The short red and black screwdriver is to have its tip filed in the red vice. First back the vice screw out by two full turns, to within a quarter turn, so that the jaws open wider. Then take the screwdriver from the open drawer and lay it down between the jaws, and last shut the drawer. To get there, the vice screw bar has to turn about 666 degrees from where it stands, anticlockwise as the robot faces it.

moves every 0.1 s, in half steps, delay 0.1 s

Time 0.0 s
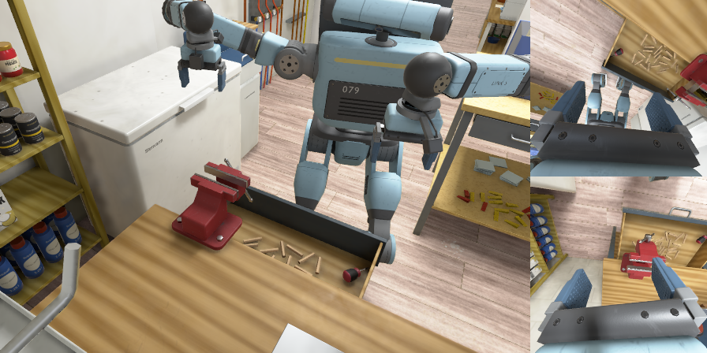C539 R462614486500600500598500481094e430590579 L572610398500600500402500520094e663579438

hold
R500496500 L500496500
R500484500e500484500 L500484500e500484500
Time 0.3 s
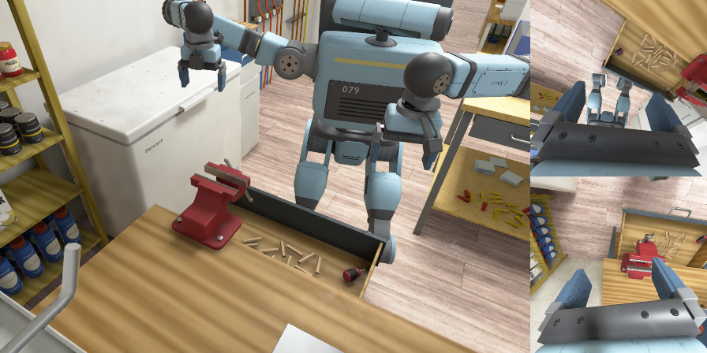C539 R462614486500600500598500481094e430590579 L572610398500600500402500520094e663579438

R500468500e500468500 L500468500e500468500
R500456500e500458500 L500456502e500458500
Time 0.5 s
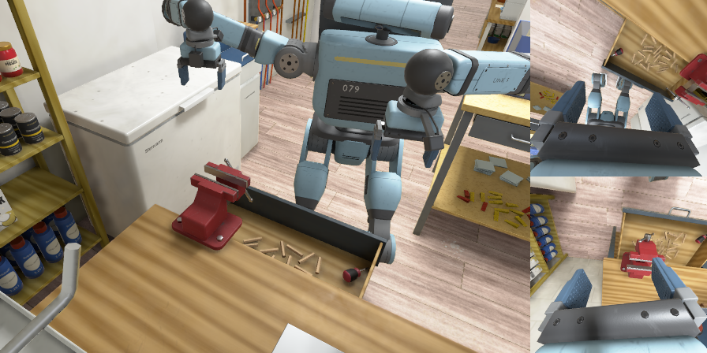C539 R461612486500600500598500481094e430589579 L572608398500600500402500520094e662578438

R500450500e502452500 L500450502e498456502
R500452500e502452500 L500452500e500456502
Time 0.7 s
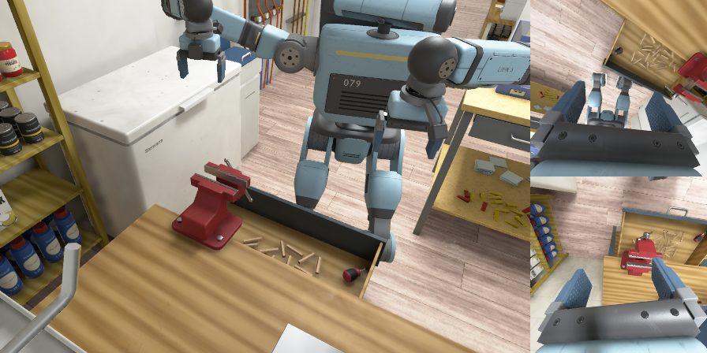C539 R462606486500600500598500481094e430584579 L572602399500600500402500520094e662573438

R500458500e500460500 L500458498e500460500
R500460500e500460500 L500460498e500460500
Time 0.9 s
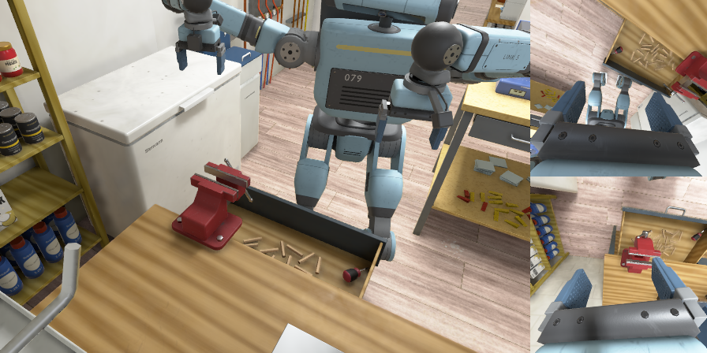C539 R462602486500600500598500481094e430578579 L572598399500600500402500520094e662568439

R500460500e500460500 L500460500e500460500
R500462500e500460500 L500462502e500460500
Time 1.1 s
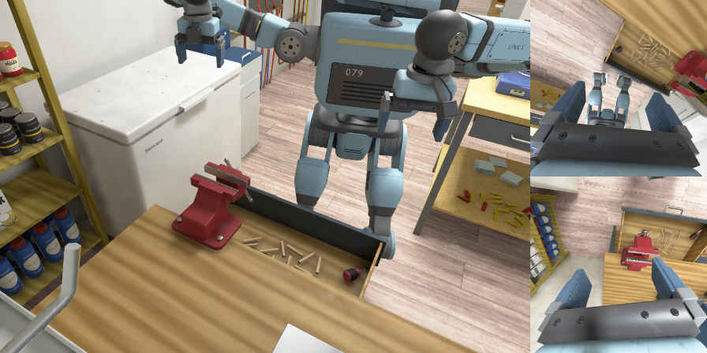C539 R461596486500600500598500481094e430574579 L572592398500600500402500520094e662563439

R502464500e500462500 L500464500e502462500
R500464500e500464500 L500464500e500462500
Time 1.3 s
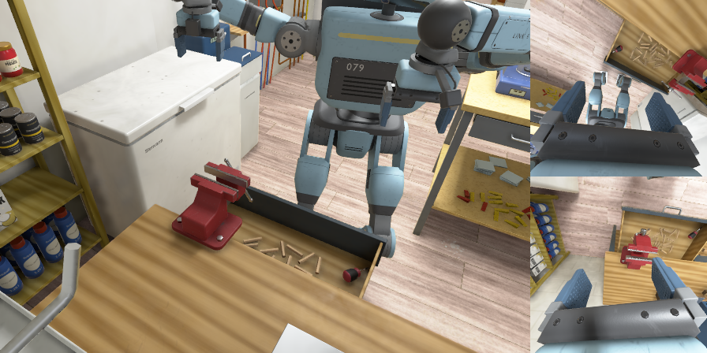C539 R462592486500600500598500481094e430569579 L572588398500600500402500520094e662559439

R500470500e498470500 L500470500e502466498
R500484500e496480499 L500484500e503476496
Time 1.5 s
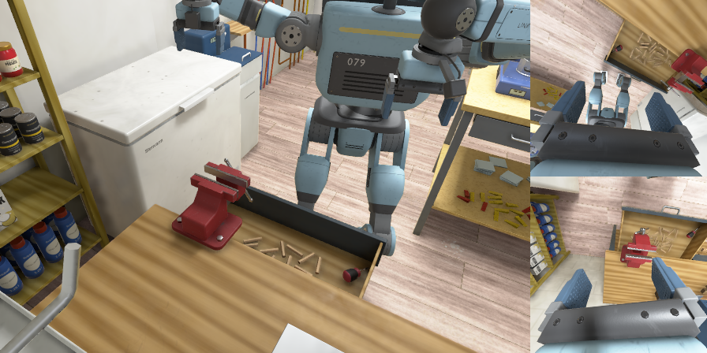C539 R462589486500600500598500481094e430565579 L572585398500600500402500520094e662555439

hold
hold
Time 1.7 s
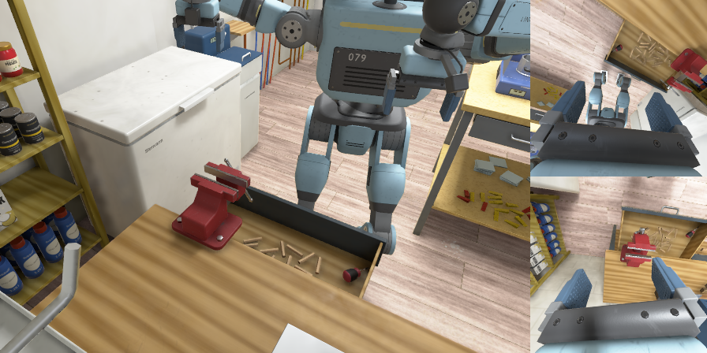C539 R462587487500600500598500481094e430563579 L572583399500600500402500520094e662552438

hold
hold
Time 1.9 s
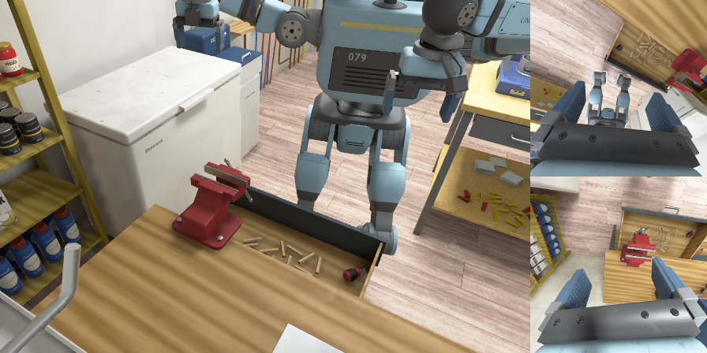C539 R462587486500600500598500481094e430563579 L572583398500600500402500520094e663552438

hold
hold
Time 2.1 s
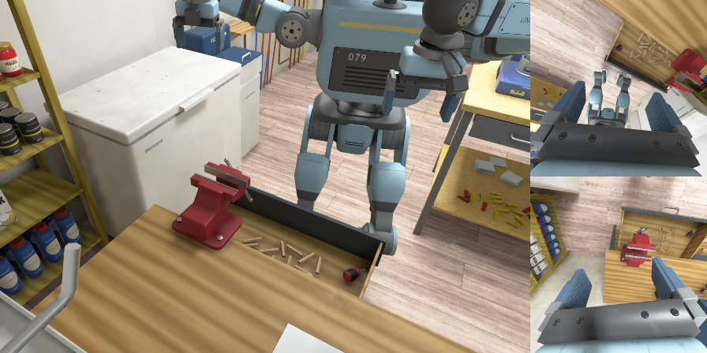C539 R462587486500600500598500481094e430563579 L572583398500600500402500520094e663552438

R502504498498500498500
R506510493495500493500e499506504
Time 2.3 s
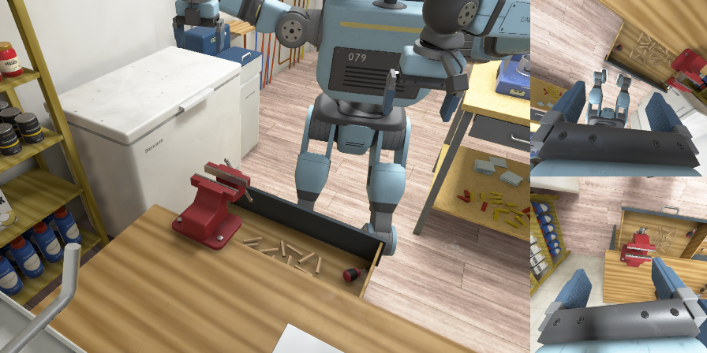C539 R462587486501600499598499481094e430563579 L572583398500600500402500520094e663552438

R510518490492500488500e499510506
R515524489491502484500e496516507
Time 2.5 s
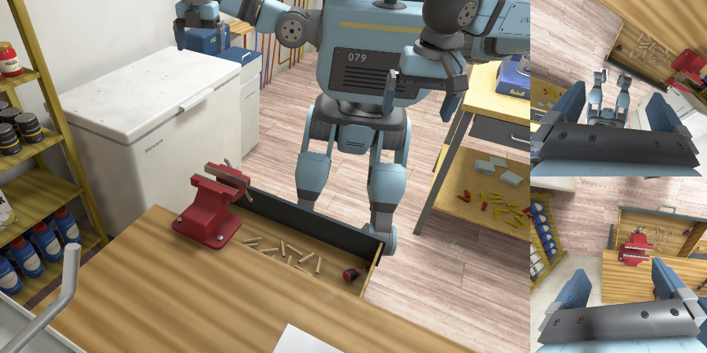C539 R463589485504600497598496481094e430563579 L572583398500600500402500520094e663552438

R520530484490502478500e494522507
R527532479487502475500e494524507
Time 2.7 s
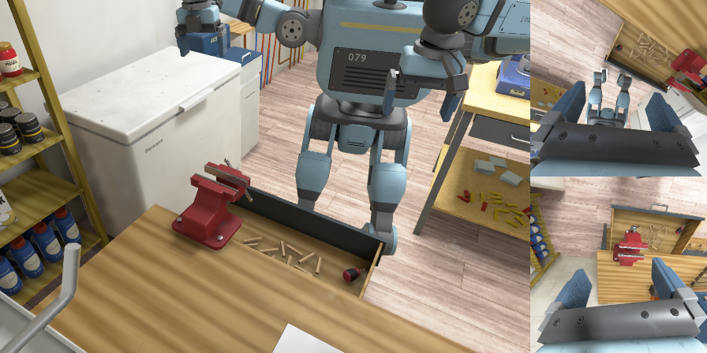C539 R464591484511599493597488480094e429565580 L572583398500600500402500520094e662552438

R533536476484504470500e494530509
R539536471481504465500e492538509
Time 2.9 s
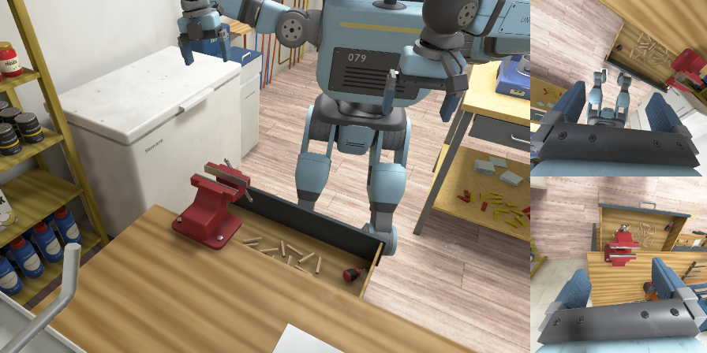C539 R468595481521597488595477480094e429568581 L572583398500600500402500520094e662552438

R543536468479506461500e491544506
R548534463478510457500e491546504
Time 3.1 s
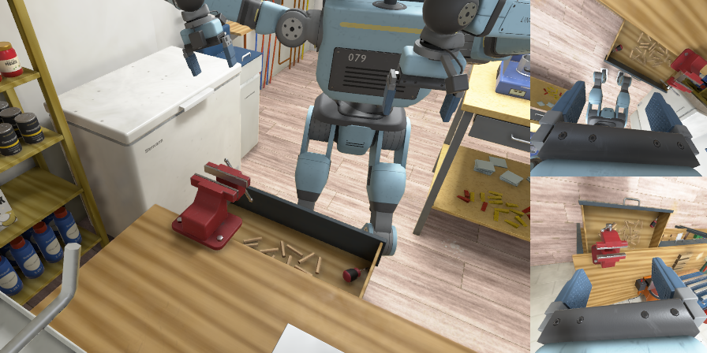C539 R472600478535592480590462481094e428572582 L572583398500600500402500520094e662552438

R553530460477512454500e493544503
R556524456477514452500e492550498
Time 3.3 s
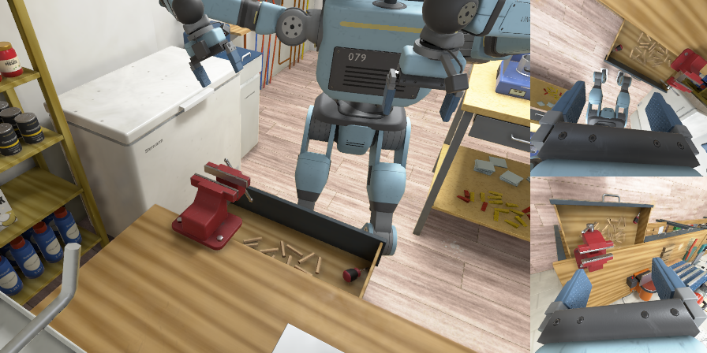C539 R477602475545585474584450481094e427577582 L572583398500600500402500520094e663551438

R559518453478516449500e491554492
R559514451480520447500e492550488
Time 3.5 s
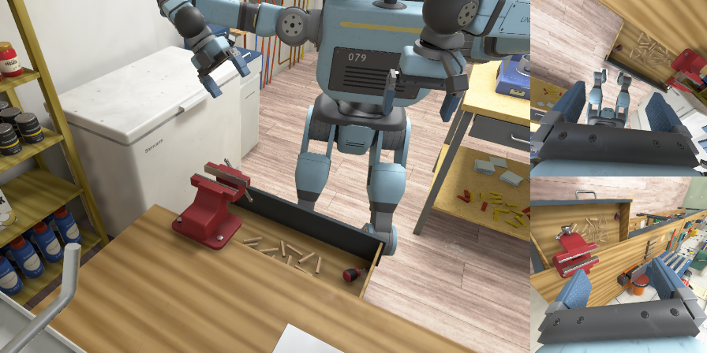C539 R483605470558573464572434482094e426582582 L572583398500600500402500520094e663552438

R555512450482524447500e493544484 L500500500
R553510450485526446500e494544478
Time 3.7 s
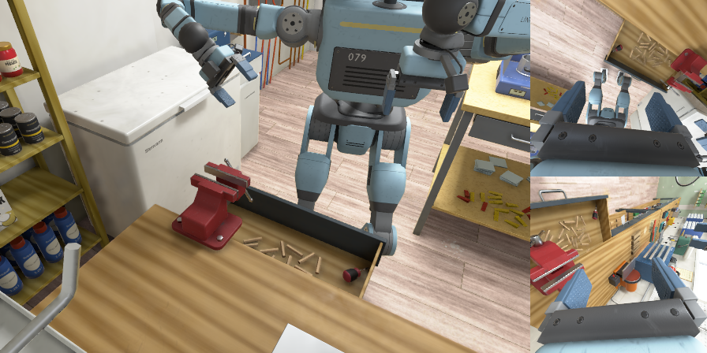C539 R491607463570553452551416483094e425588580 L572583398500600500402500520094e663552438

R549508449487528446500e493548472
R545510450492532449500e495546466
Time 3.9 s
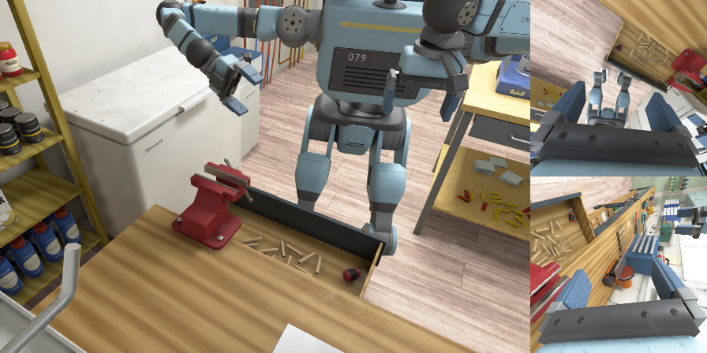C539 R495608459573539445536408483094e424593578 L572583398500600500402500520094e663552438

R540514453498534451500e498542461
R536520454501534453500e496534458
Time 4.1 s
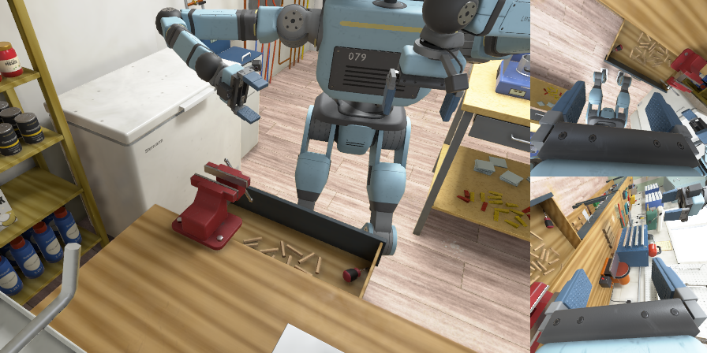C539 R501610452571519432510402483094e424599574 L572583398500600500402500520094e663551438

R533528460505534458500e499530453
R530534463510536463500e500528451
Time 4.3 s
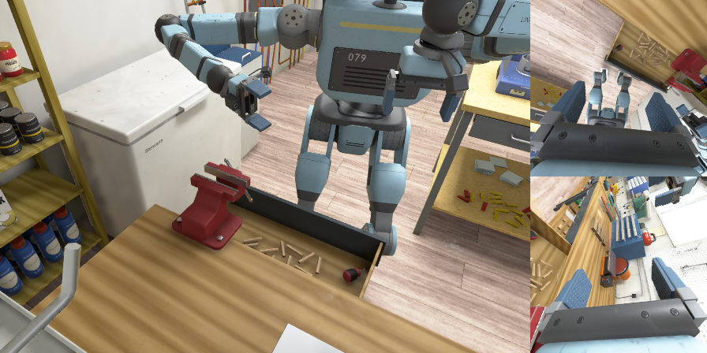C539 R505612447564508424490402482094e424603569 L572583398500600500402500520094e663552438

R526546471514536470500e500524451
R521548478515534475500e502516449
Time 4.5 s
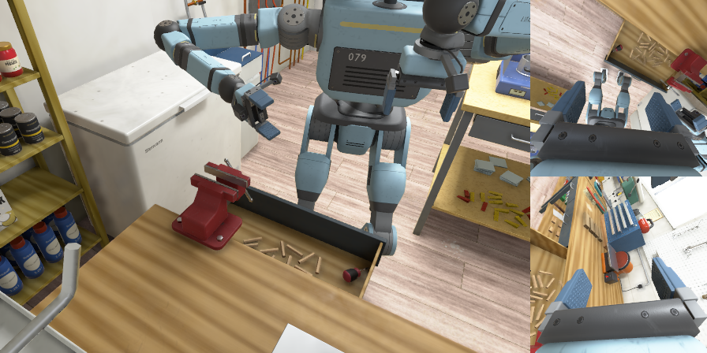C539 R508617443554504416475405479094e424606564 L572583398500600500402500520094e663551438

R517554485520532480500e504510450
R516558491521532486500e504508450
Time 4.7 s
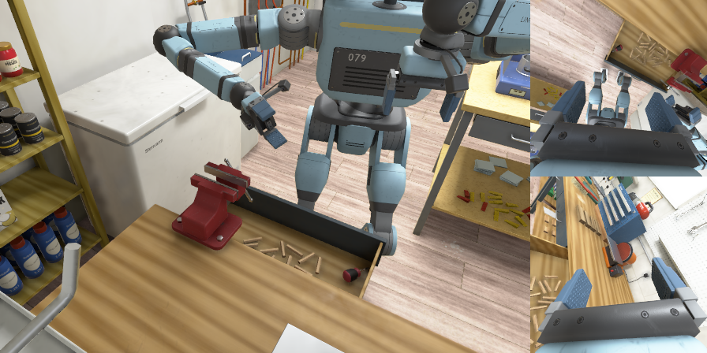C539 R510621442546505411466409478094e424608558 L572583398500600500402500520094e663552438

R515560499522530490500e504502452
R509560506522528494500e505498454
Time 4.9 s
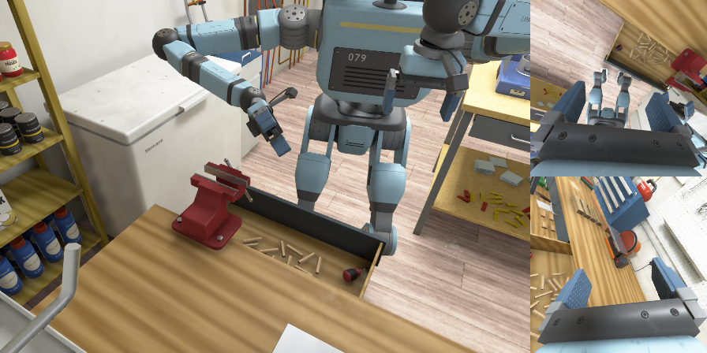C539 R513629441532511406456414474094e425609553 L572583398500600500402500520094e663552438

R506558511520526500500e505494456
R503552515520524502500e506496460
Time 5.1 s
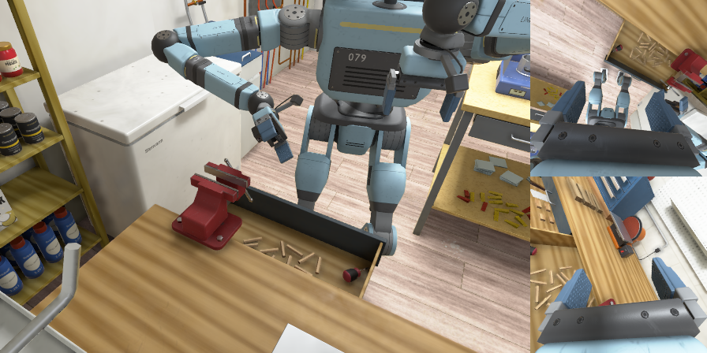C539 R513634441525517405453416473094e425609548 L572583398500600500402500520094e663552438

R499546516520522504500e508494463
R496542518517520506500e504492468
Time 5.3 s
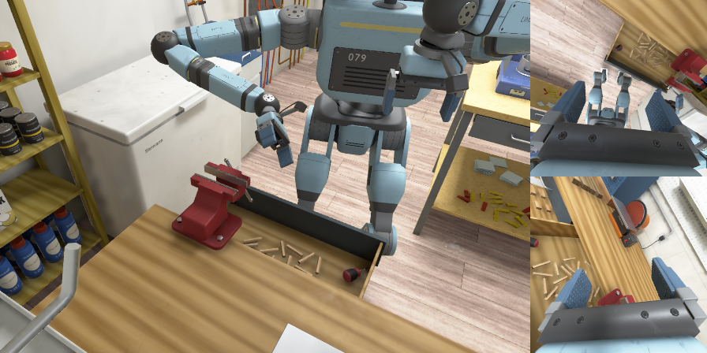C539 R514642443514526404450419470094e426609543 L572583398500600500402500520094e663552438

R496536518515516507500e506492471
R496528518513512507500e505490476
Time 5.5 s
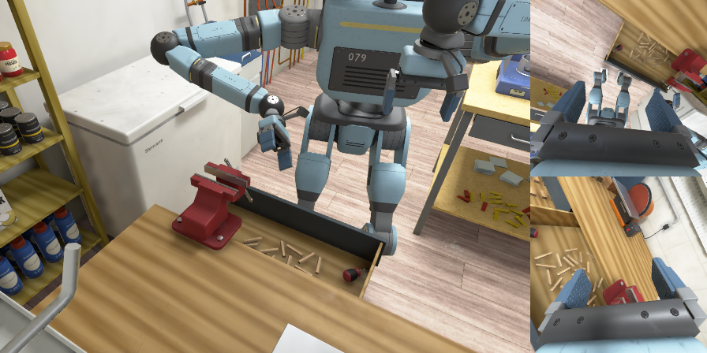C539 R513646446506532406450419469094e426608540 L572583398500600500402500520094e663551438

R493522513509510506500e501490484
R496514509507508504500
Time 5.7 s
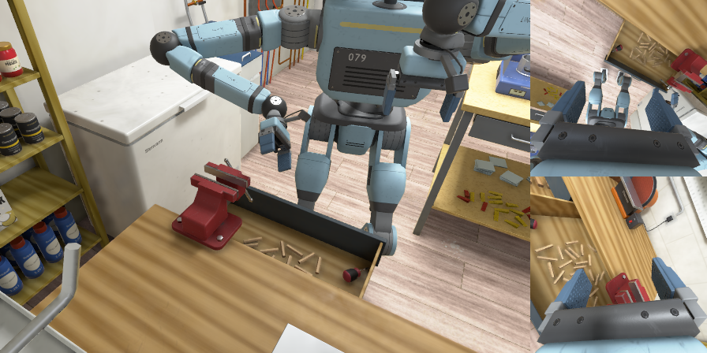C539 R513649447502536407451419468094e427607537 L572583398500600500402500520094e663552438

R499508506
R499504504502502502500
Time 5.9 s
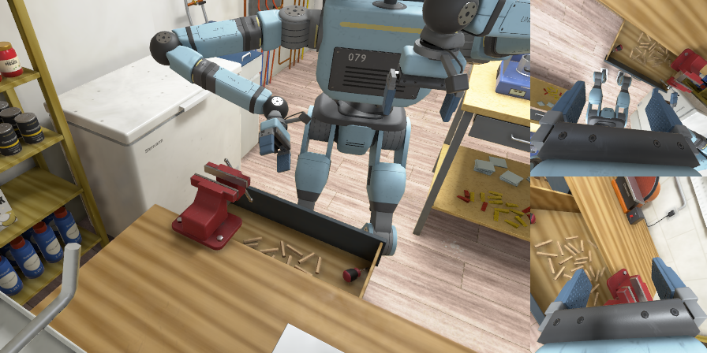C539 R512650448498539408451419467094e427606535 L572583398500600500402500520094e663552438

hold
hold
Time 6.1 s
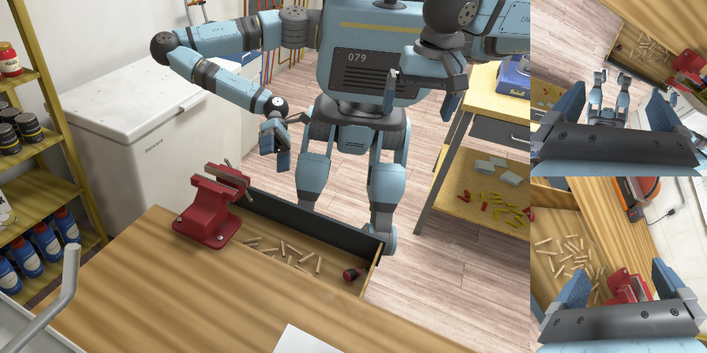C539 R512651449497539408451419467094e427606535 L572583398500600500402500520094e663552438

R491516513501504506460
R482532529503510515460
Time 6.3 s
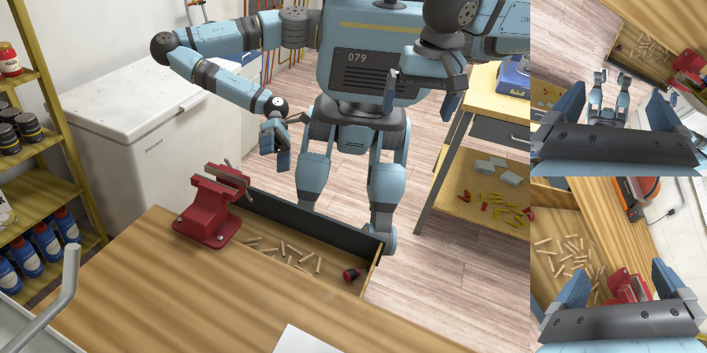C539 R512651449497539408451419467094e427606535 L572583398500600500402500520094e663552438

R473544541504514521460
R468552547505518527460
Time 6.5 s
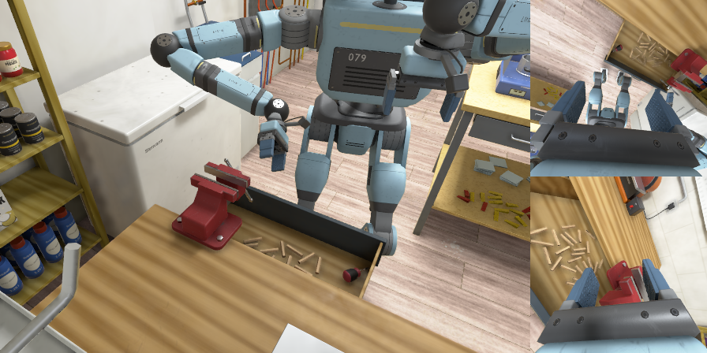C539 R510654452492540409455417468069e427608536 L572583398500600500402500520094e663552438

R465556550504518529460
R467558550504518529460
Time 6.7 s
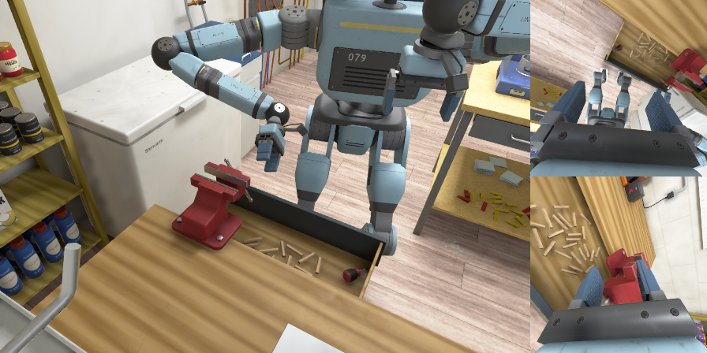C539 R506662458479540411464412469042e428610536 L572583398500600500402500520094e663552438

R465558552504520529469e506526489
R467554550505518527500
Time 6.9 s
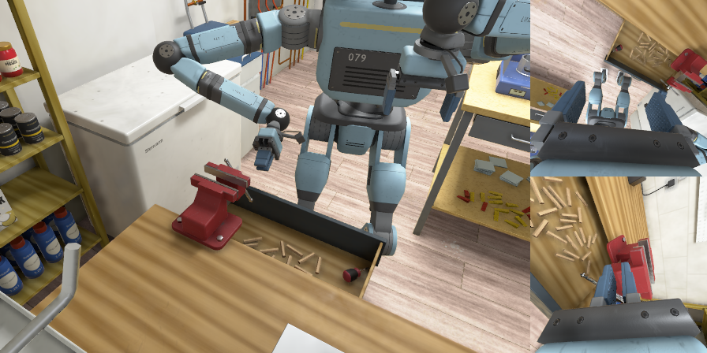C539 R503667463471538412470409470013e428614536 L572583398500600500402500520094e663552438

R475544540504514521500
R482530529503512515500
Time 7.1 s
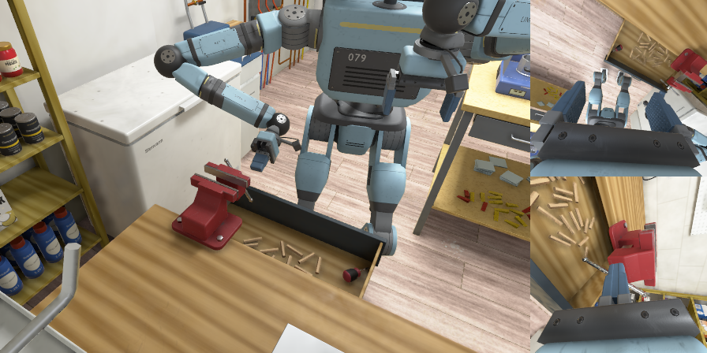C539 R498674470460536416479407471000e429617535 L572583398500600500402500520094e663552438

R489516514502506509500
hold
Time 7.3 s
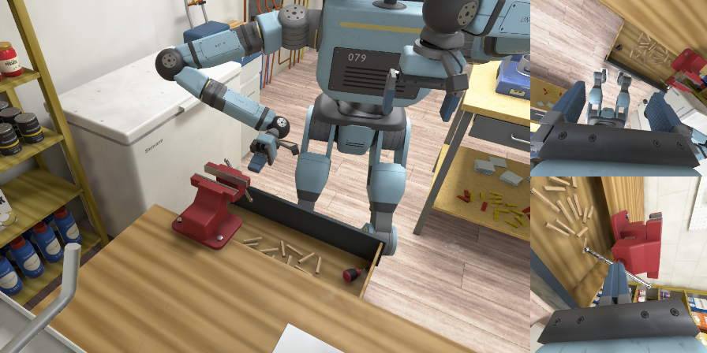C539 R496677472455534418483406470000e430619535 L572583398500600500402500520094e663552438

hold
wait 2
R513502466
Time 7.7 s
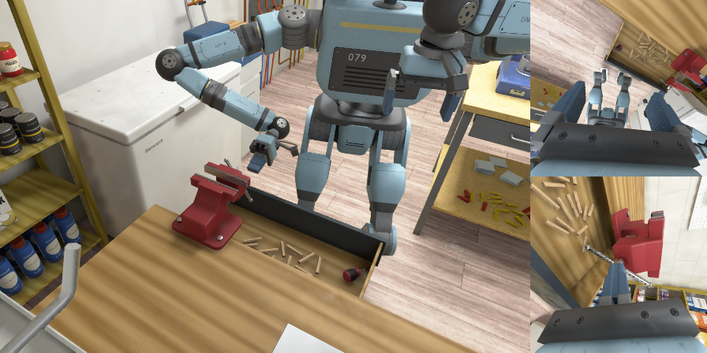C539 R496677472454534418483406470000e430619535 L572583398500600500402500520094e663552438

R522508431
R516526422
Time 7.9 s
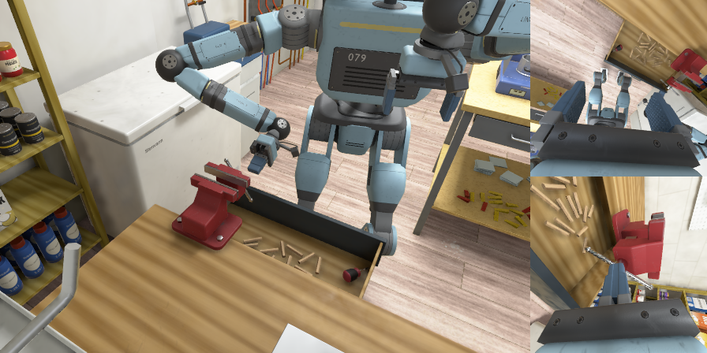C539 R497677470455534418483406470000e431620532 L572583399500600500402500520094e663552438

R501546435 L500502498
R486564471
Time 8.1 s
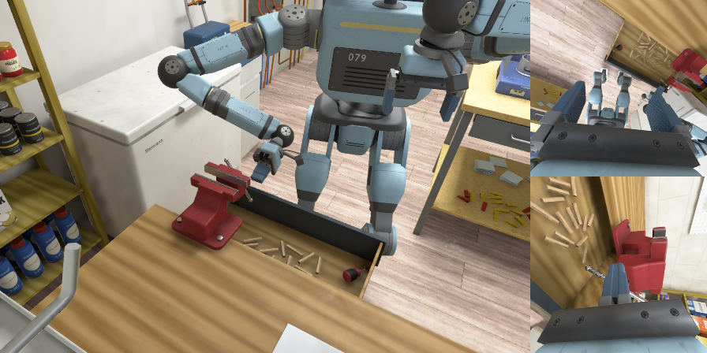C539 R499680461454534418483406470000e433622525 L572583398500600500402500520094e662552438

R470572506500500500500
R451556529e490500531
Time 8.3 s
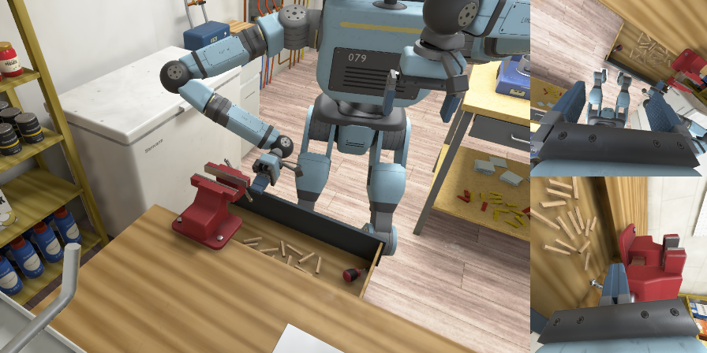C539 R498687456454534418483406470000e435625523 L572583398500600500402500520094e662552438

R437536538
R430520543
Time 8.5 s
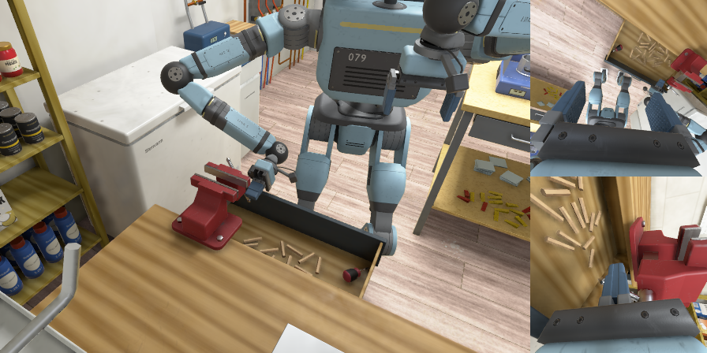C539 R494693459455534418483406471000e434625526 L572583399500600500402500520094e663552438

R428504544
R423488546
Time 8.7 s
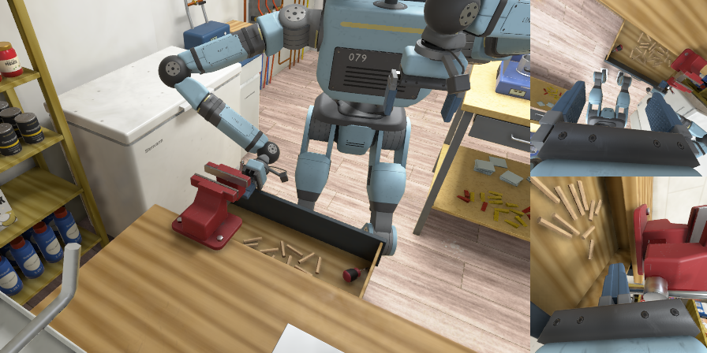C539 R487694463455534417484406471000e431623533 L572583398500600500402500520094e663552438

R426468540
R447440530500502500500
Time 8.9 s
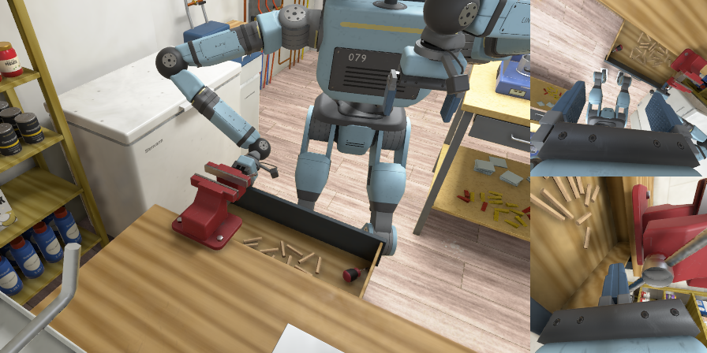C539 R479694468455534418483406470000e428618541 L572583398500600500402500520094e663552438

R472416517
R500412502
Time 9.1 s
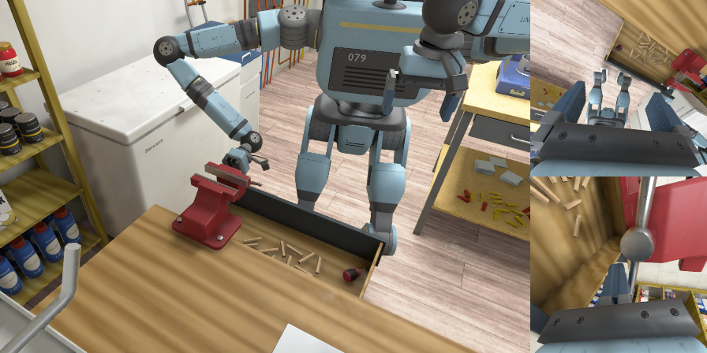C539 R473688471455534418483406470000e425612551 L572583398500600500402500520094e663552438

R523412486 L500498502
R551432472e502496460
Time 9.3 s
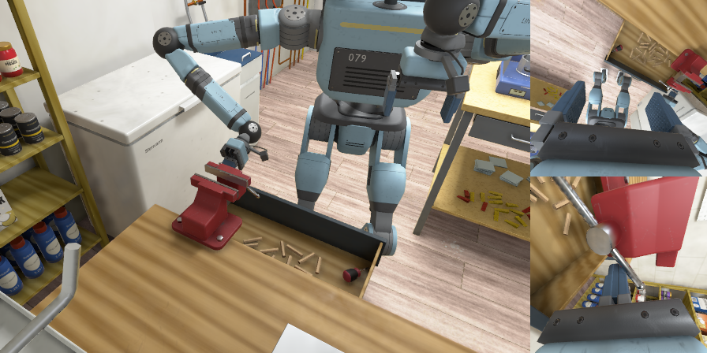C539 R473679471454535418483406469000e424608556 L572583398500600500402500520094e663552438

R571456462e511514418
R581480455e517526399
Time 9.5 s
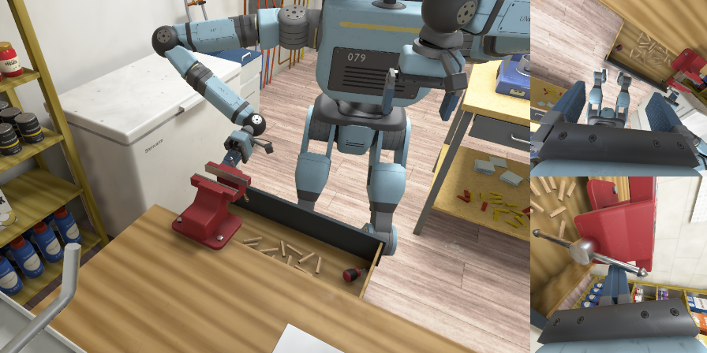C539 R476673470454535418483406469000e424608553 L572583399500600500402500520094e663552438

R583498456
R580522457
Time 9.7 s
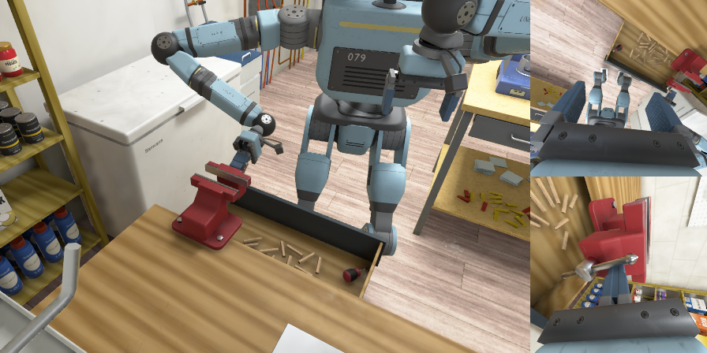C539 R485670464453535419483406469000e426611542 L571583398500600500402500520094e663552438

R568548465
R548572477
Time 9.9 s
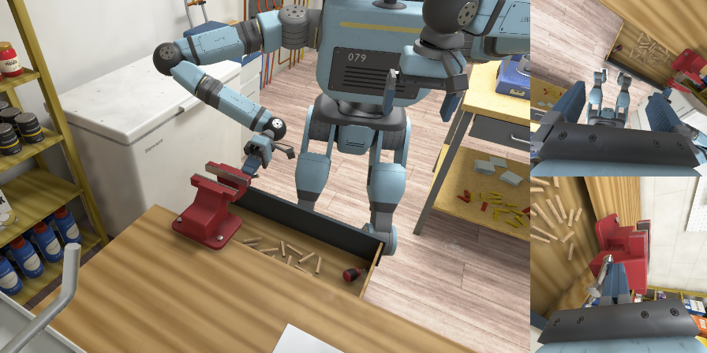C539 R492671461453534419483406470000e430615531 L572583398500600500402500520094e663552438

R524586491
R494582507 L502500498
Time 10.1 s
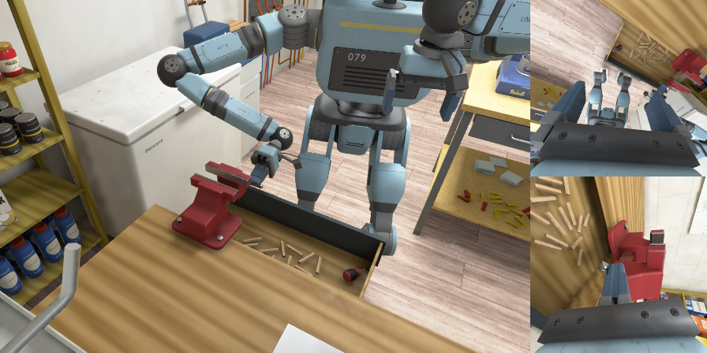C539 R497677458453534419483406470000e434621524 L572583398500600500402500520094e663552438

R464574527e493510525
R441552539
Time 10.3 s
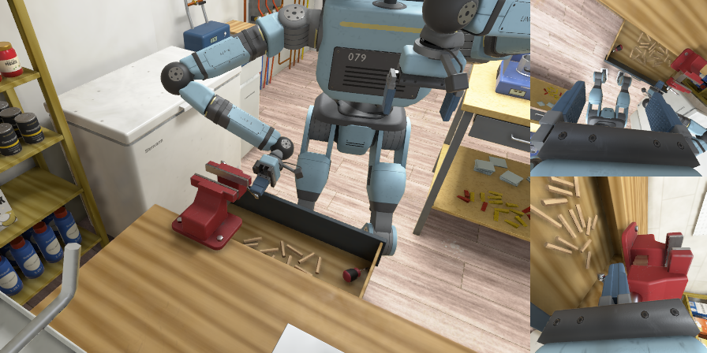C539 R498688458453533418484406471000e435625523 L572583398500600500402500520094e663552438

R432532543
R430512545 L498500502
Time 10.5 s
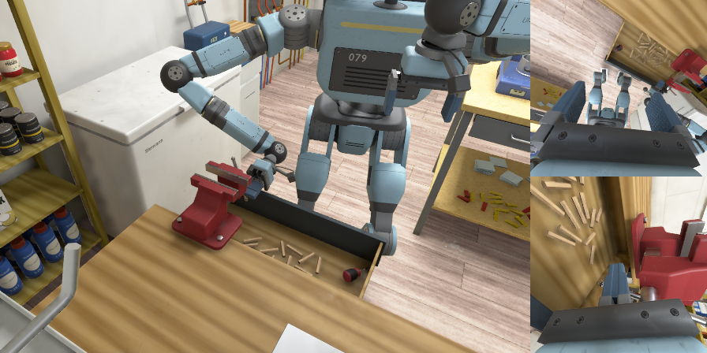C539 R492694461454533418484406471000e434625527 L572583398500600500402500520094e663552438

R428496544
R426476542
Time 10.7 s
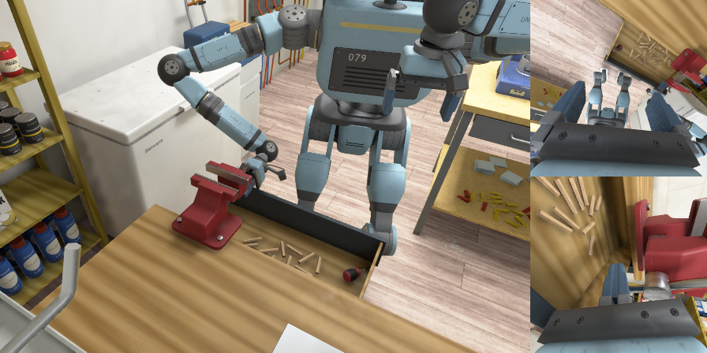C539 R485695466455534418484406471000e430622534 L572583398500600500402500520094e663552438

R433452537
R456426526
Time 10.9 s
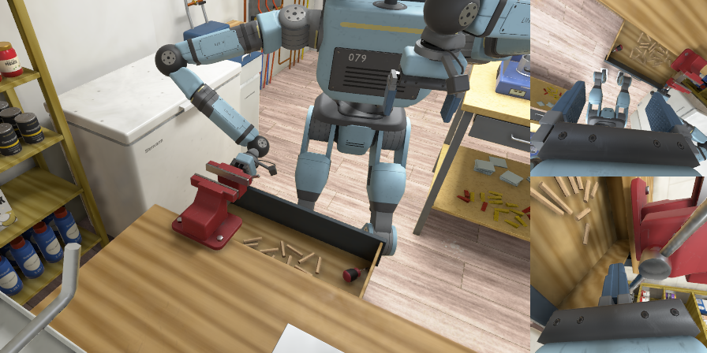C539 R480694469455534418483406470000e427617544 L572583398500600500402500520094e663552438

R486410507
R512412492
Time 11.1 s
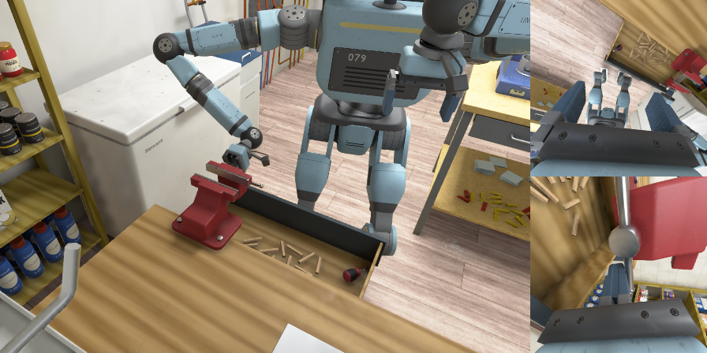C539 R474687472455534418483406470000e425611553 L572583398500600500402500520094e663552438

R542422476e501488474
R565448464
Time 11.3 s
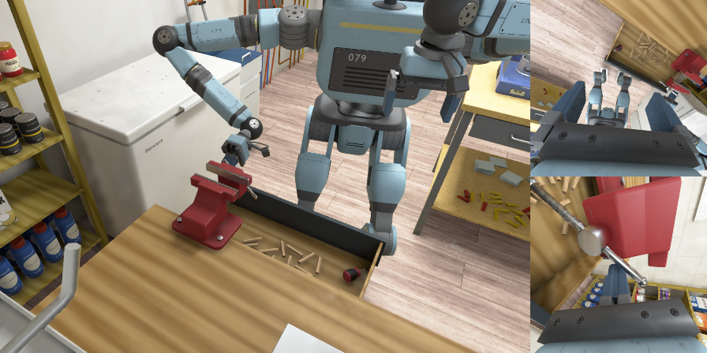C539 R474678473454535418483406469000e424608556 L572583398500600500402500520094e663552438

R576472458
R580494457
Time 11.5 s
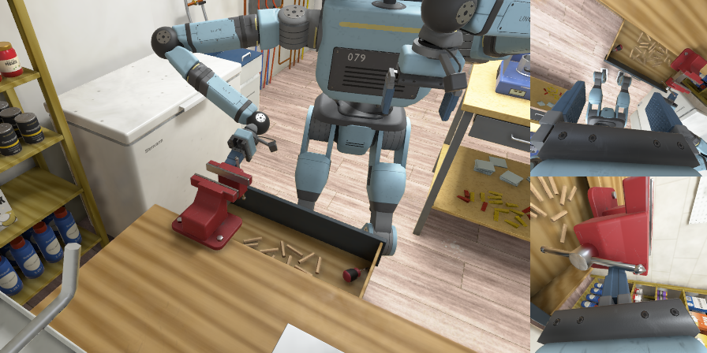C539 R481670469454535418483406470000e425608549 L571583399500600500402500520094e662552438

R583510456
R573540464
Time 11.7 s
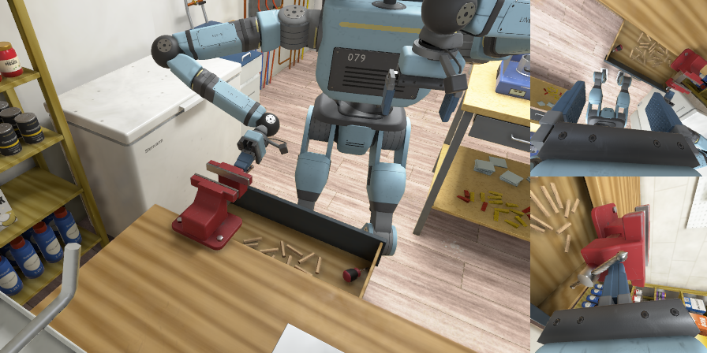C539 R489670464453535419483406470000e427612539 L572583398500600500402500520094e663552438

R557562473
R531566486e531540449
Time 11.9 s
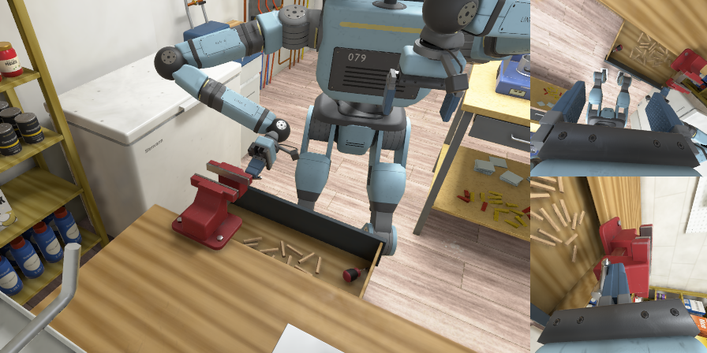C539 R497673460453534418483406470000e431618528 L572583398500600500402500520094e663552438

R523550497
R516526520
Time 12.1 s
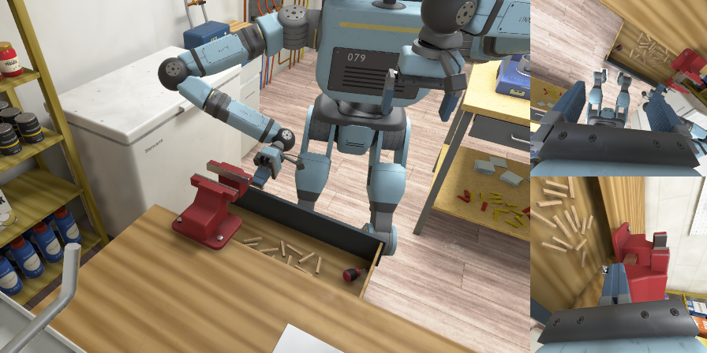C539 R500680458453534418483406471000e435622522 L571583399500600500402500520094e663552438

R521498537
R520486541
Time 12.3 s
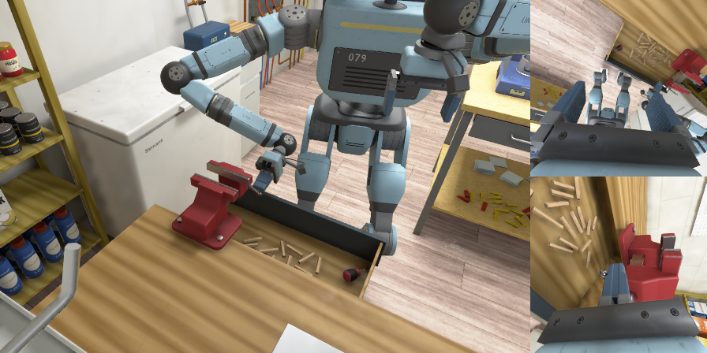C539 R502684460454534418484406470000e436624521 L572583398500600500402500520094e663552438

R517486534
R510492518
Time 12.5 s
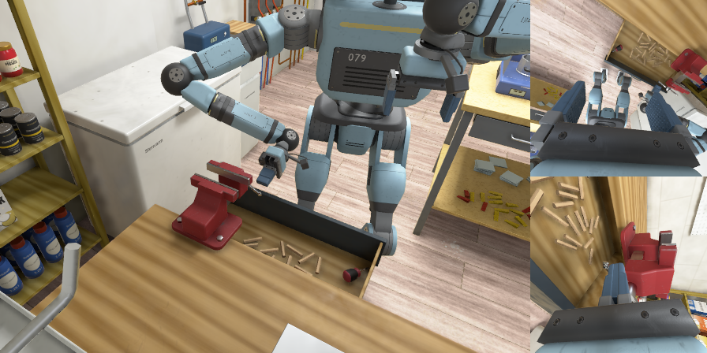C539 R504682465454534418483406470000e436625521 L572583398500600500402500520094e663552438

hold
R500500500
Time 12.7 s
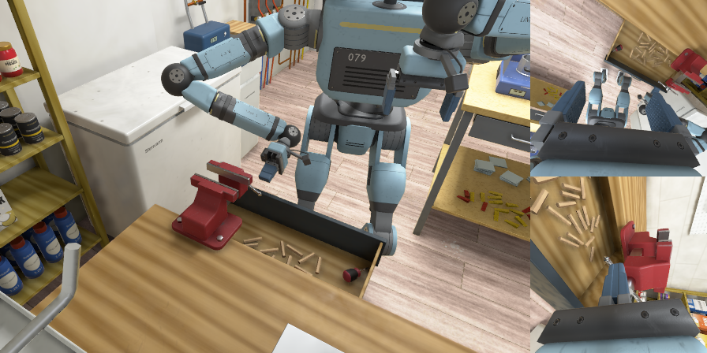C539 R505681467454534418483406470000e436626522 L572583399500600500402500520094e663552438

hold
R505502497502500498540
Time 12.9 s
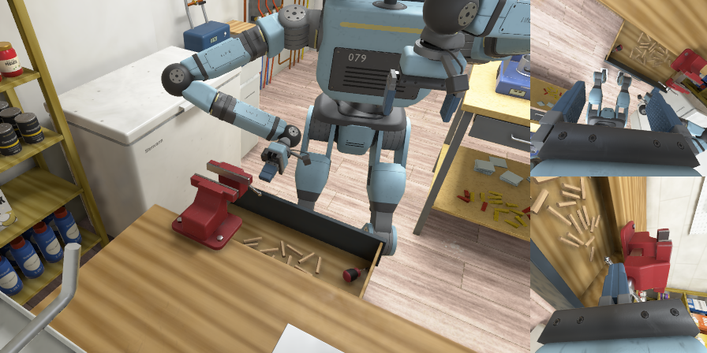C539 R505681467454534418483406470000e436626522 L572583398500600500402500520094e663552438

R526510475508502489540
R547520452517506479540
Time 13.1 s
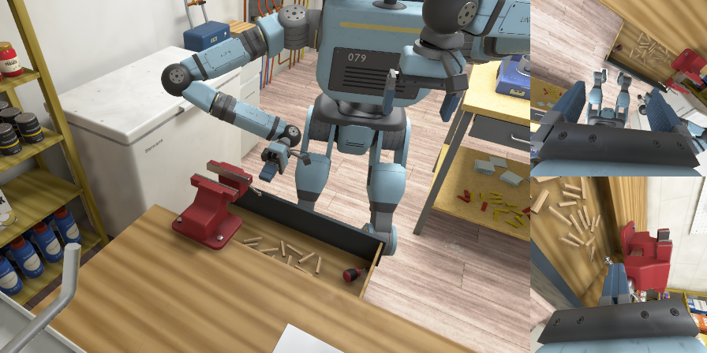C539 R506681467454535418483406470000e436626521 L572583399500600500402500520094e663552438

R559526441524508474540
R564526438524508472540
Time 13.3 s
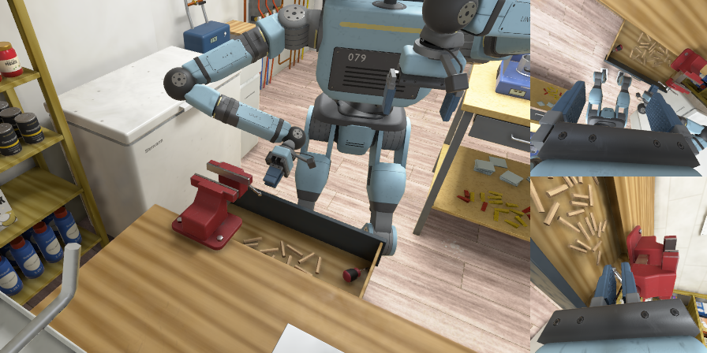C539 R511683462455543422475410465023e440628516 L572583399500600500402500520094e663552438

R563526440524508472533
R563526441524508472500
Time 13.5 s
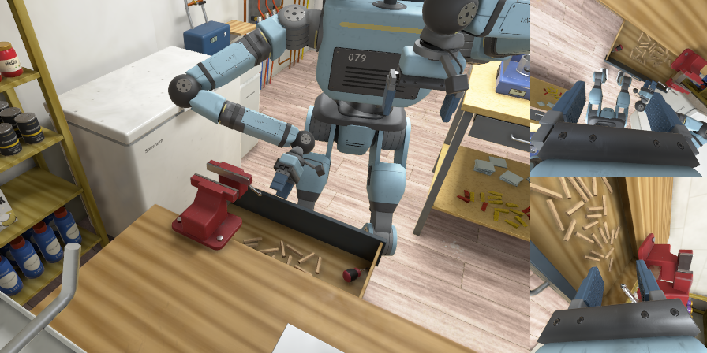C539 R516686456457552426467415459052e444631510 L572583398500600500402500520094e663552438

R563526441524508472500
R563526441526508473500
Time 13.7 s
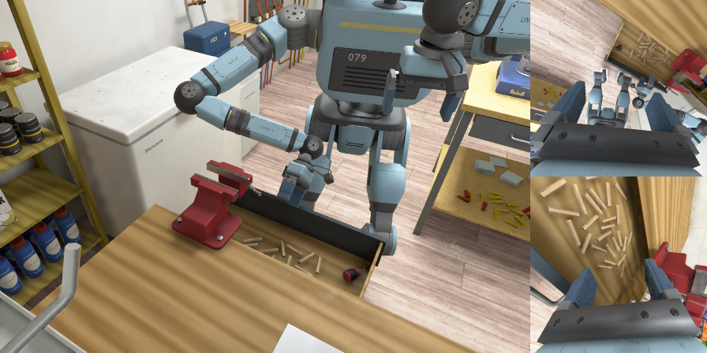C539 R525689448462566435454426451075e449633504 L572583398500600500402500520094e663552438

R563526443526508473500
R562526445524508472500
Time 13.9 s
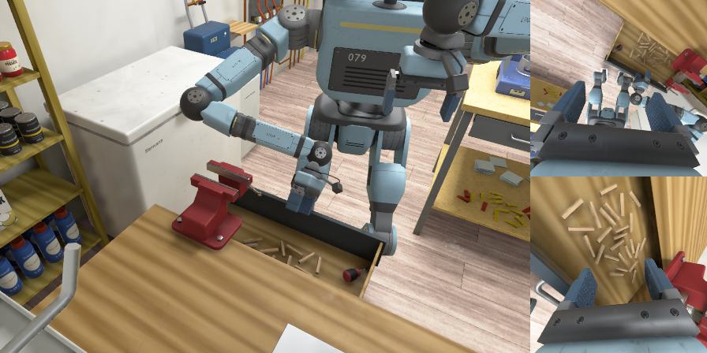C539 R532692441468576443445436446075e455635499 L572583398500600500402500520094e663552438

R564526448524508472500
R566528448524508472500
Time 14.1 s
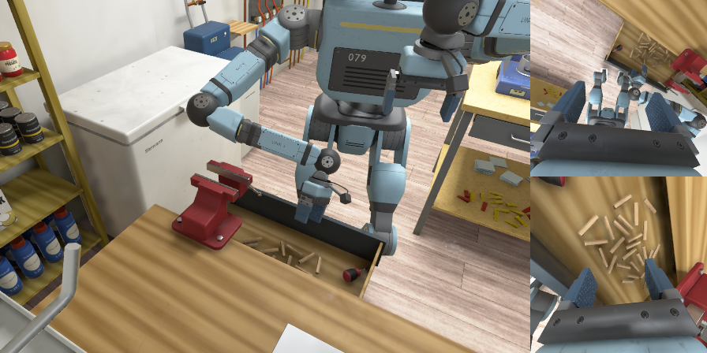C539 R539696435474584452437448442075e460638494 L572583398500600500402500520094e663552438

R567530451524508474500
R567532454524508474500
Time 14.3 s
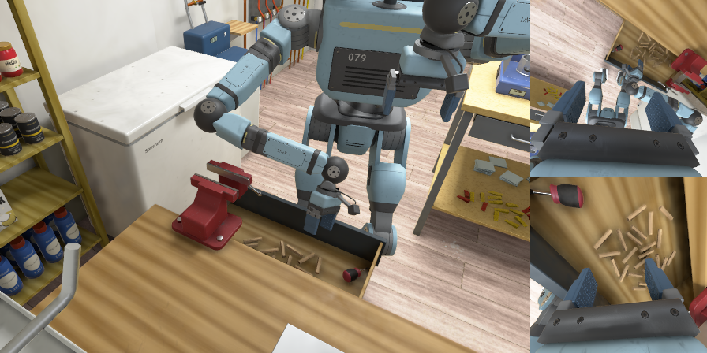C539 R545698431480589459432457440075e466640490 L572583398500600500402500520094e663552438

R568532455524508472500
R568532455524508474500
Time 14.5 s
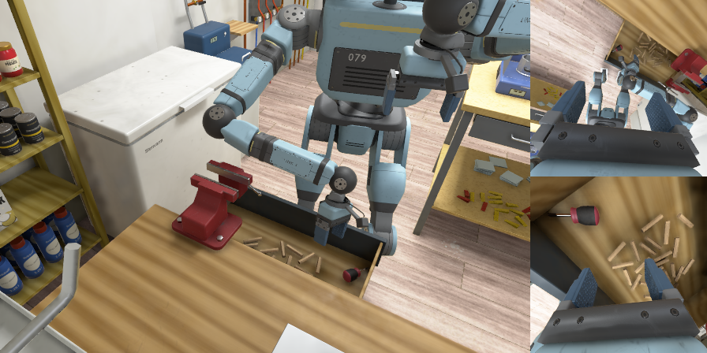C539 R554702424490595471425474439075e473643486 L572583398500600500402500520094e663552438

R563530462521508476500
R553524470516506481500
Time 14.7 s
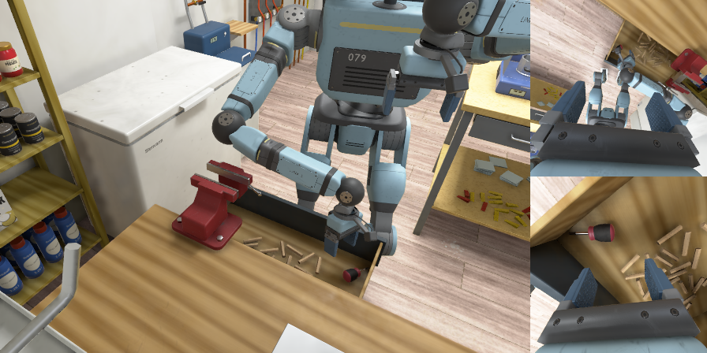C539 R562706419499598481421488440075e481646483 L572583398500600500402500520094e663552438

R530514482508504489500
R509504496503502496500
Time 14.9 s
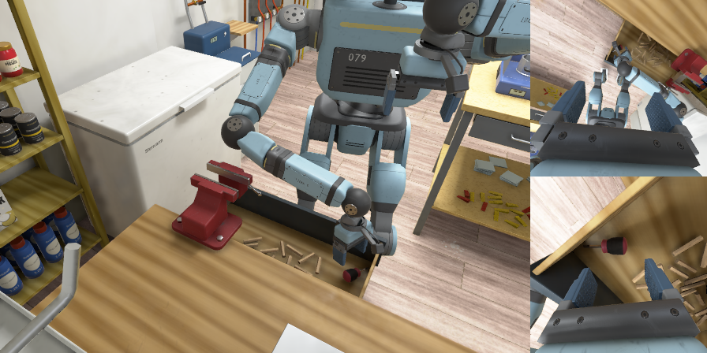C539 R567708416505599486419496441075e487648481 L572583398500600500402500520094e663552438

hold
R498500502
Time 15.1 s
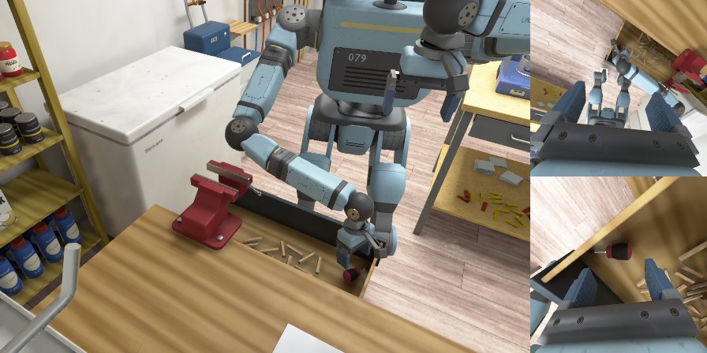C539 R570709415508599489418500442075e488649481 L572583398500600500402500520094e663552438

hold
hold
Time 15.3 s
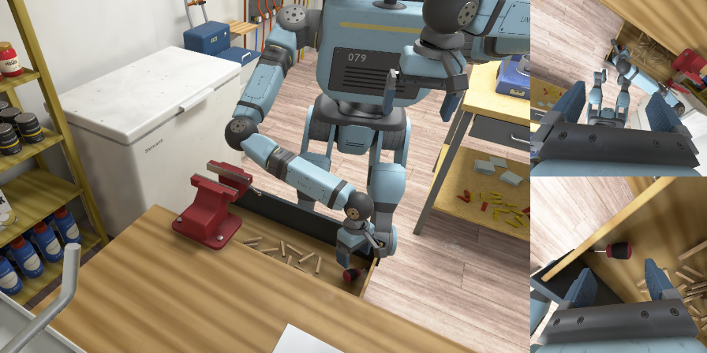C539 R570709415508599489418500442075e488649481 L572583398500600500402500520094e663552438

R501526496500498500500
R502550492500496500500
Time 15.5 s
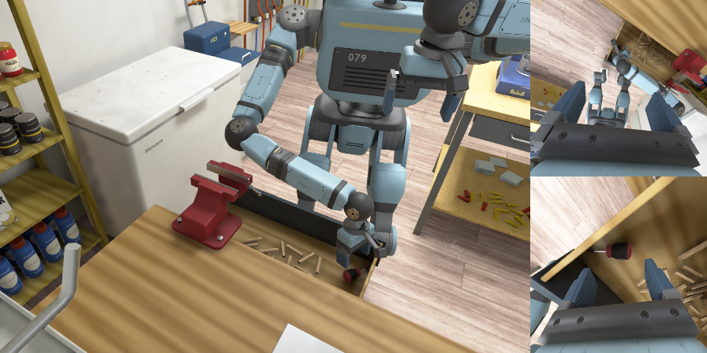C539 R570709415508599489418500442075e488649481 L572583398500600500402500520094e663552438

R504558493
R504550493
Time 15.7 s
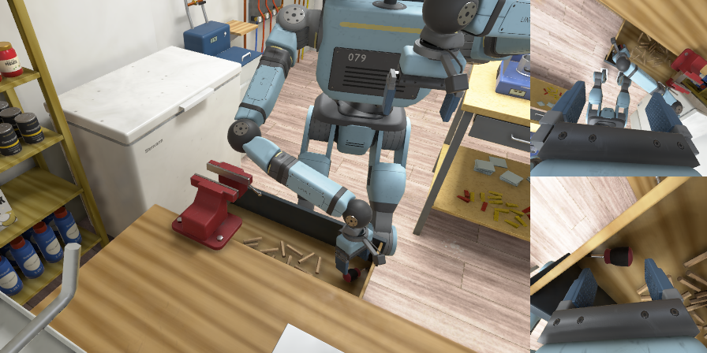C539 R570716414508599489419500441075e490651481 L572583398500600500402500520094e663552438

R505538497
R502526498
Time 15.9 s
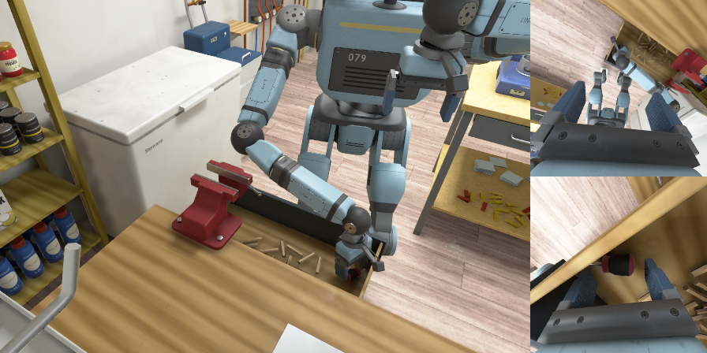C539 R570721413508599489419500441075e492653482 L572583398500600500402500520094e663552438

R500512498
hold
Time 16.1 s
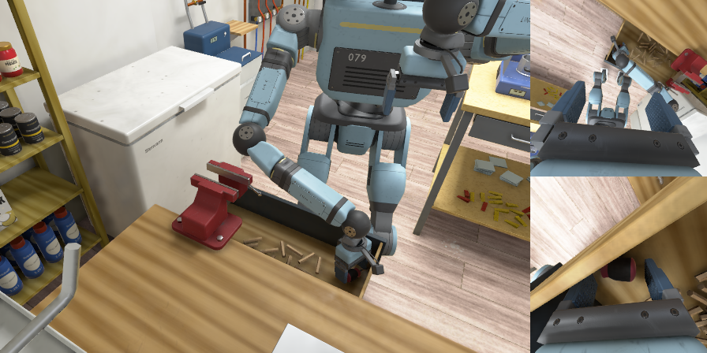C539 R571724413508599489419500441075e494654482 L572583398500600500402500520094e663552438

R500500500
hold
R500500500500500500460
R500500500500500500460
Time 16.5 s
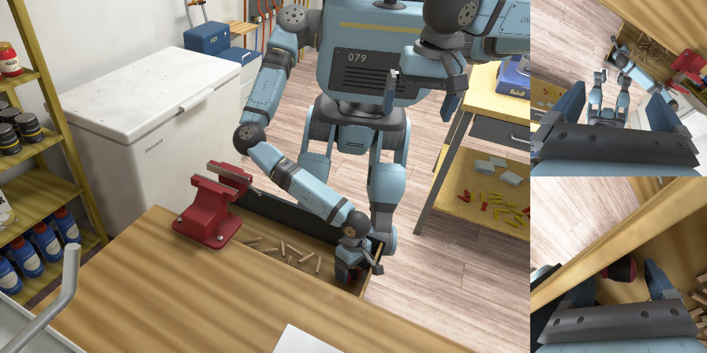C539 R571724413508599489419500441075e494654482 L572583398500600500402500520094e663552438

R500500500500500500460
R500500500500500500460
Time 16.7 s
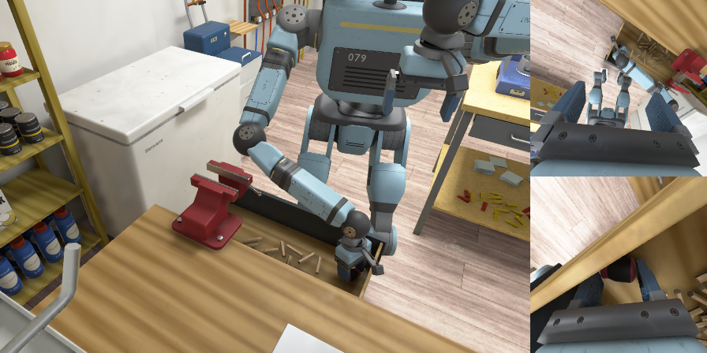C539 R571724413508599489419500441054e494654482 L572583398500600500402500520094e663552438

R500500500500500500490
R500500500500500500490
R500500500500500500490
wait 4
R493458505
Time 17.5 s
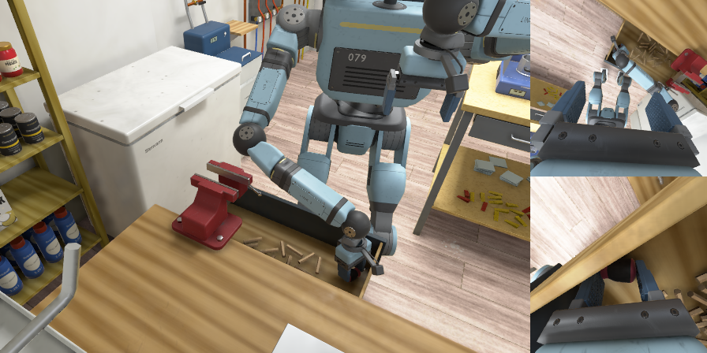C539 R571724413508599489419500441051e494654482 L572583398500600500402500520094e663552438

R486418509500502500500
R468404516502508500500
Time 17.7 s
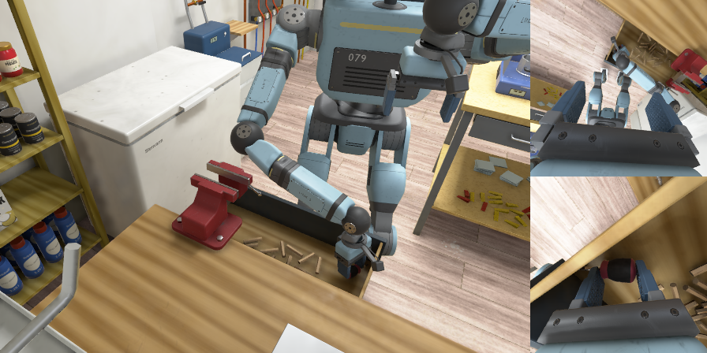C539 R570718413508599489419500441051e492653482 L572583398500600500402500520094e663552438

R450408524502514500500
R439412526502516500500
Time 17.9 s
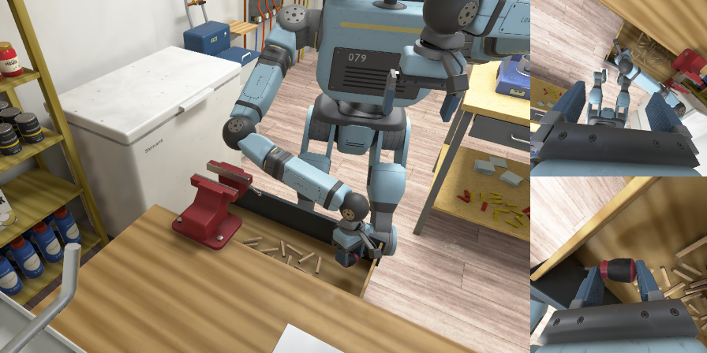C539 R566707416508599489417500444051e486649482 L572583398500600500402500520094e663552438

R437414528504518501500
R435416528504518501500
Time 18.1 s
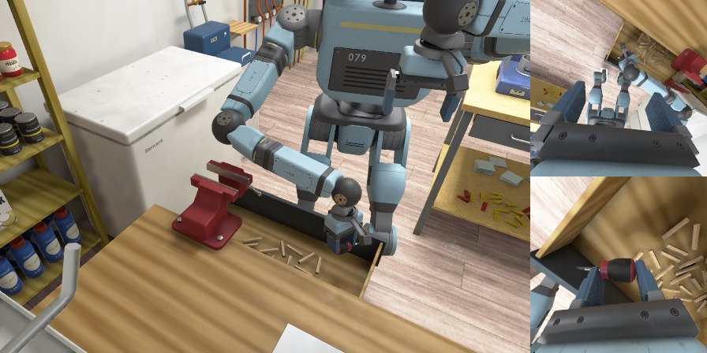C539 R559698419507599489413500450051e478645484 L572583398500600500402500520094e663552438

R433418527504518501500
R427420526504520501500
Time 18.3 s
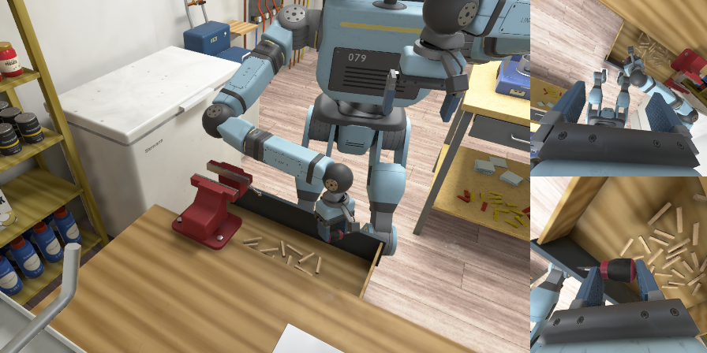C539 R551689422506599490410501456051e471642487 L572583398500600500402500520094e663552438

R422424523504522501500
R418430522506526501500
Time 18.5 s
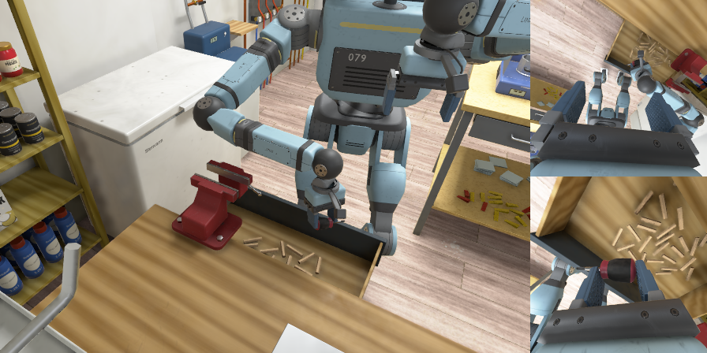C539 R543680425505599490407501463051e464638490 L572583398500600500402500520094e663552438

R416432522506528501500
R412434521504528501500
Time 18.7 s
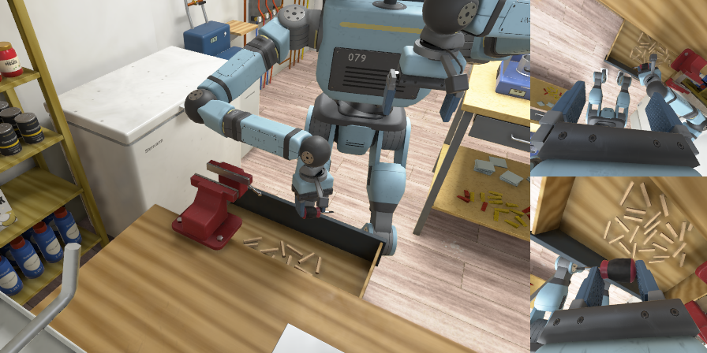C539 R536674426504600491404501471051e458634494 L572583398500600500402500520094e663552438

R410438520504528501500
R408444522504530501500
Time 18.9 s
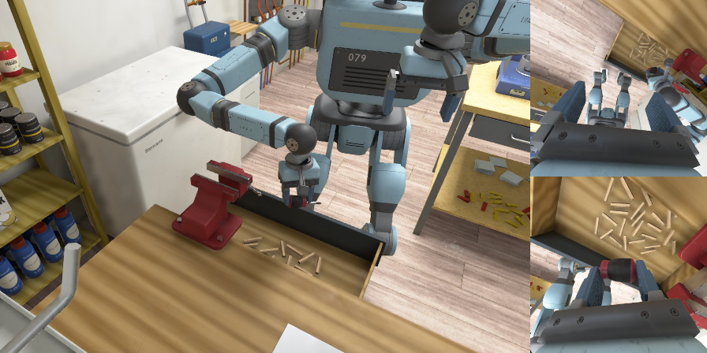C539 R527667429503600492402501481051e451630499 L572583398500600500402500520094e663552438

R405450523504530501500
R403456525504530501500
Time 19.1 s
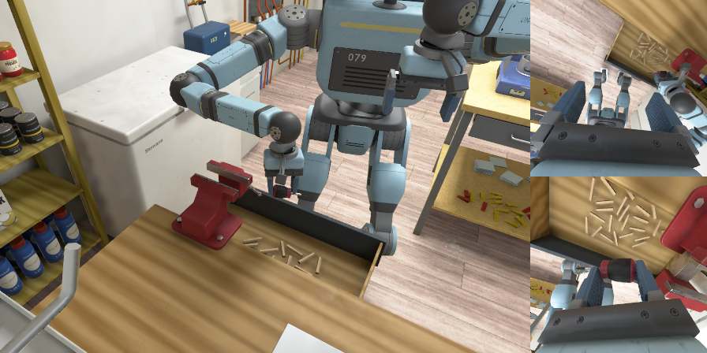C539 R514659432501600494400501496051e446626505 L572583398500600500402500520094e663552438

R402464529504530501500
R405474534504532499500
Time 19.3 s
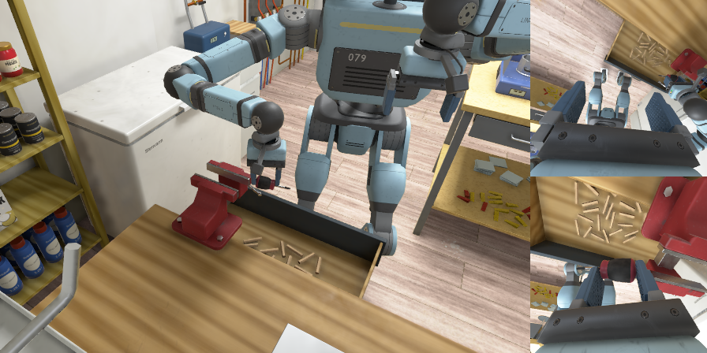C539 R503654435501600495400501507051e440623511 L572583398500600500402500520094e663552438

R409484536504536499500
R413494537504536499500e465474570
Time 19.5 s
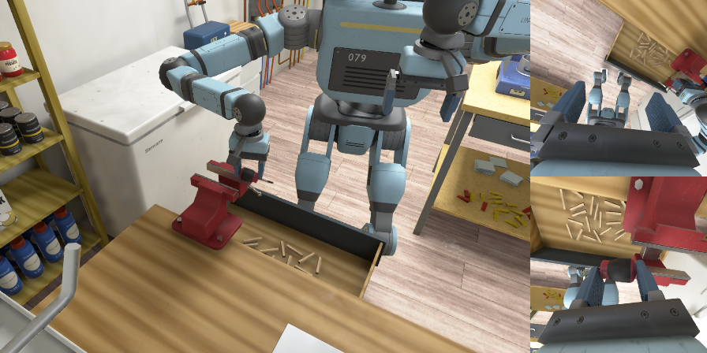C539 R495652438501600496401501517051e436620519 L572583398500600500402500520094e663552438

R419500538504536499500
R427506536502532498500
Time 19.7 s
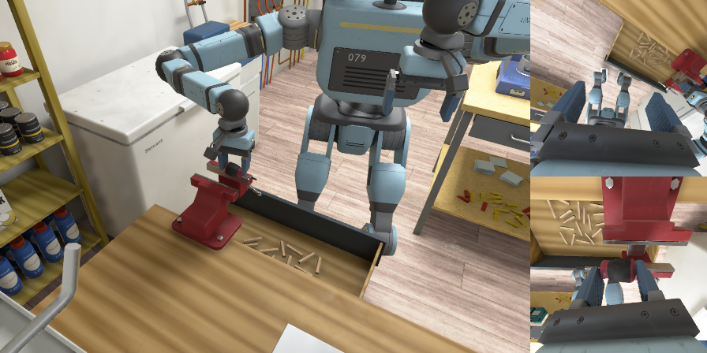C539 R485651442501600498405502531051e432618527 L572583398500600500402500520094e663552438

R443510531502526498500
R468508518502516498500
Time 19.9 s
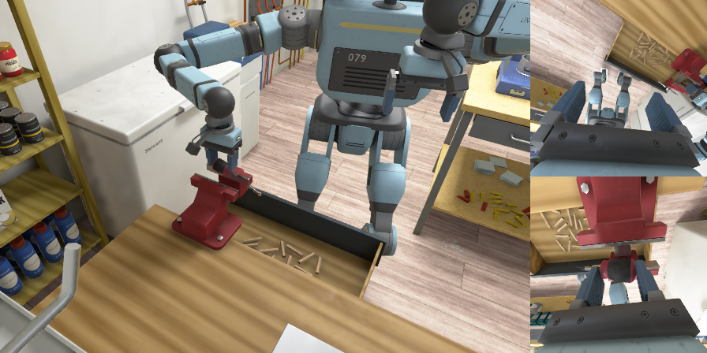C539 R475652447501600499411502545051e429616534 L572583398500600500402500520094e663552438

R491502504
hold
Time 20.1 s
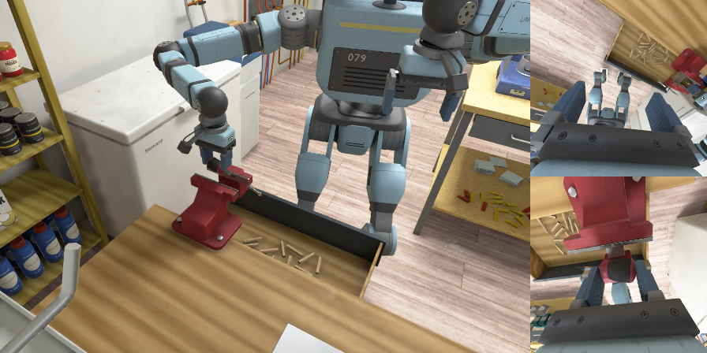C539 R472653449502600499413502549051e428615538 L572583399500600500402500520094e663552438

hold
hold
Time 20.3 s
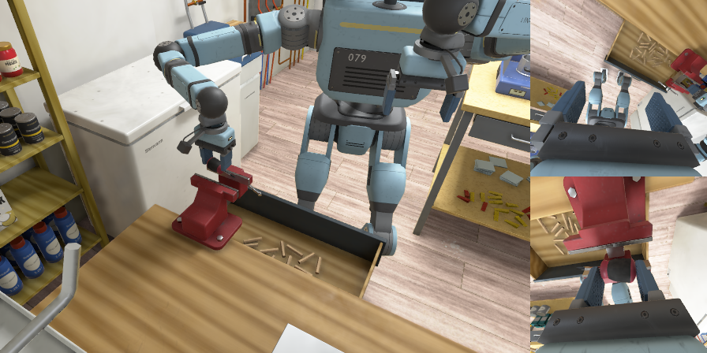C539 R472653448502600499413502549051e428615538 L572583398500600500402500520094e663552438

hold
R500522500500500502500
R502544500
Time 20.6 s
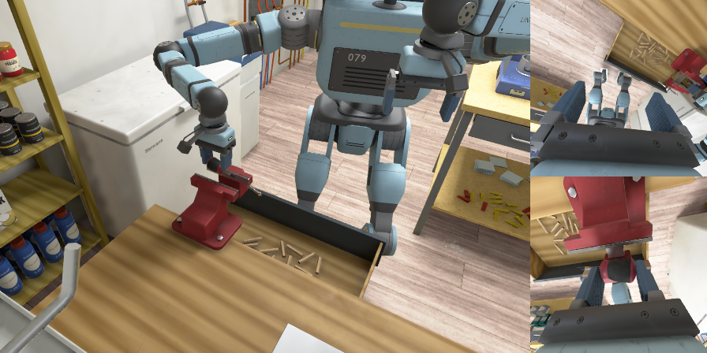C539 R472653448502600499413502549051e428615538 L572583398500600500402500520094e663552438

R500560500
R500566502
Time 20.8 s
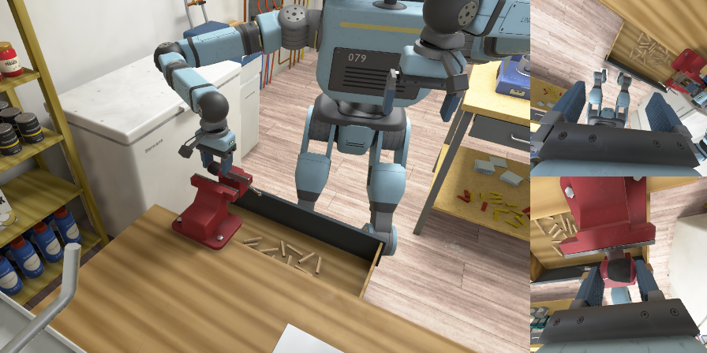C539 R473657448501600499413501549051e428616538 L572583398500600500402500520094e663552438

R500558502
R500542500
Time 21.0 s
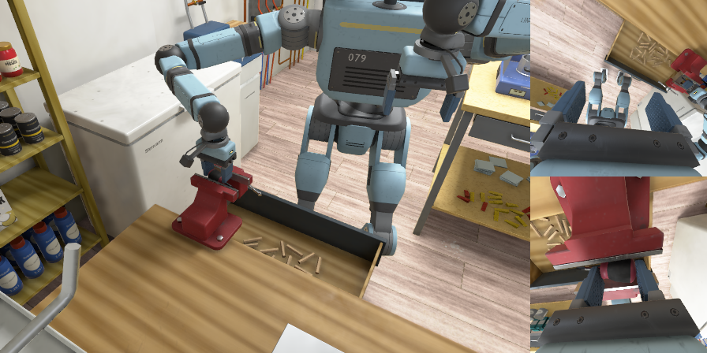C539 R472665449501600499413501549051e428618539 L572583398500600500402500520094e663552438

R500530500
R500520500
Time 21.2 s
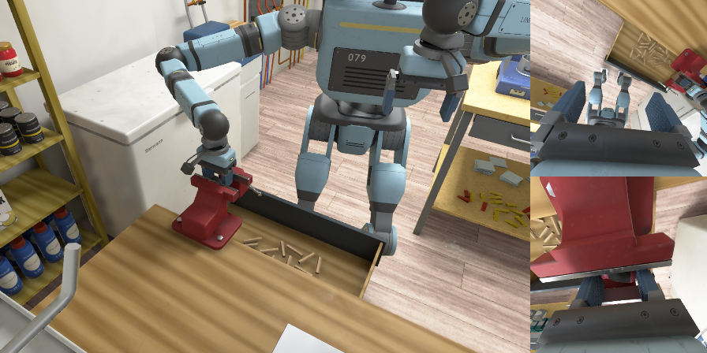C539 R472670449501600499413501549051e429620539 L572583398500600500402500520094e663552438

R500510500
hold
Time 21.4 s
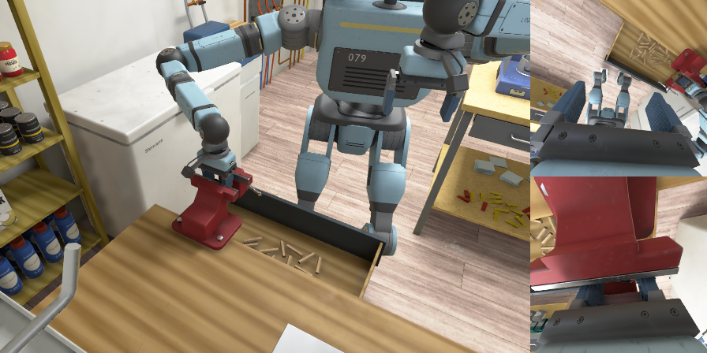C539 R472672449501600499413501549051e429621539 L572583398500600500402500520094e663552438

hold
R502498500500500500512
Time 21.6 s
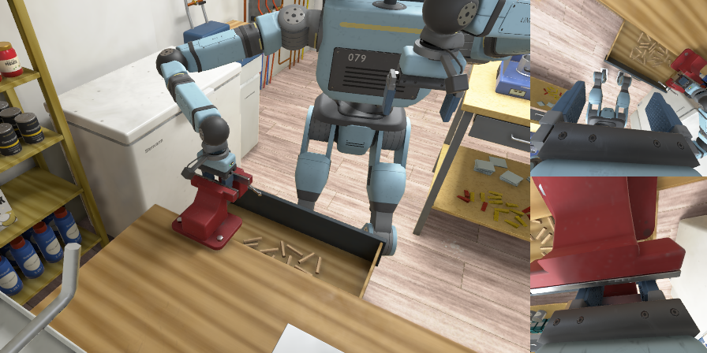C539 R472673449501600499413501549051e429621539 L572583398500600500402500520094e663552438

hold
R500500500
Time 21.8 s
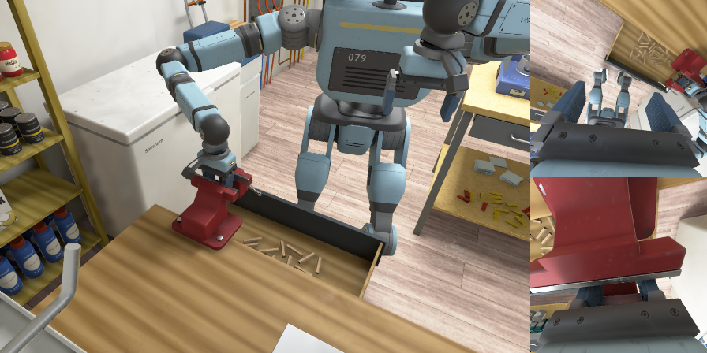C539 R473673449501600499413501549051e429621539 L572583398500600500402500520094e663552438

hold
hold
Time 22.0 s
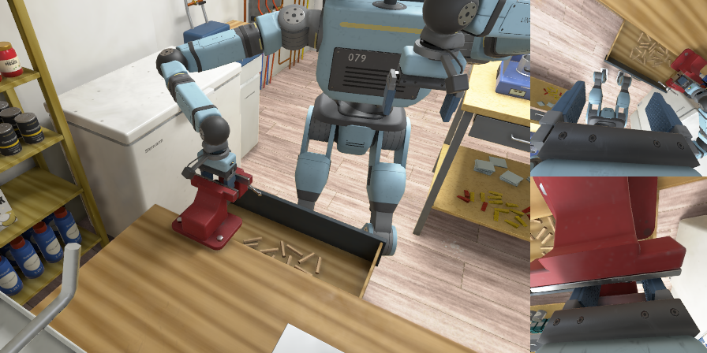C539 R473673449501600499413501549063e429621539 L572583398500600500402500520094e663552438

hold
R500468500 L496534522497502504460
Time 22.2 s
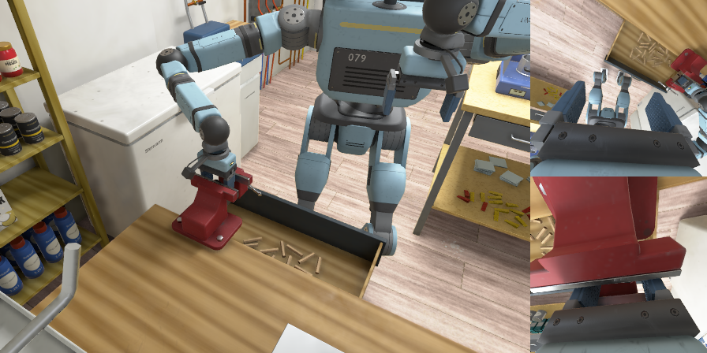C539 R473673449501600499413501549063e429621539 L572583398500600500402500520094e663552438

R500436500 L491570545493504507460e533518490
R502418500 L493586556493506507460e535524489
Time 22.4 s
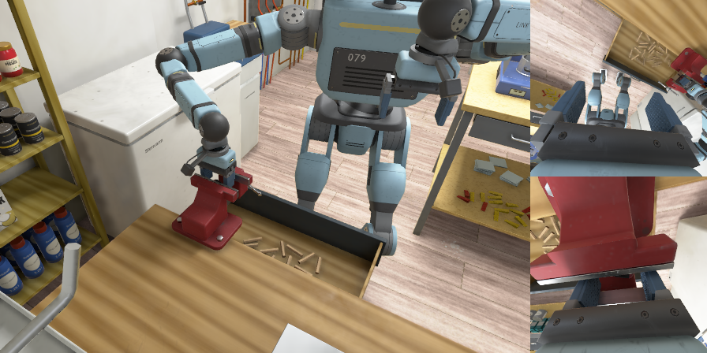C539 R472668449501600499413501549063e429620539 L571588402498600498402499521083e664553438

R503412505 L492588558493506507460e529526490
R512414521 L490592557492506509460e522526490
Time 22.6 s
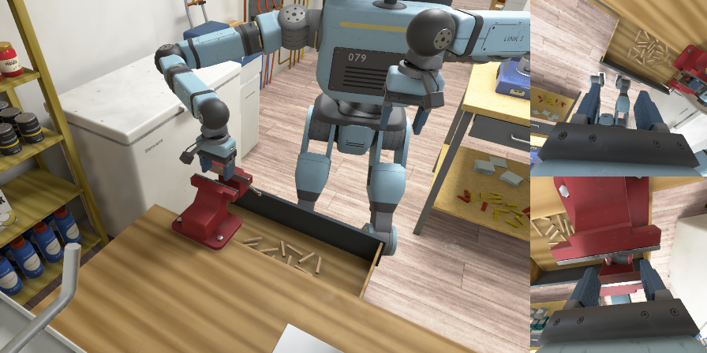C539 R473661449501600499413501549063e428617539 L570596407496600496403497522054e668556436

R522418541 L488592559492506509460
R533424558 L488588559493506507474
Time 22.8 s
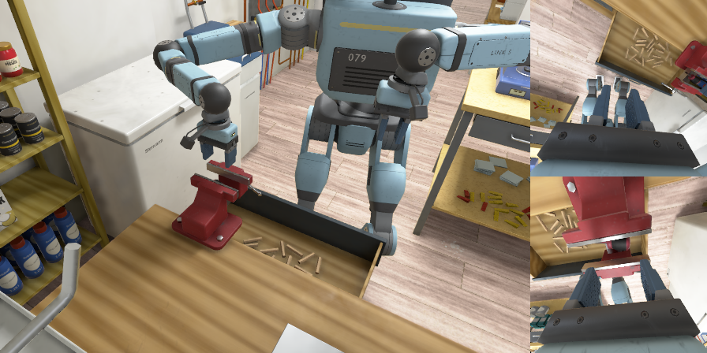C539 R474649452501600499413501549063e427614540 L569609414492599492403495525015e671558435

R537430567 L490588557493506507500
R535444560e493472525 L490590557492506509500e500528492
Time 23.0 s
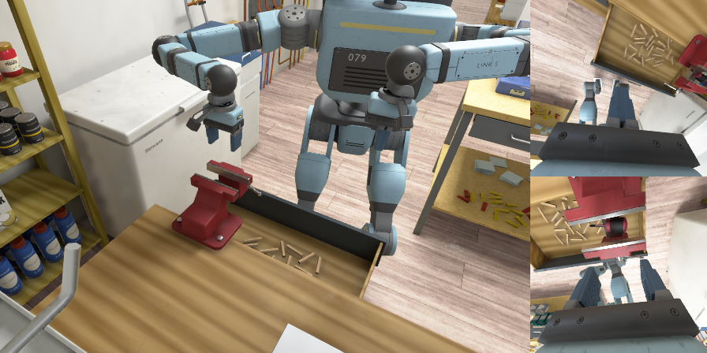C539 R478640459501600499413501549063e426611542 L568619421490599489404493528000e672562434

R526458544 L490590557492506509500e493526493
R513478525 L488588557492506509500e487530491
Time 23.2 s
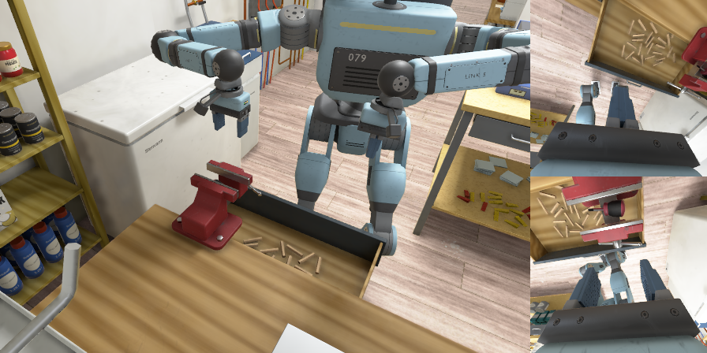C539 R481636464501600499413501549063e425608545 L567626426487598486405492530000e672565433

L488590557493506507500e482534490
L490590559493506507500e477536491
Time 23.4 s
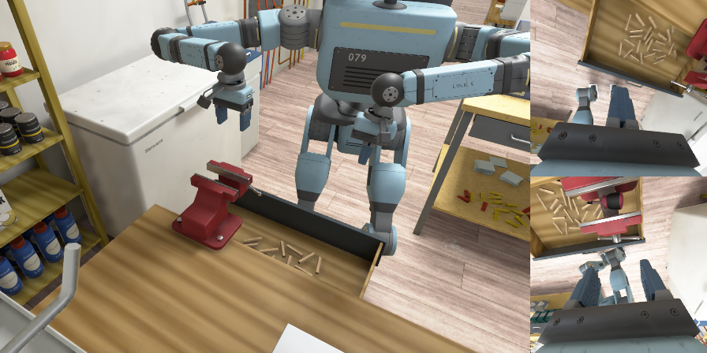C539 R483633467501600499413501549063e425607547 L565639434483597483406489533000e670569432

L490590559493506507500e471540492
L488590557494504507500e465548493
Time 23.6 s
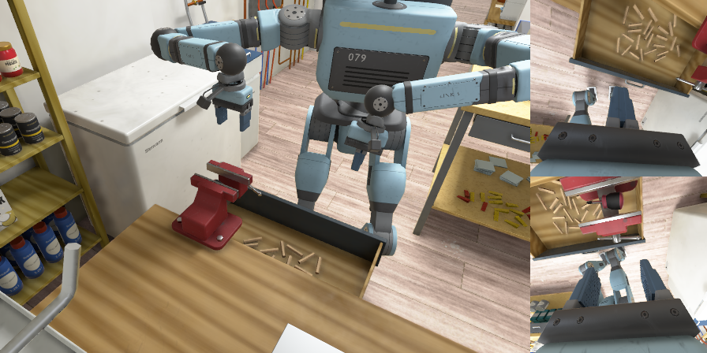C539 R483633467501600499413501549063e425607547 L564647439481596481407488535000e667573431

L488590557495504505500e460552494
L489590555495504505500e460554496
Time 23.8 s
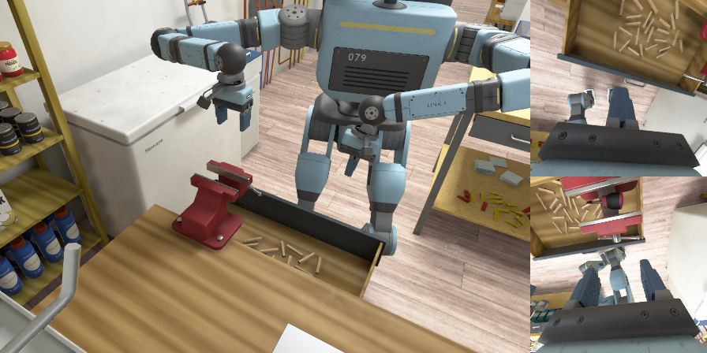C539 R483633467501600499413501549063e425607547 L563659447477595479408486537000e664578430

L487590554495504505500e455560499
L487592554495506505500e459568500
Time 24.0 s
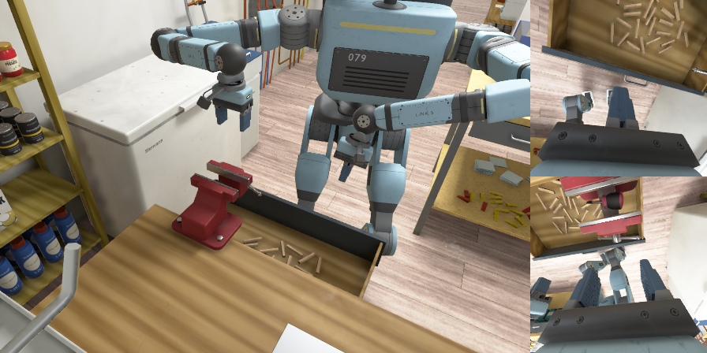C539 R483633467501600499413501549063e425607547 L561670453475594477409485539000e659584430

Re500500502 L487592552493506507500e456574503
L486594550493504507500e455578509
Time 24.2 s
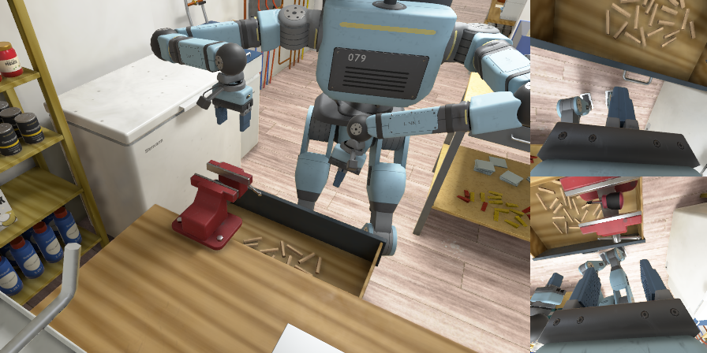C539 R483633467501600499413501549063e425607547 L560680459473593475410485541000e654592430

L482594549493504507500e456584514
L479594545492506509500e460586518
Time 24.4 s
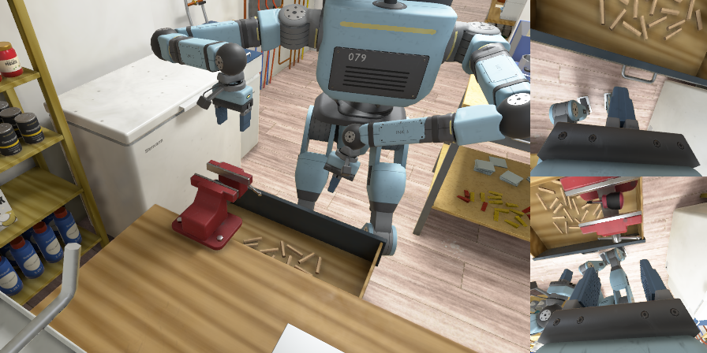C539 R483633467501600499413501549063e425607547 L558691465470592473411484543000e649600431

L475596540490508510500e461584523
L472596535490508510500e461586529
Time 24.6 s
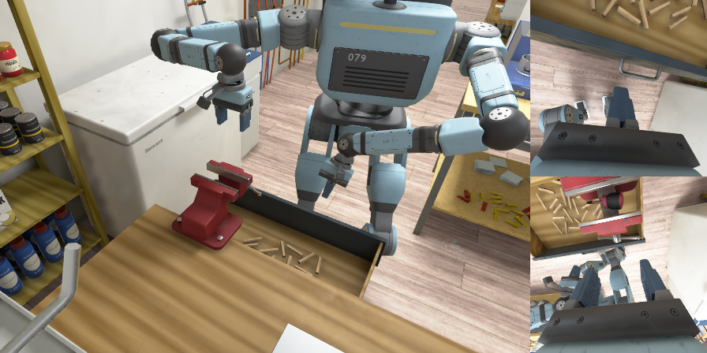C539 R483633467501600499413501549063e425607547 L556699469467590471412482545000e644610433

L468594526488510510500e465582532
L463584509486512509500e473576531
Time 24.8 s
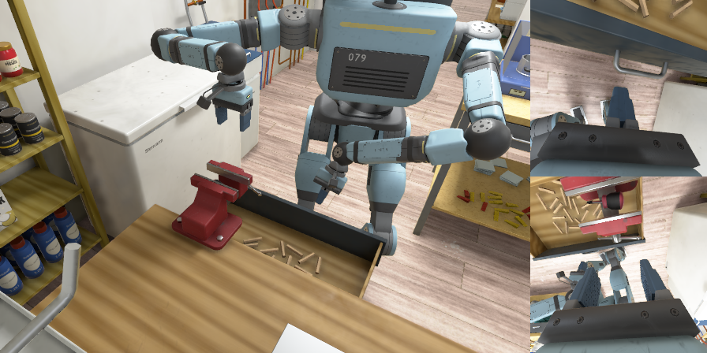C539 R483633467501600499413501549063e425607547 L553710473463587469415481548000e640620436

L460568494484514507500e492574529
L468538477489510502500e500546518
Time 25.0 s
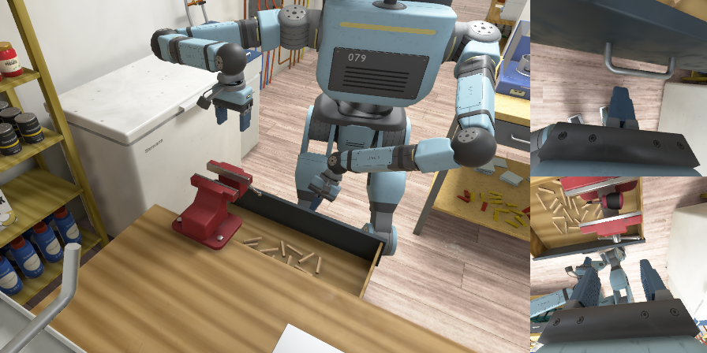C539 R483633467501600499413501549063e425607547 L548719474458584466418481553000e637628439

L477510465e499508504
L478498459e496490497
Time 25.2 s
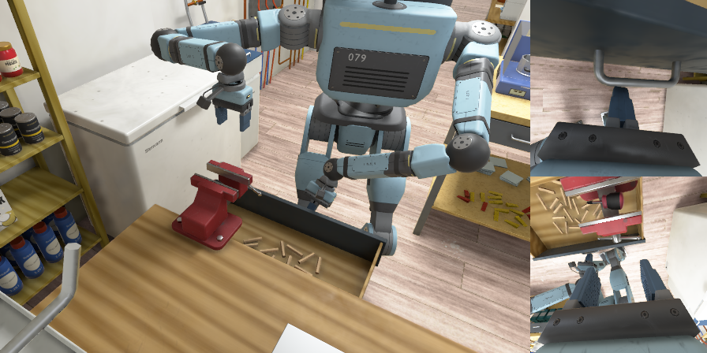C539 R483633467501600499413501549063e425607547 L544725471456582464420483558000e636634442

L479498463e495488497
L487498475
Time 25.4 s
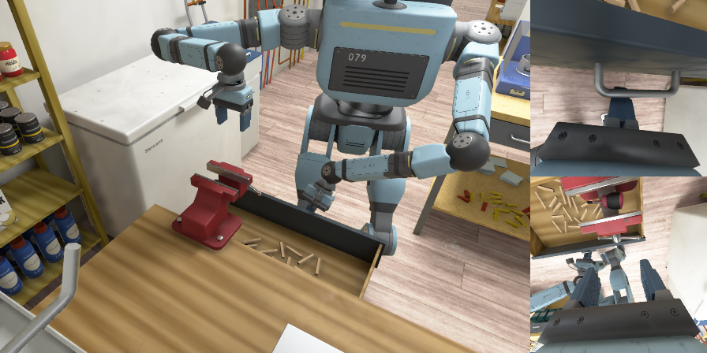C539 R483633467501600499413501549063e425607547 L542725467456582464420483558000e636633442

hold
hold
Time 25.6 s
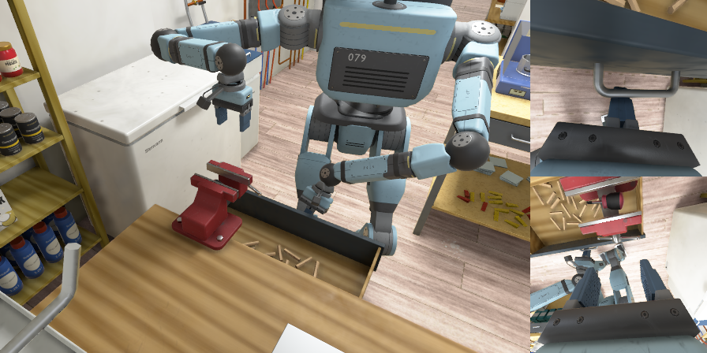C539 R483633467501600499413501549063e425607547 L541725465456582464420483558000e635633441

hold
L487498475
L470498447e488486500
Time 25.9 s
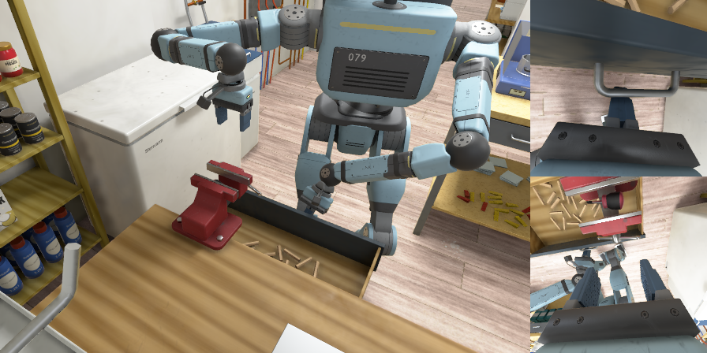C539 R483633467501600499413501549063e425607547 L541724465456582464420483558000e635633441

L456498426e491498502
L452498415e497510505
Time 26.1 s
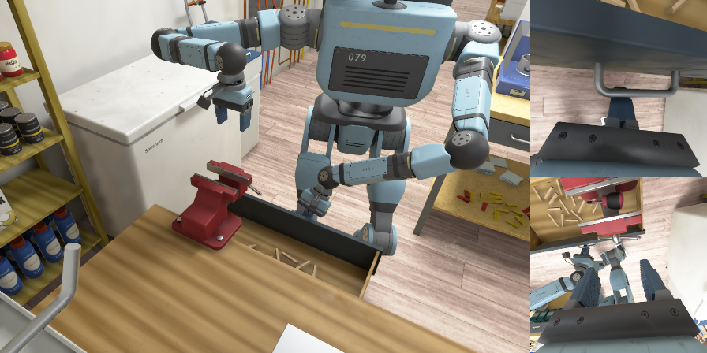C539 R483633467501600499413501549063e425607547 L538724459456582464420483558000e634631441

L453498411e484502507
L451498410
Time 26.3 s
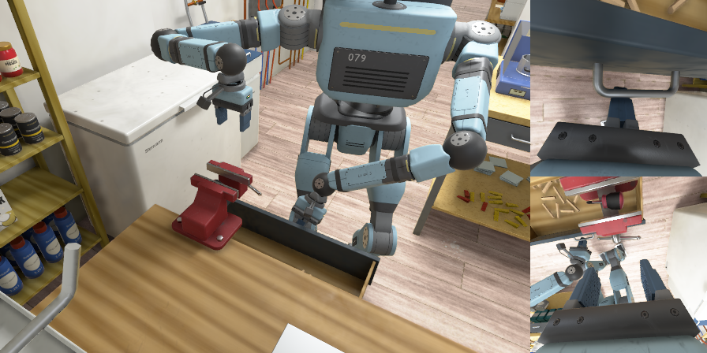C539 R483633467501600499413501549063e425607547 L533725452456582464420483558000e633633442

L449496412e476512516
L451496412e472516519
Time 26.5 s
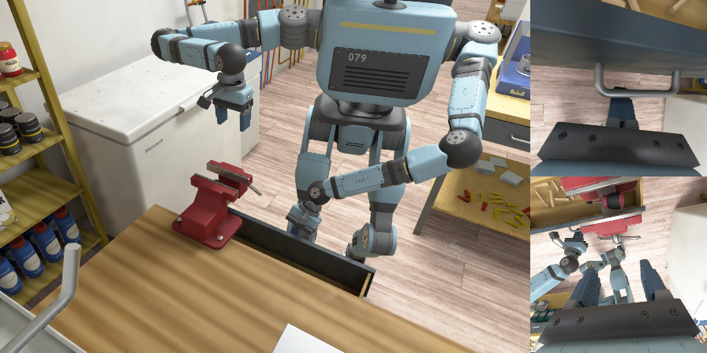C539 R483633467501600499413501549063e425607547 L528725442456582464420483558000e630632443

L451498412
L452496415e459520532
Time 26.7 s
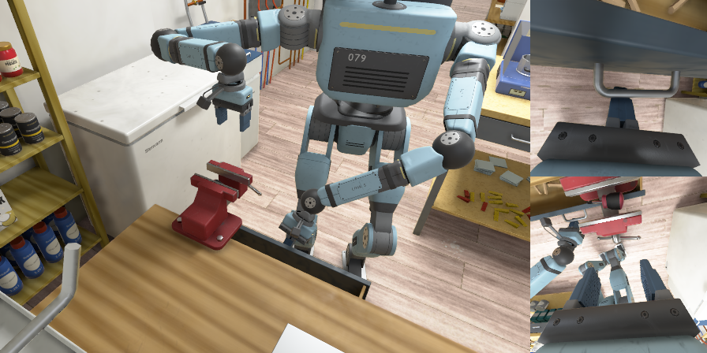C539 R483633467501600499413501549063e425607547 L521725430456583464420483558000e627634446

L461498431
L472498447
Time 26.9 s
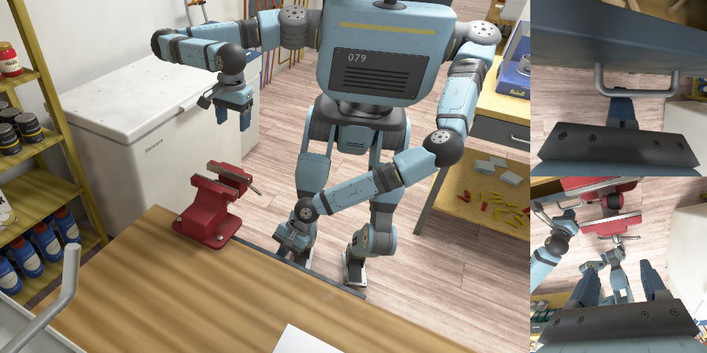C539 R483633467501600499413501549063e425607547 L516724420456583464420483558000e622637449

L481498465
L488500479
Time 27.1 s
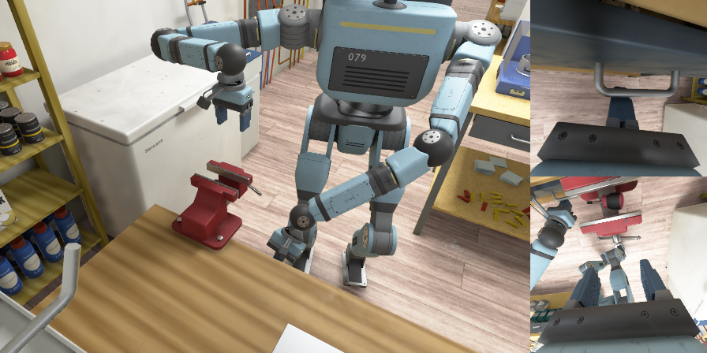C539 R483633467501600499413501549063e425607547 L512724414456582464420483558000e618638453

L494500491500500502500
hold
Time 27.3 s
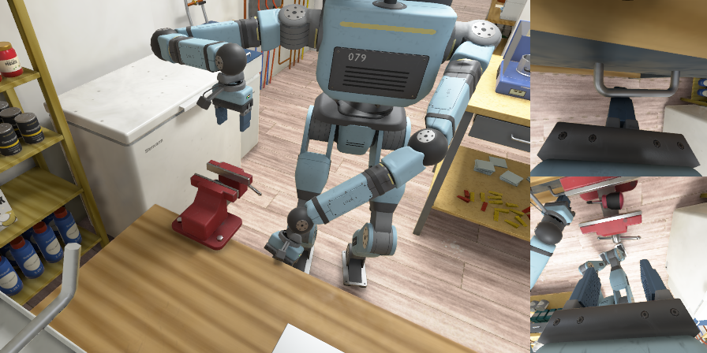C539 R483633467501600499413501549063e425607547 L511725412456582464420483558000e616639454

hold
L512498519498500500540
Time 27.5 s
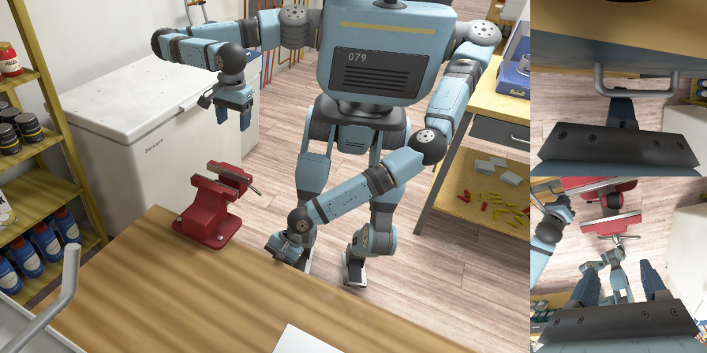C539 R483633467501600499413501549063e425607547 L511725412456582464420482557000e616639454

L528498544498502500540
L541500570500502500540e550488463
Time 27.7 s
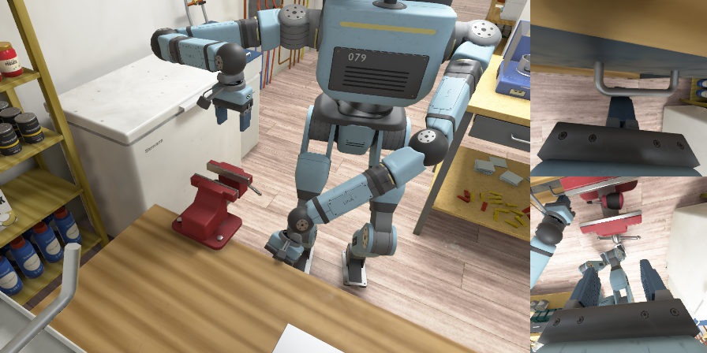C539 R483633467501600499413501549063e425607547 L511724412456582464420482557000e617638453

L544500576502500500540e550490467
L540502572500500498540
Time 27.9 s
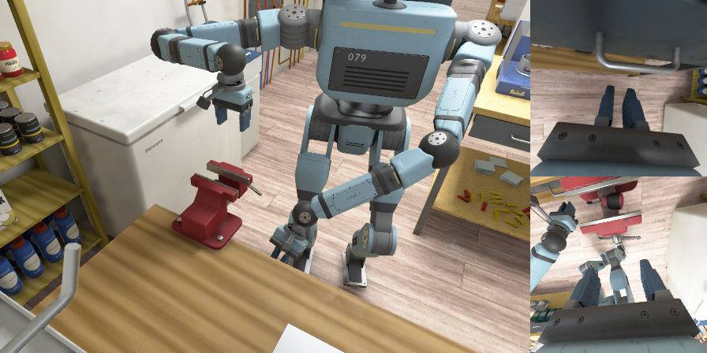C539 R483633467501600499413501549063e425607547 L516724421455582463420482558027e623637449

L533502558500500498540
L517500534502500500527
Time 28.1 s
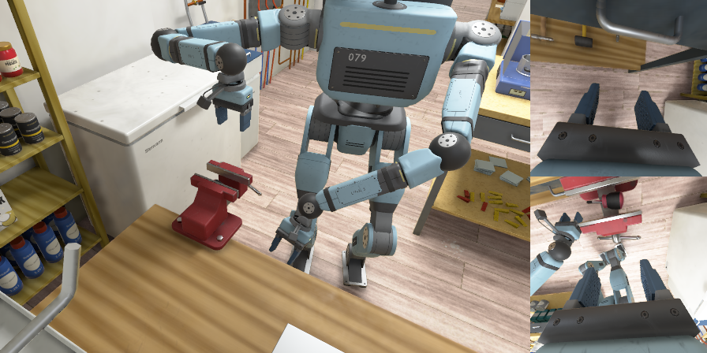C539 R483633467501600499413501549063e425607547 L521724429456582463420483558067e628637446

hold
L502502502
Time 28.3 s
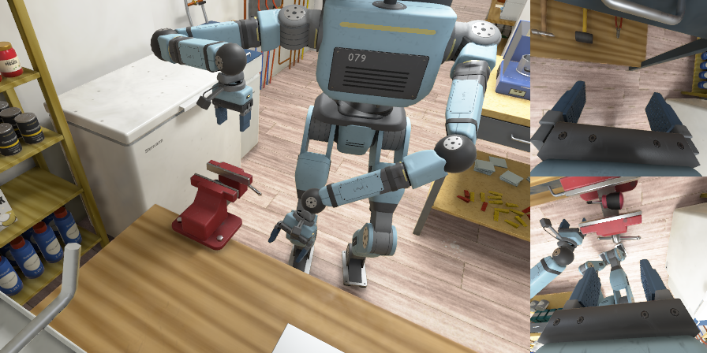C539 R483633467501600499413501549063e425607547 L523724433456582464420482558094e631638445

hold
hold
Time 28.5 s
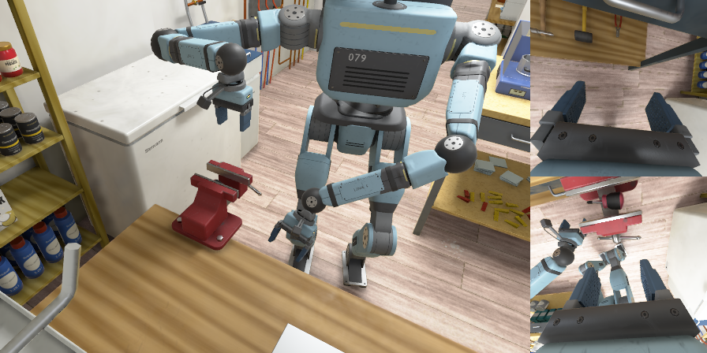C539 R483633467501600499413501549063e425607547 L523724433456582464420482558094e631638445

hold
hold
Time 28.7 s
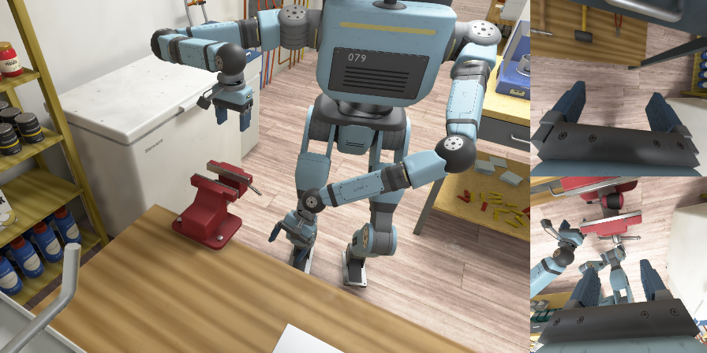C539 R483633467501600499413501549063e425607547 L523724433456582464420482558094e631638445

hold
hold
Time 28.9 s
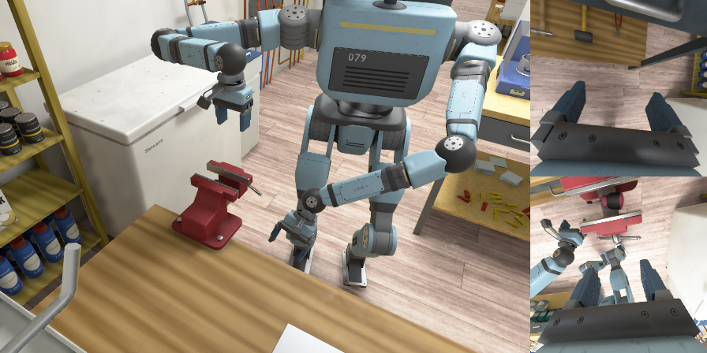C539 R483633467501600499413501549063e425607547 L523724433456582464420482558094e631638445

hold
hold
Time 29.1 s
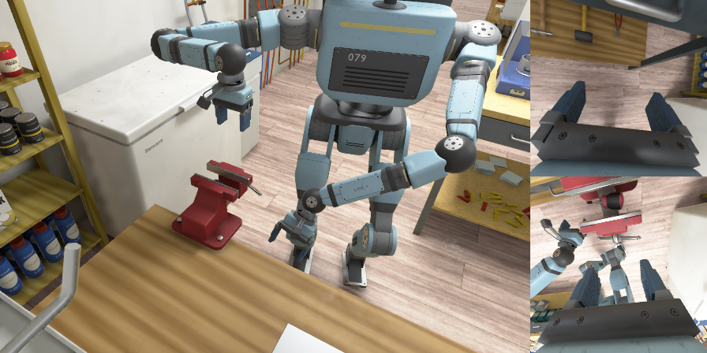C539 R483633467501600499413501549063e425607547 L523724433456582464420482558094e631638445

hold
hold
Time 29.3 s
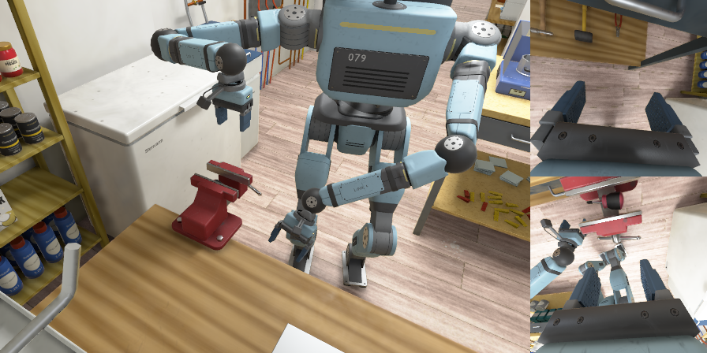C539 R483633467501600499413501549063e425607547 L523724433456582464420482558094e631638445

done
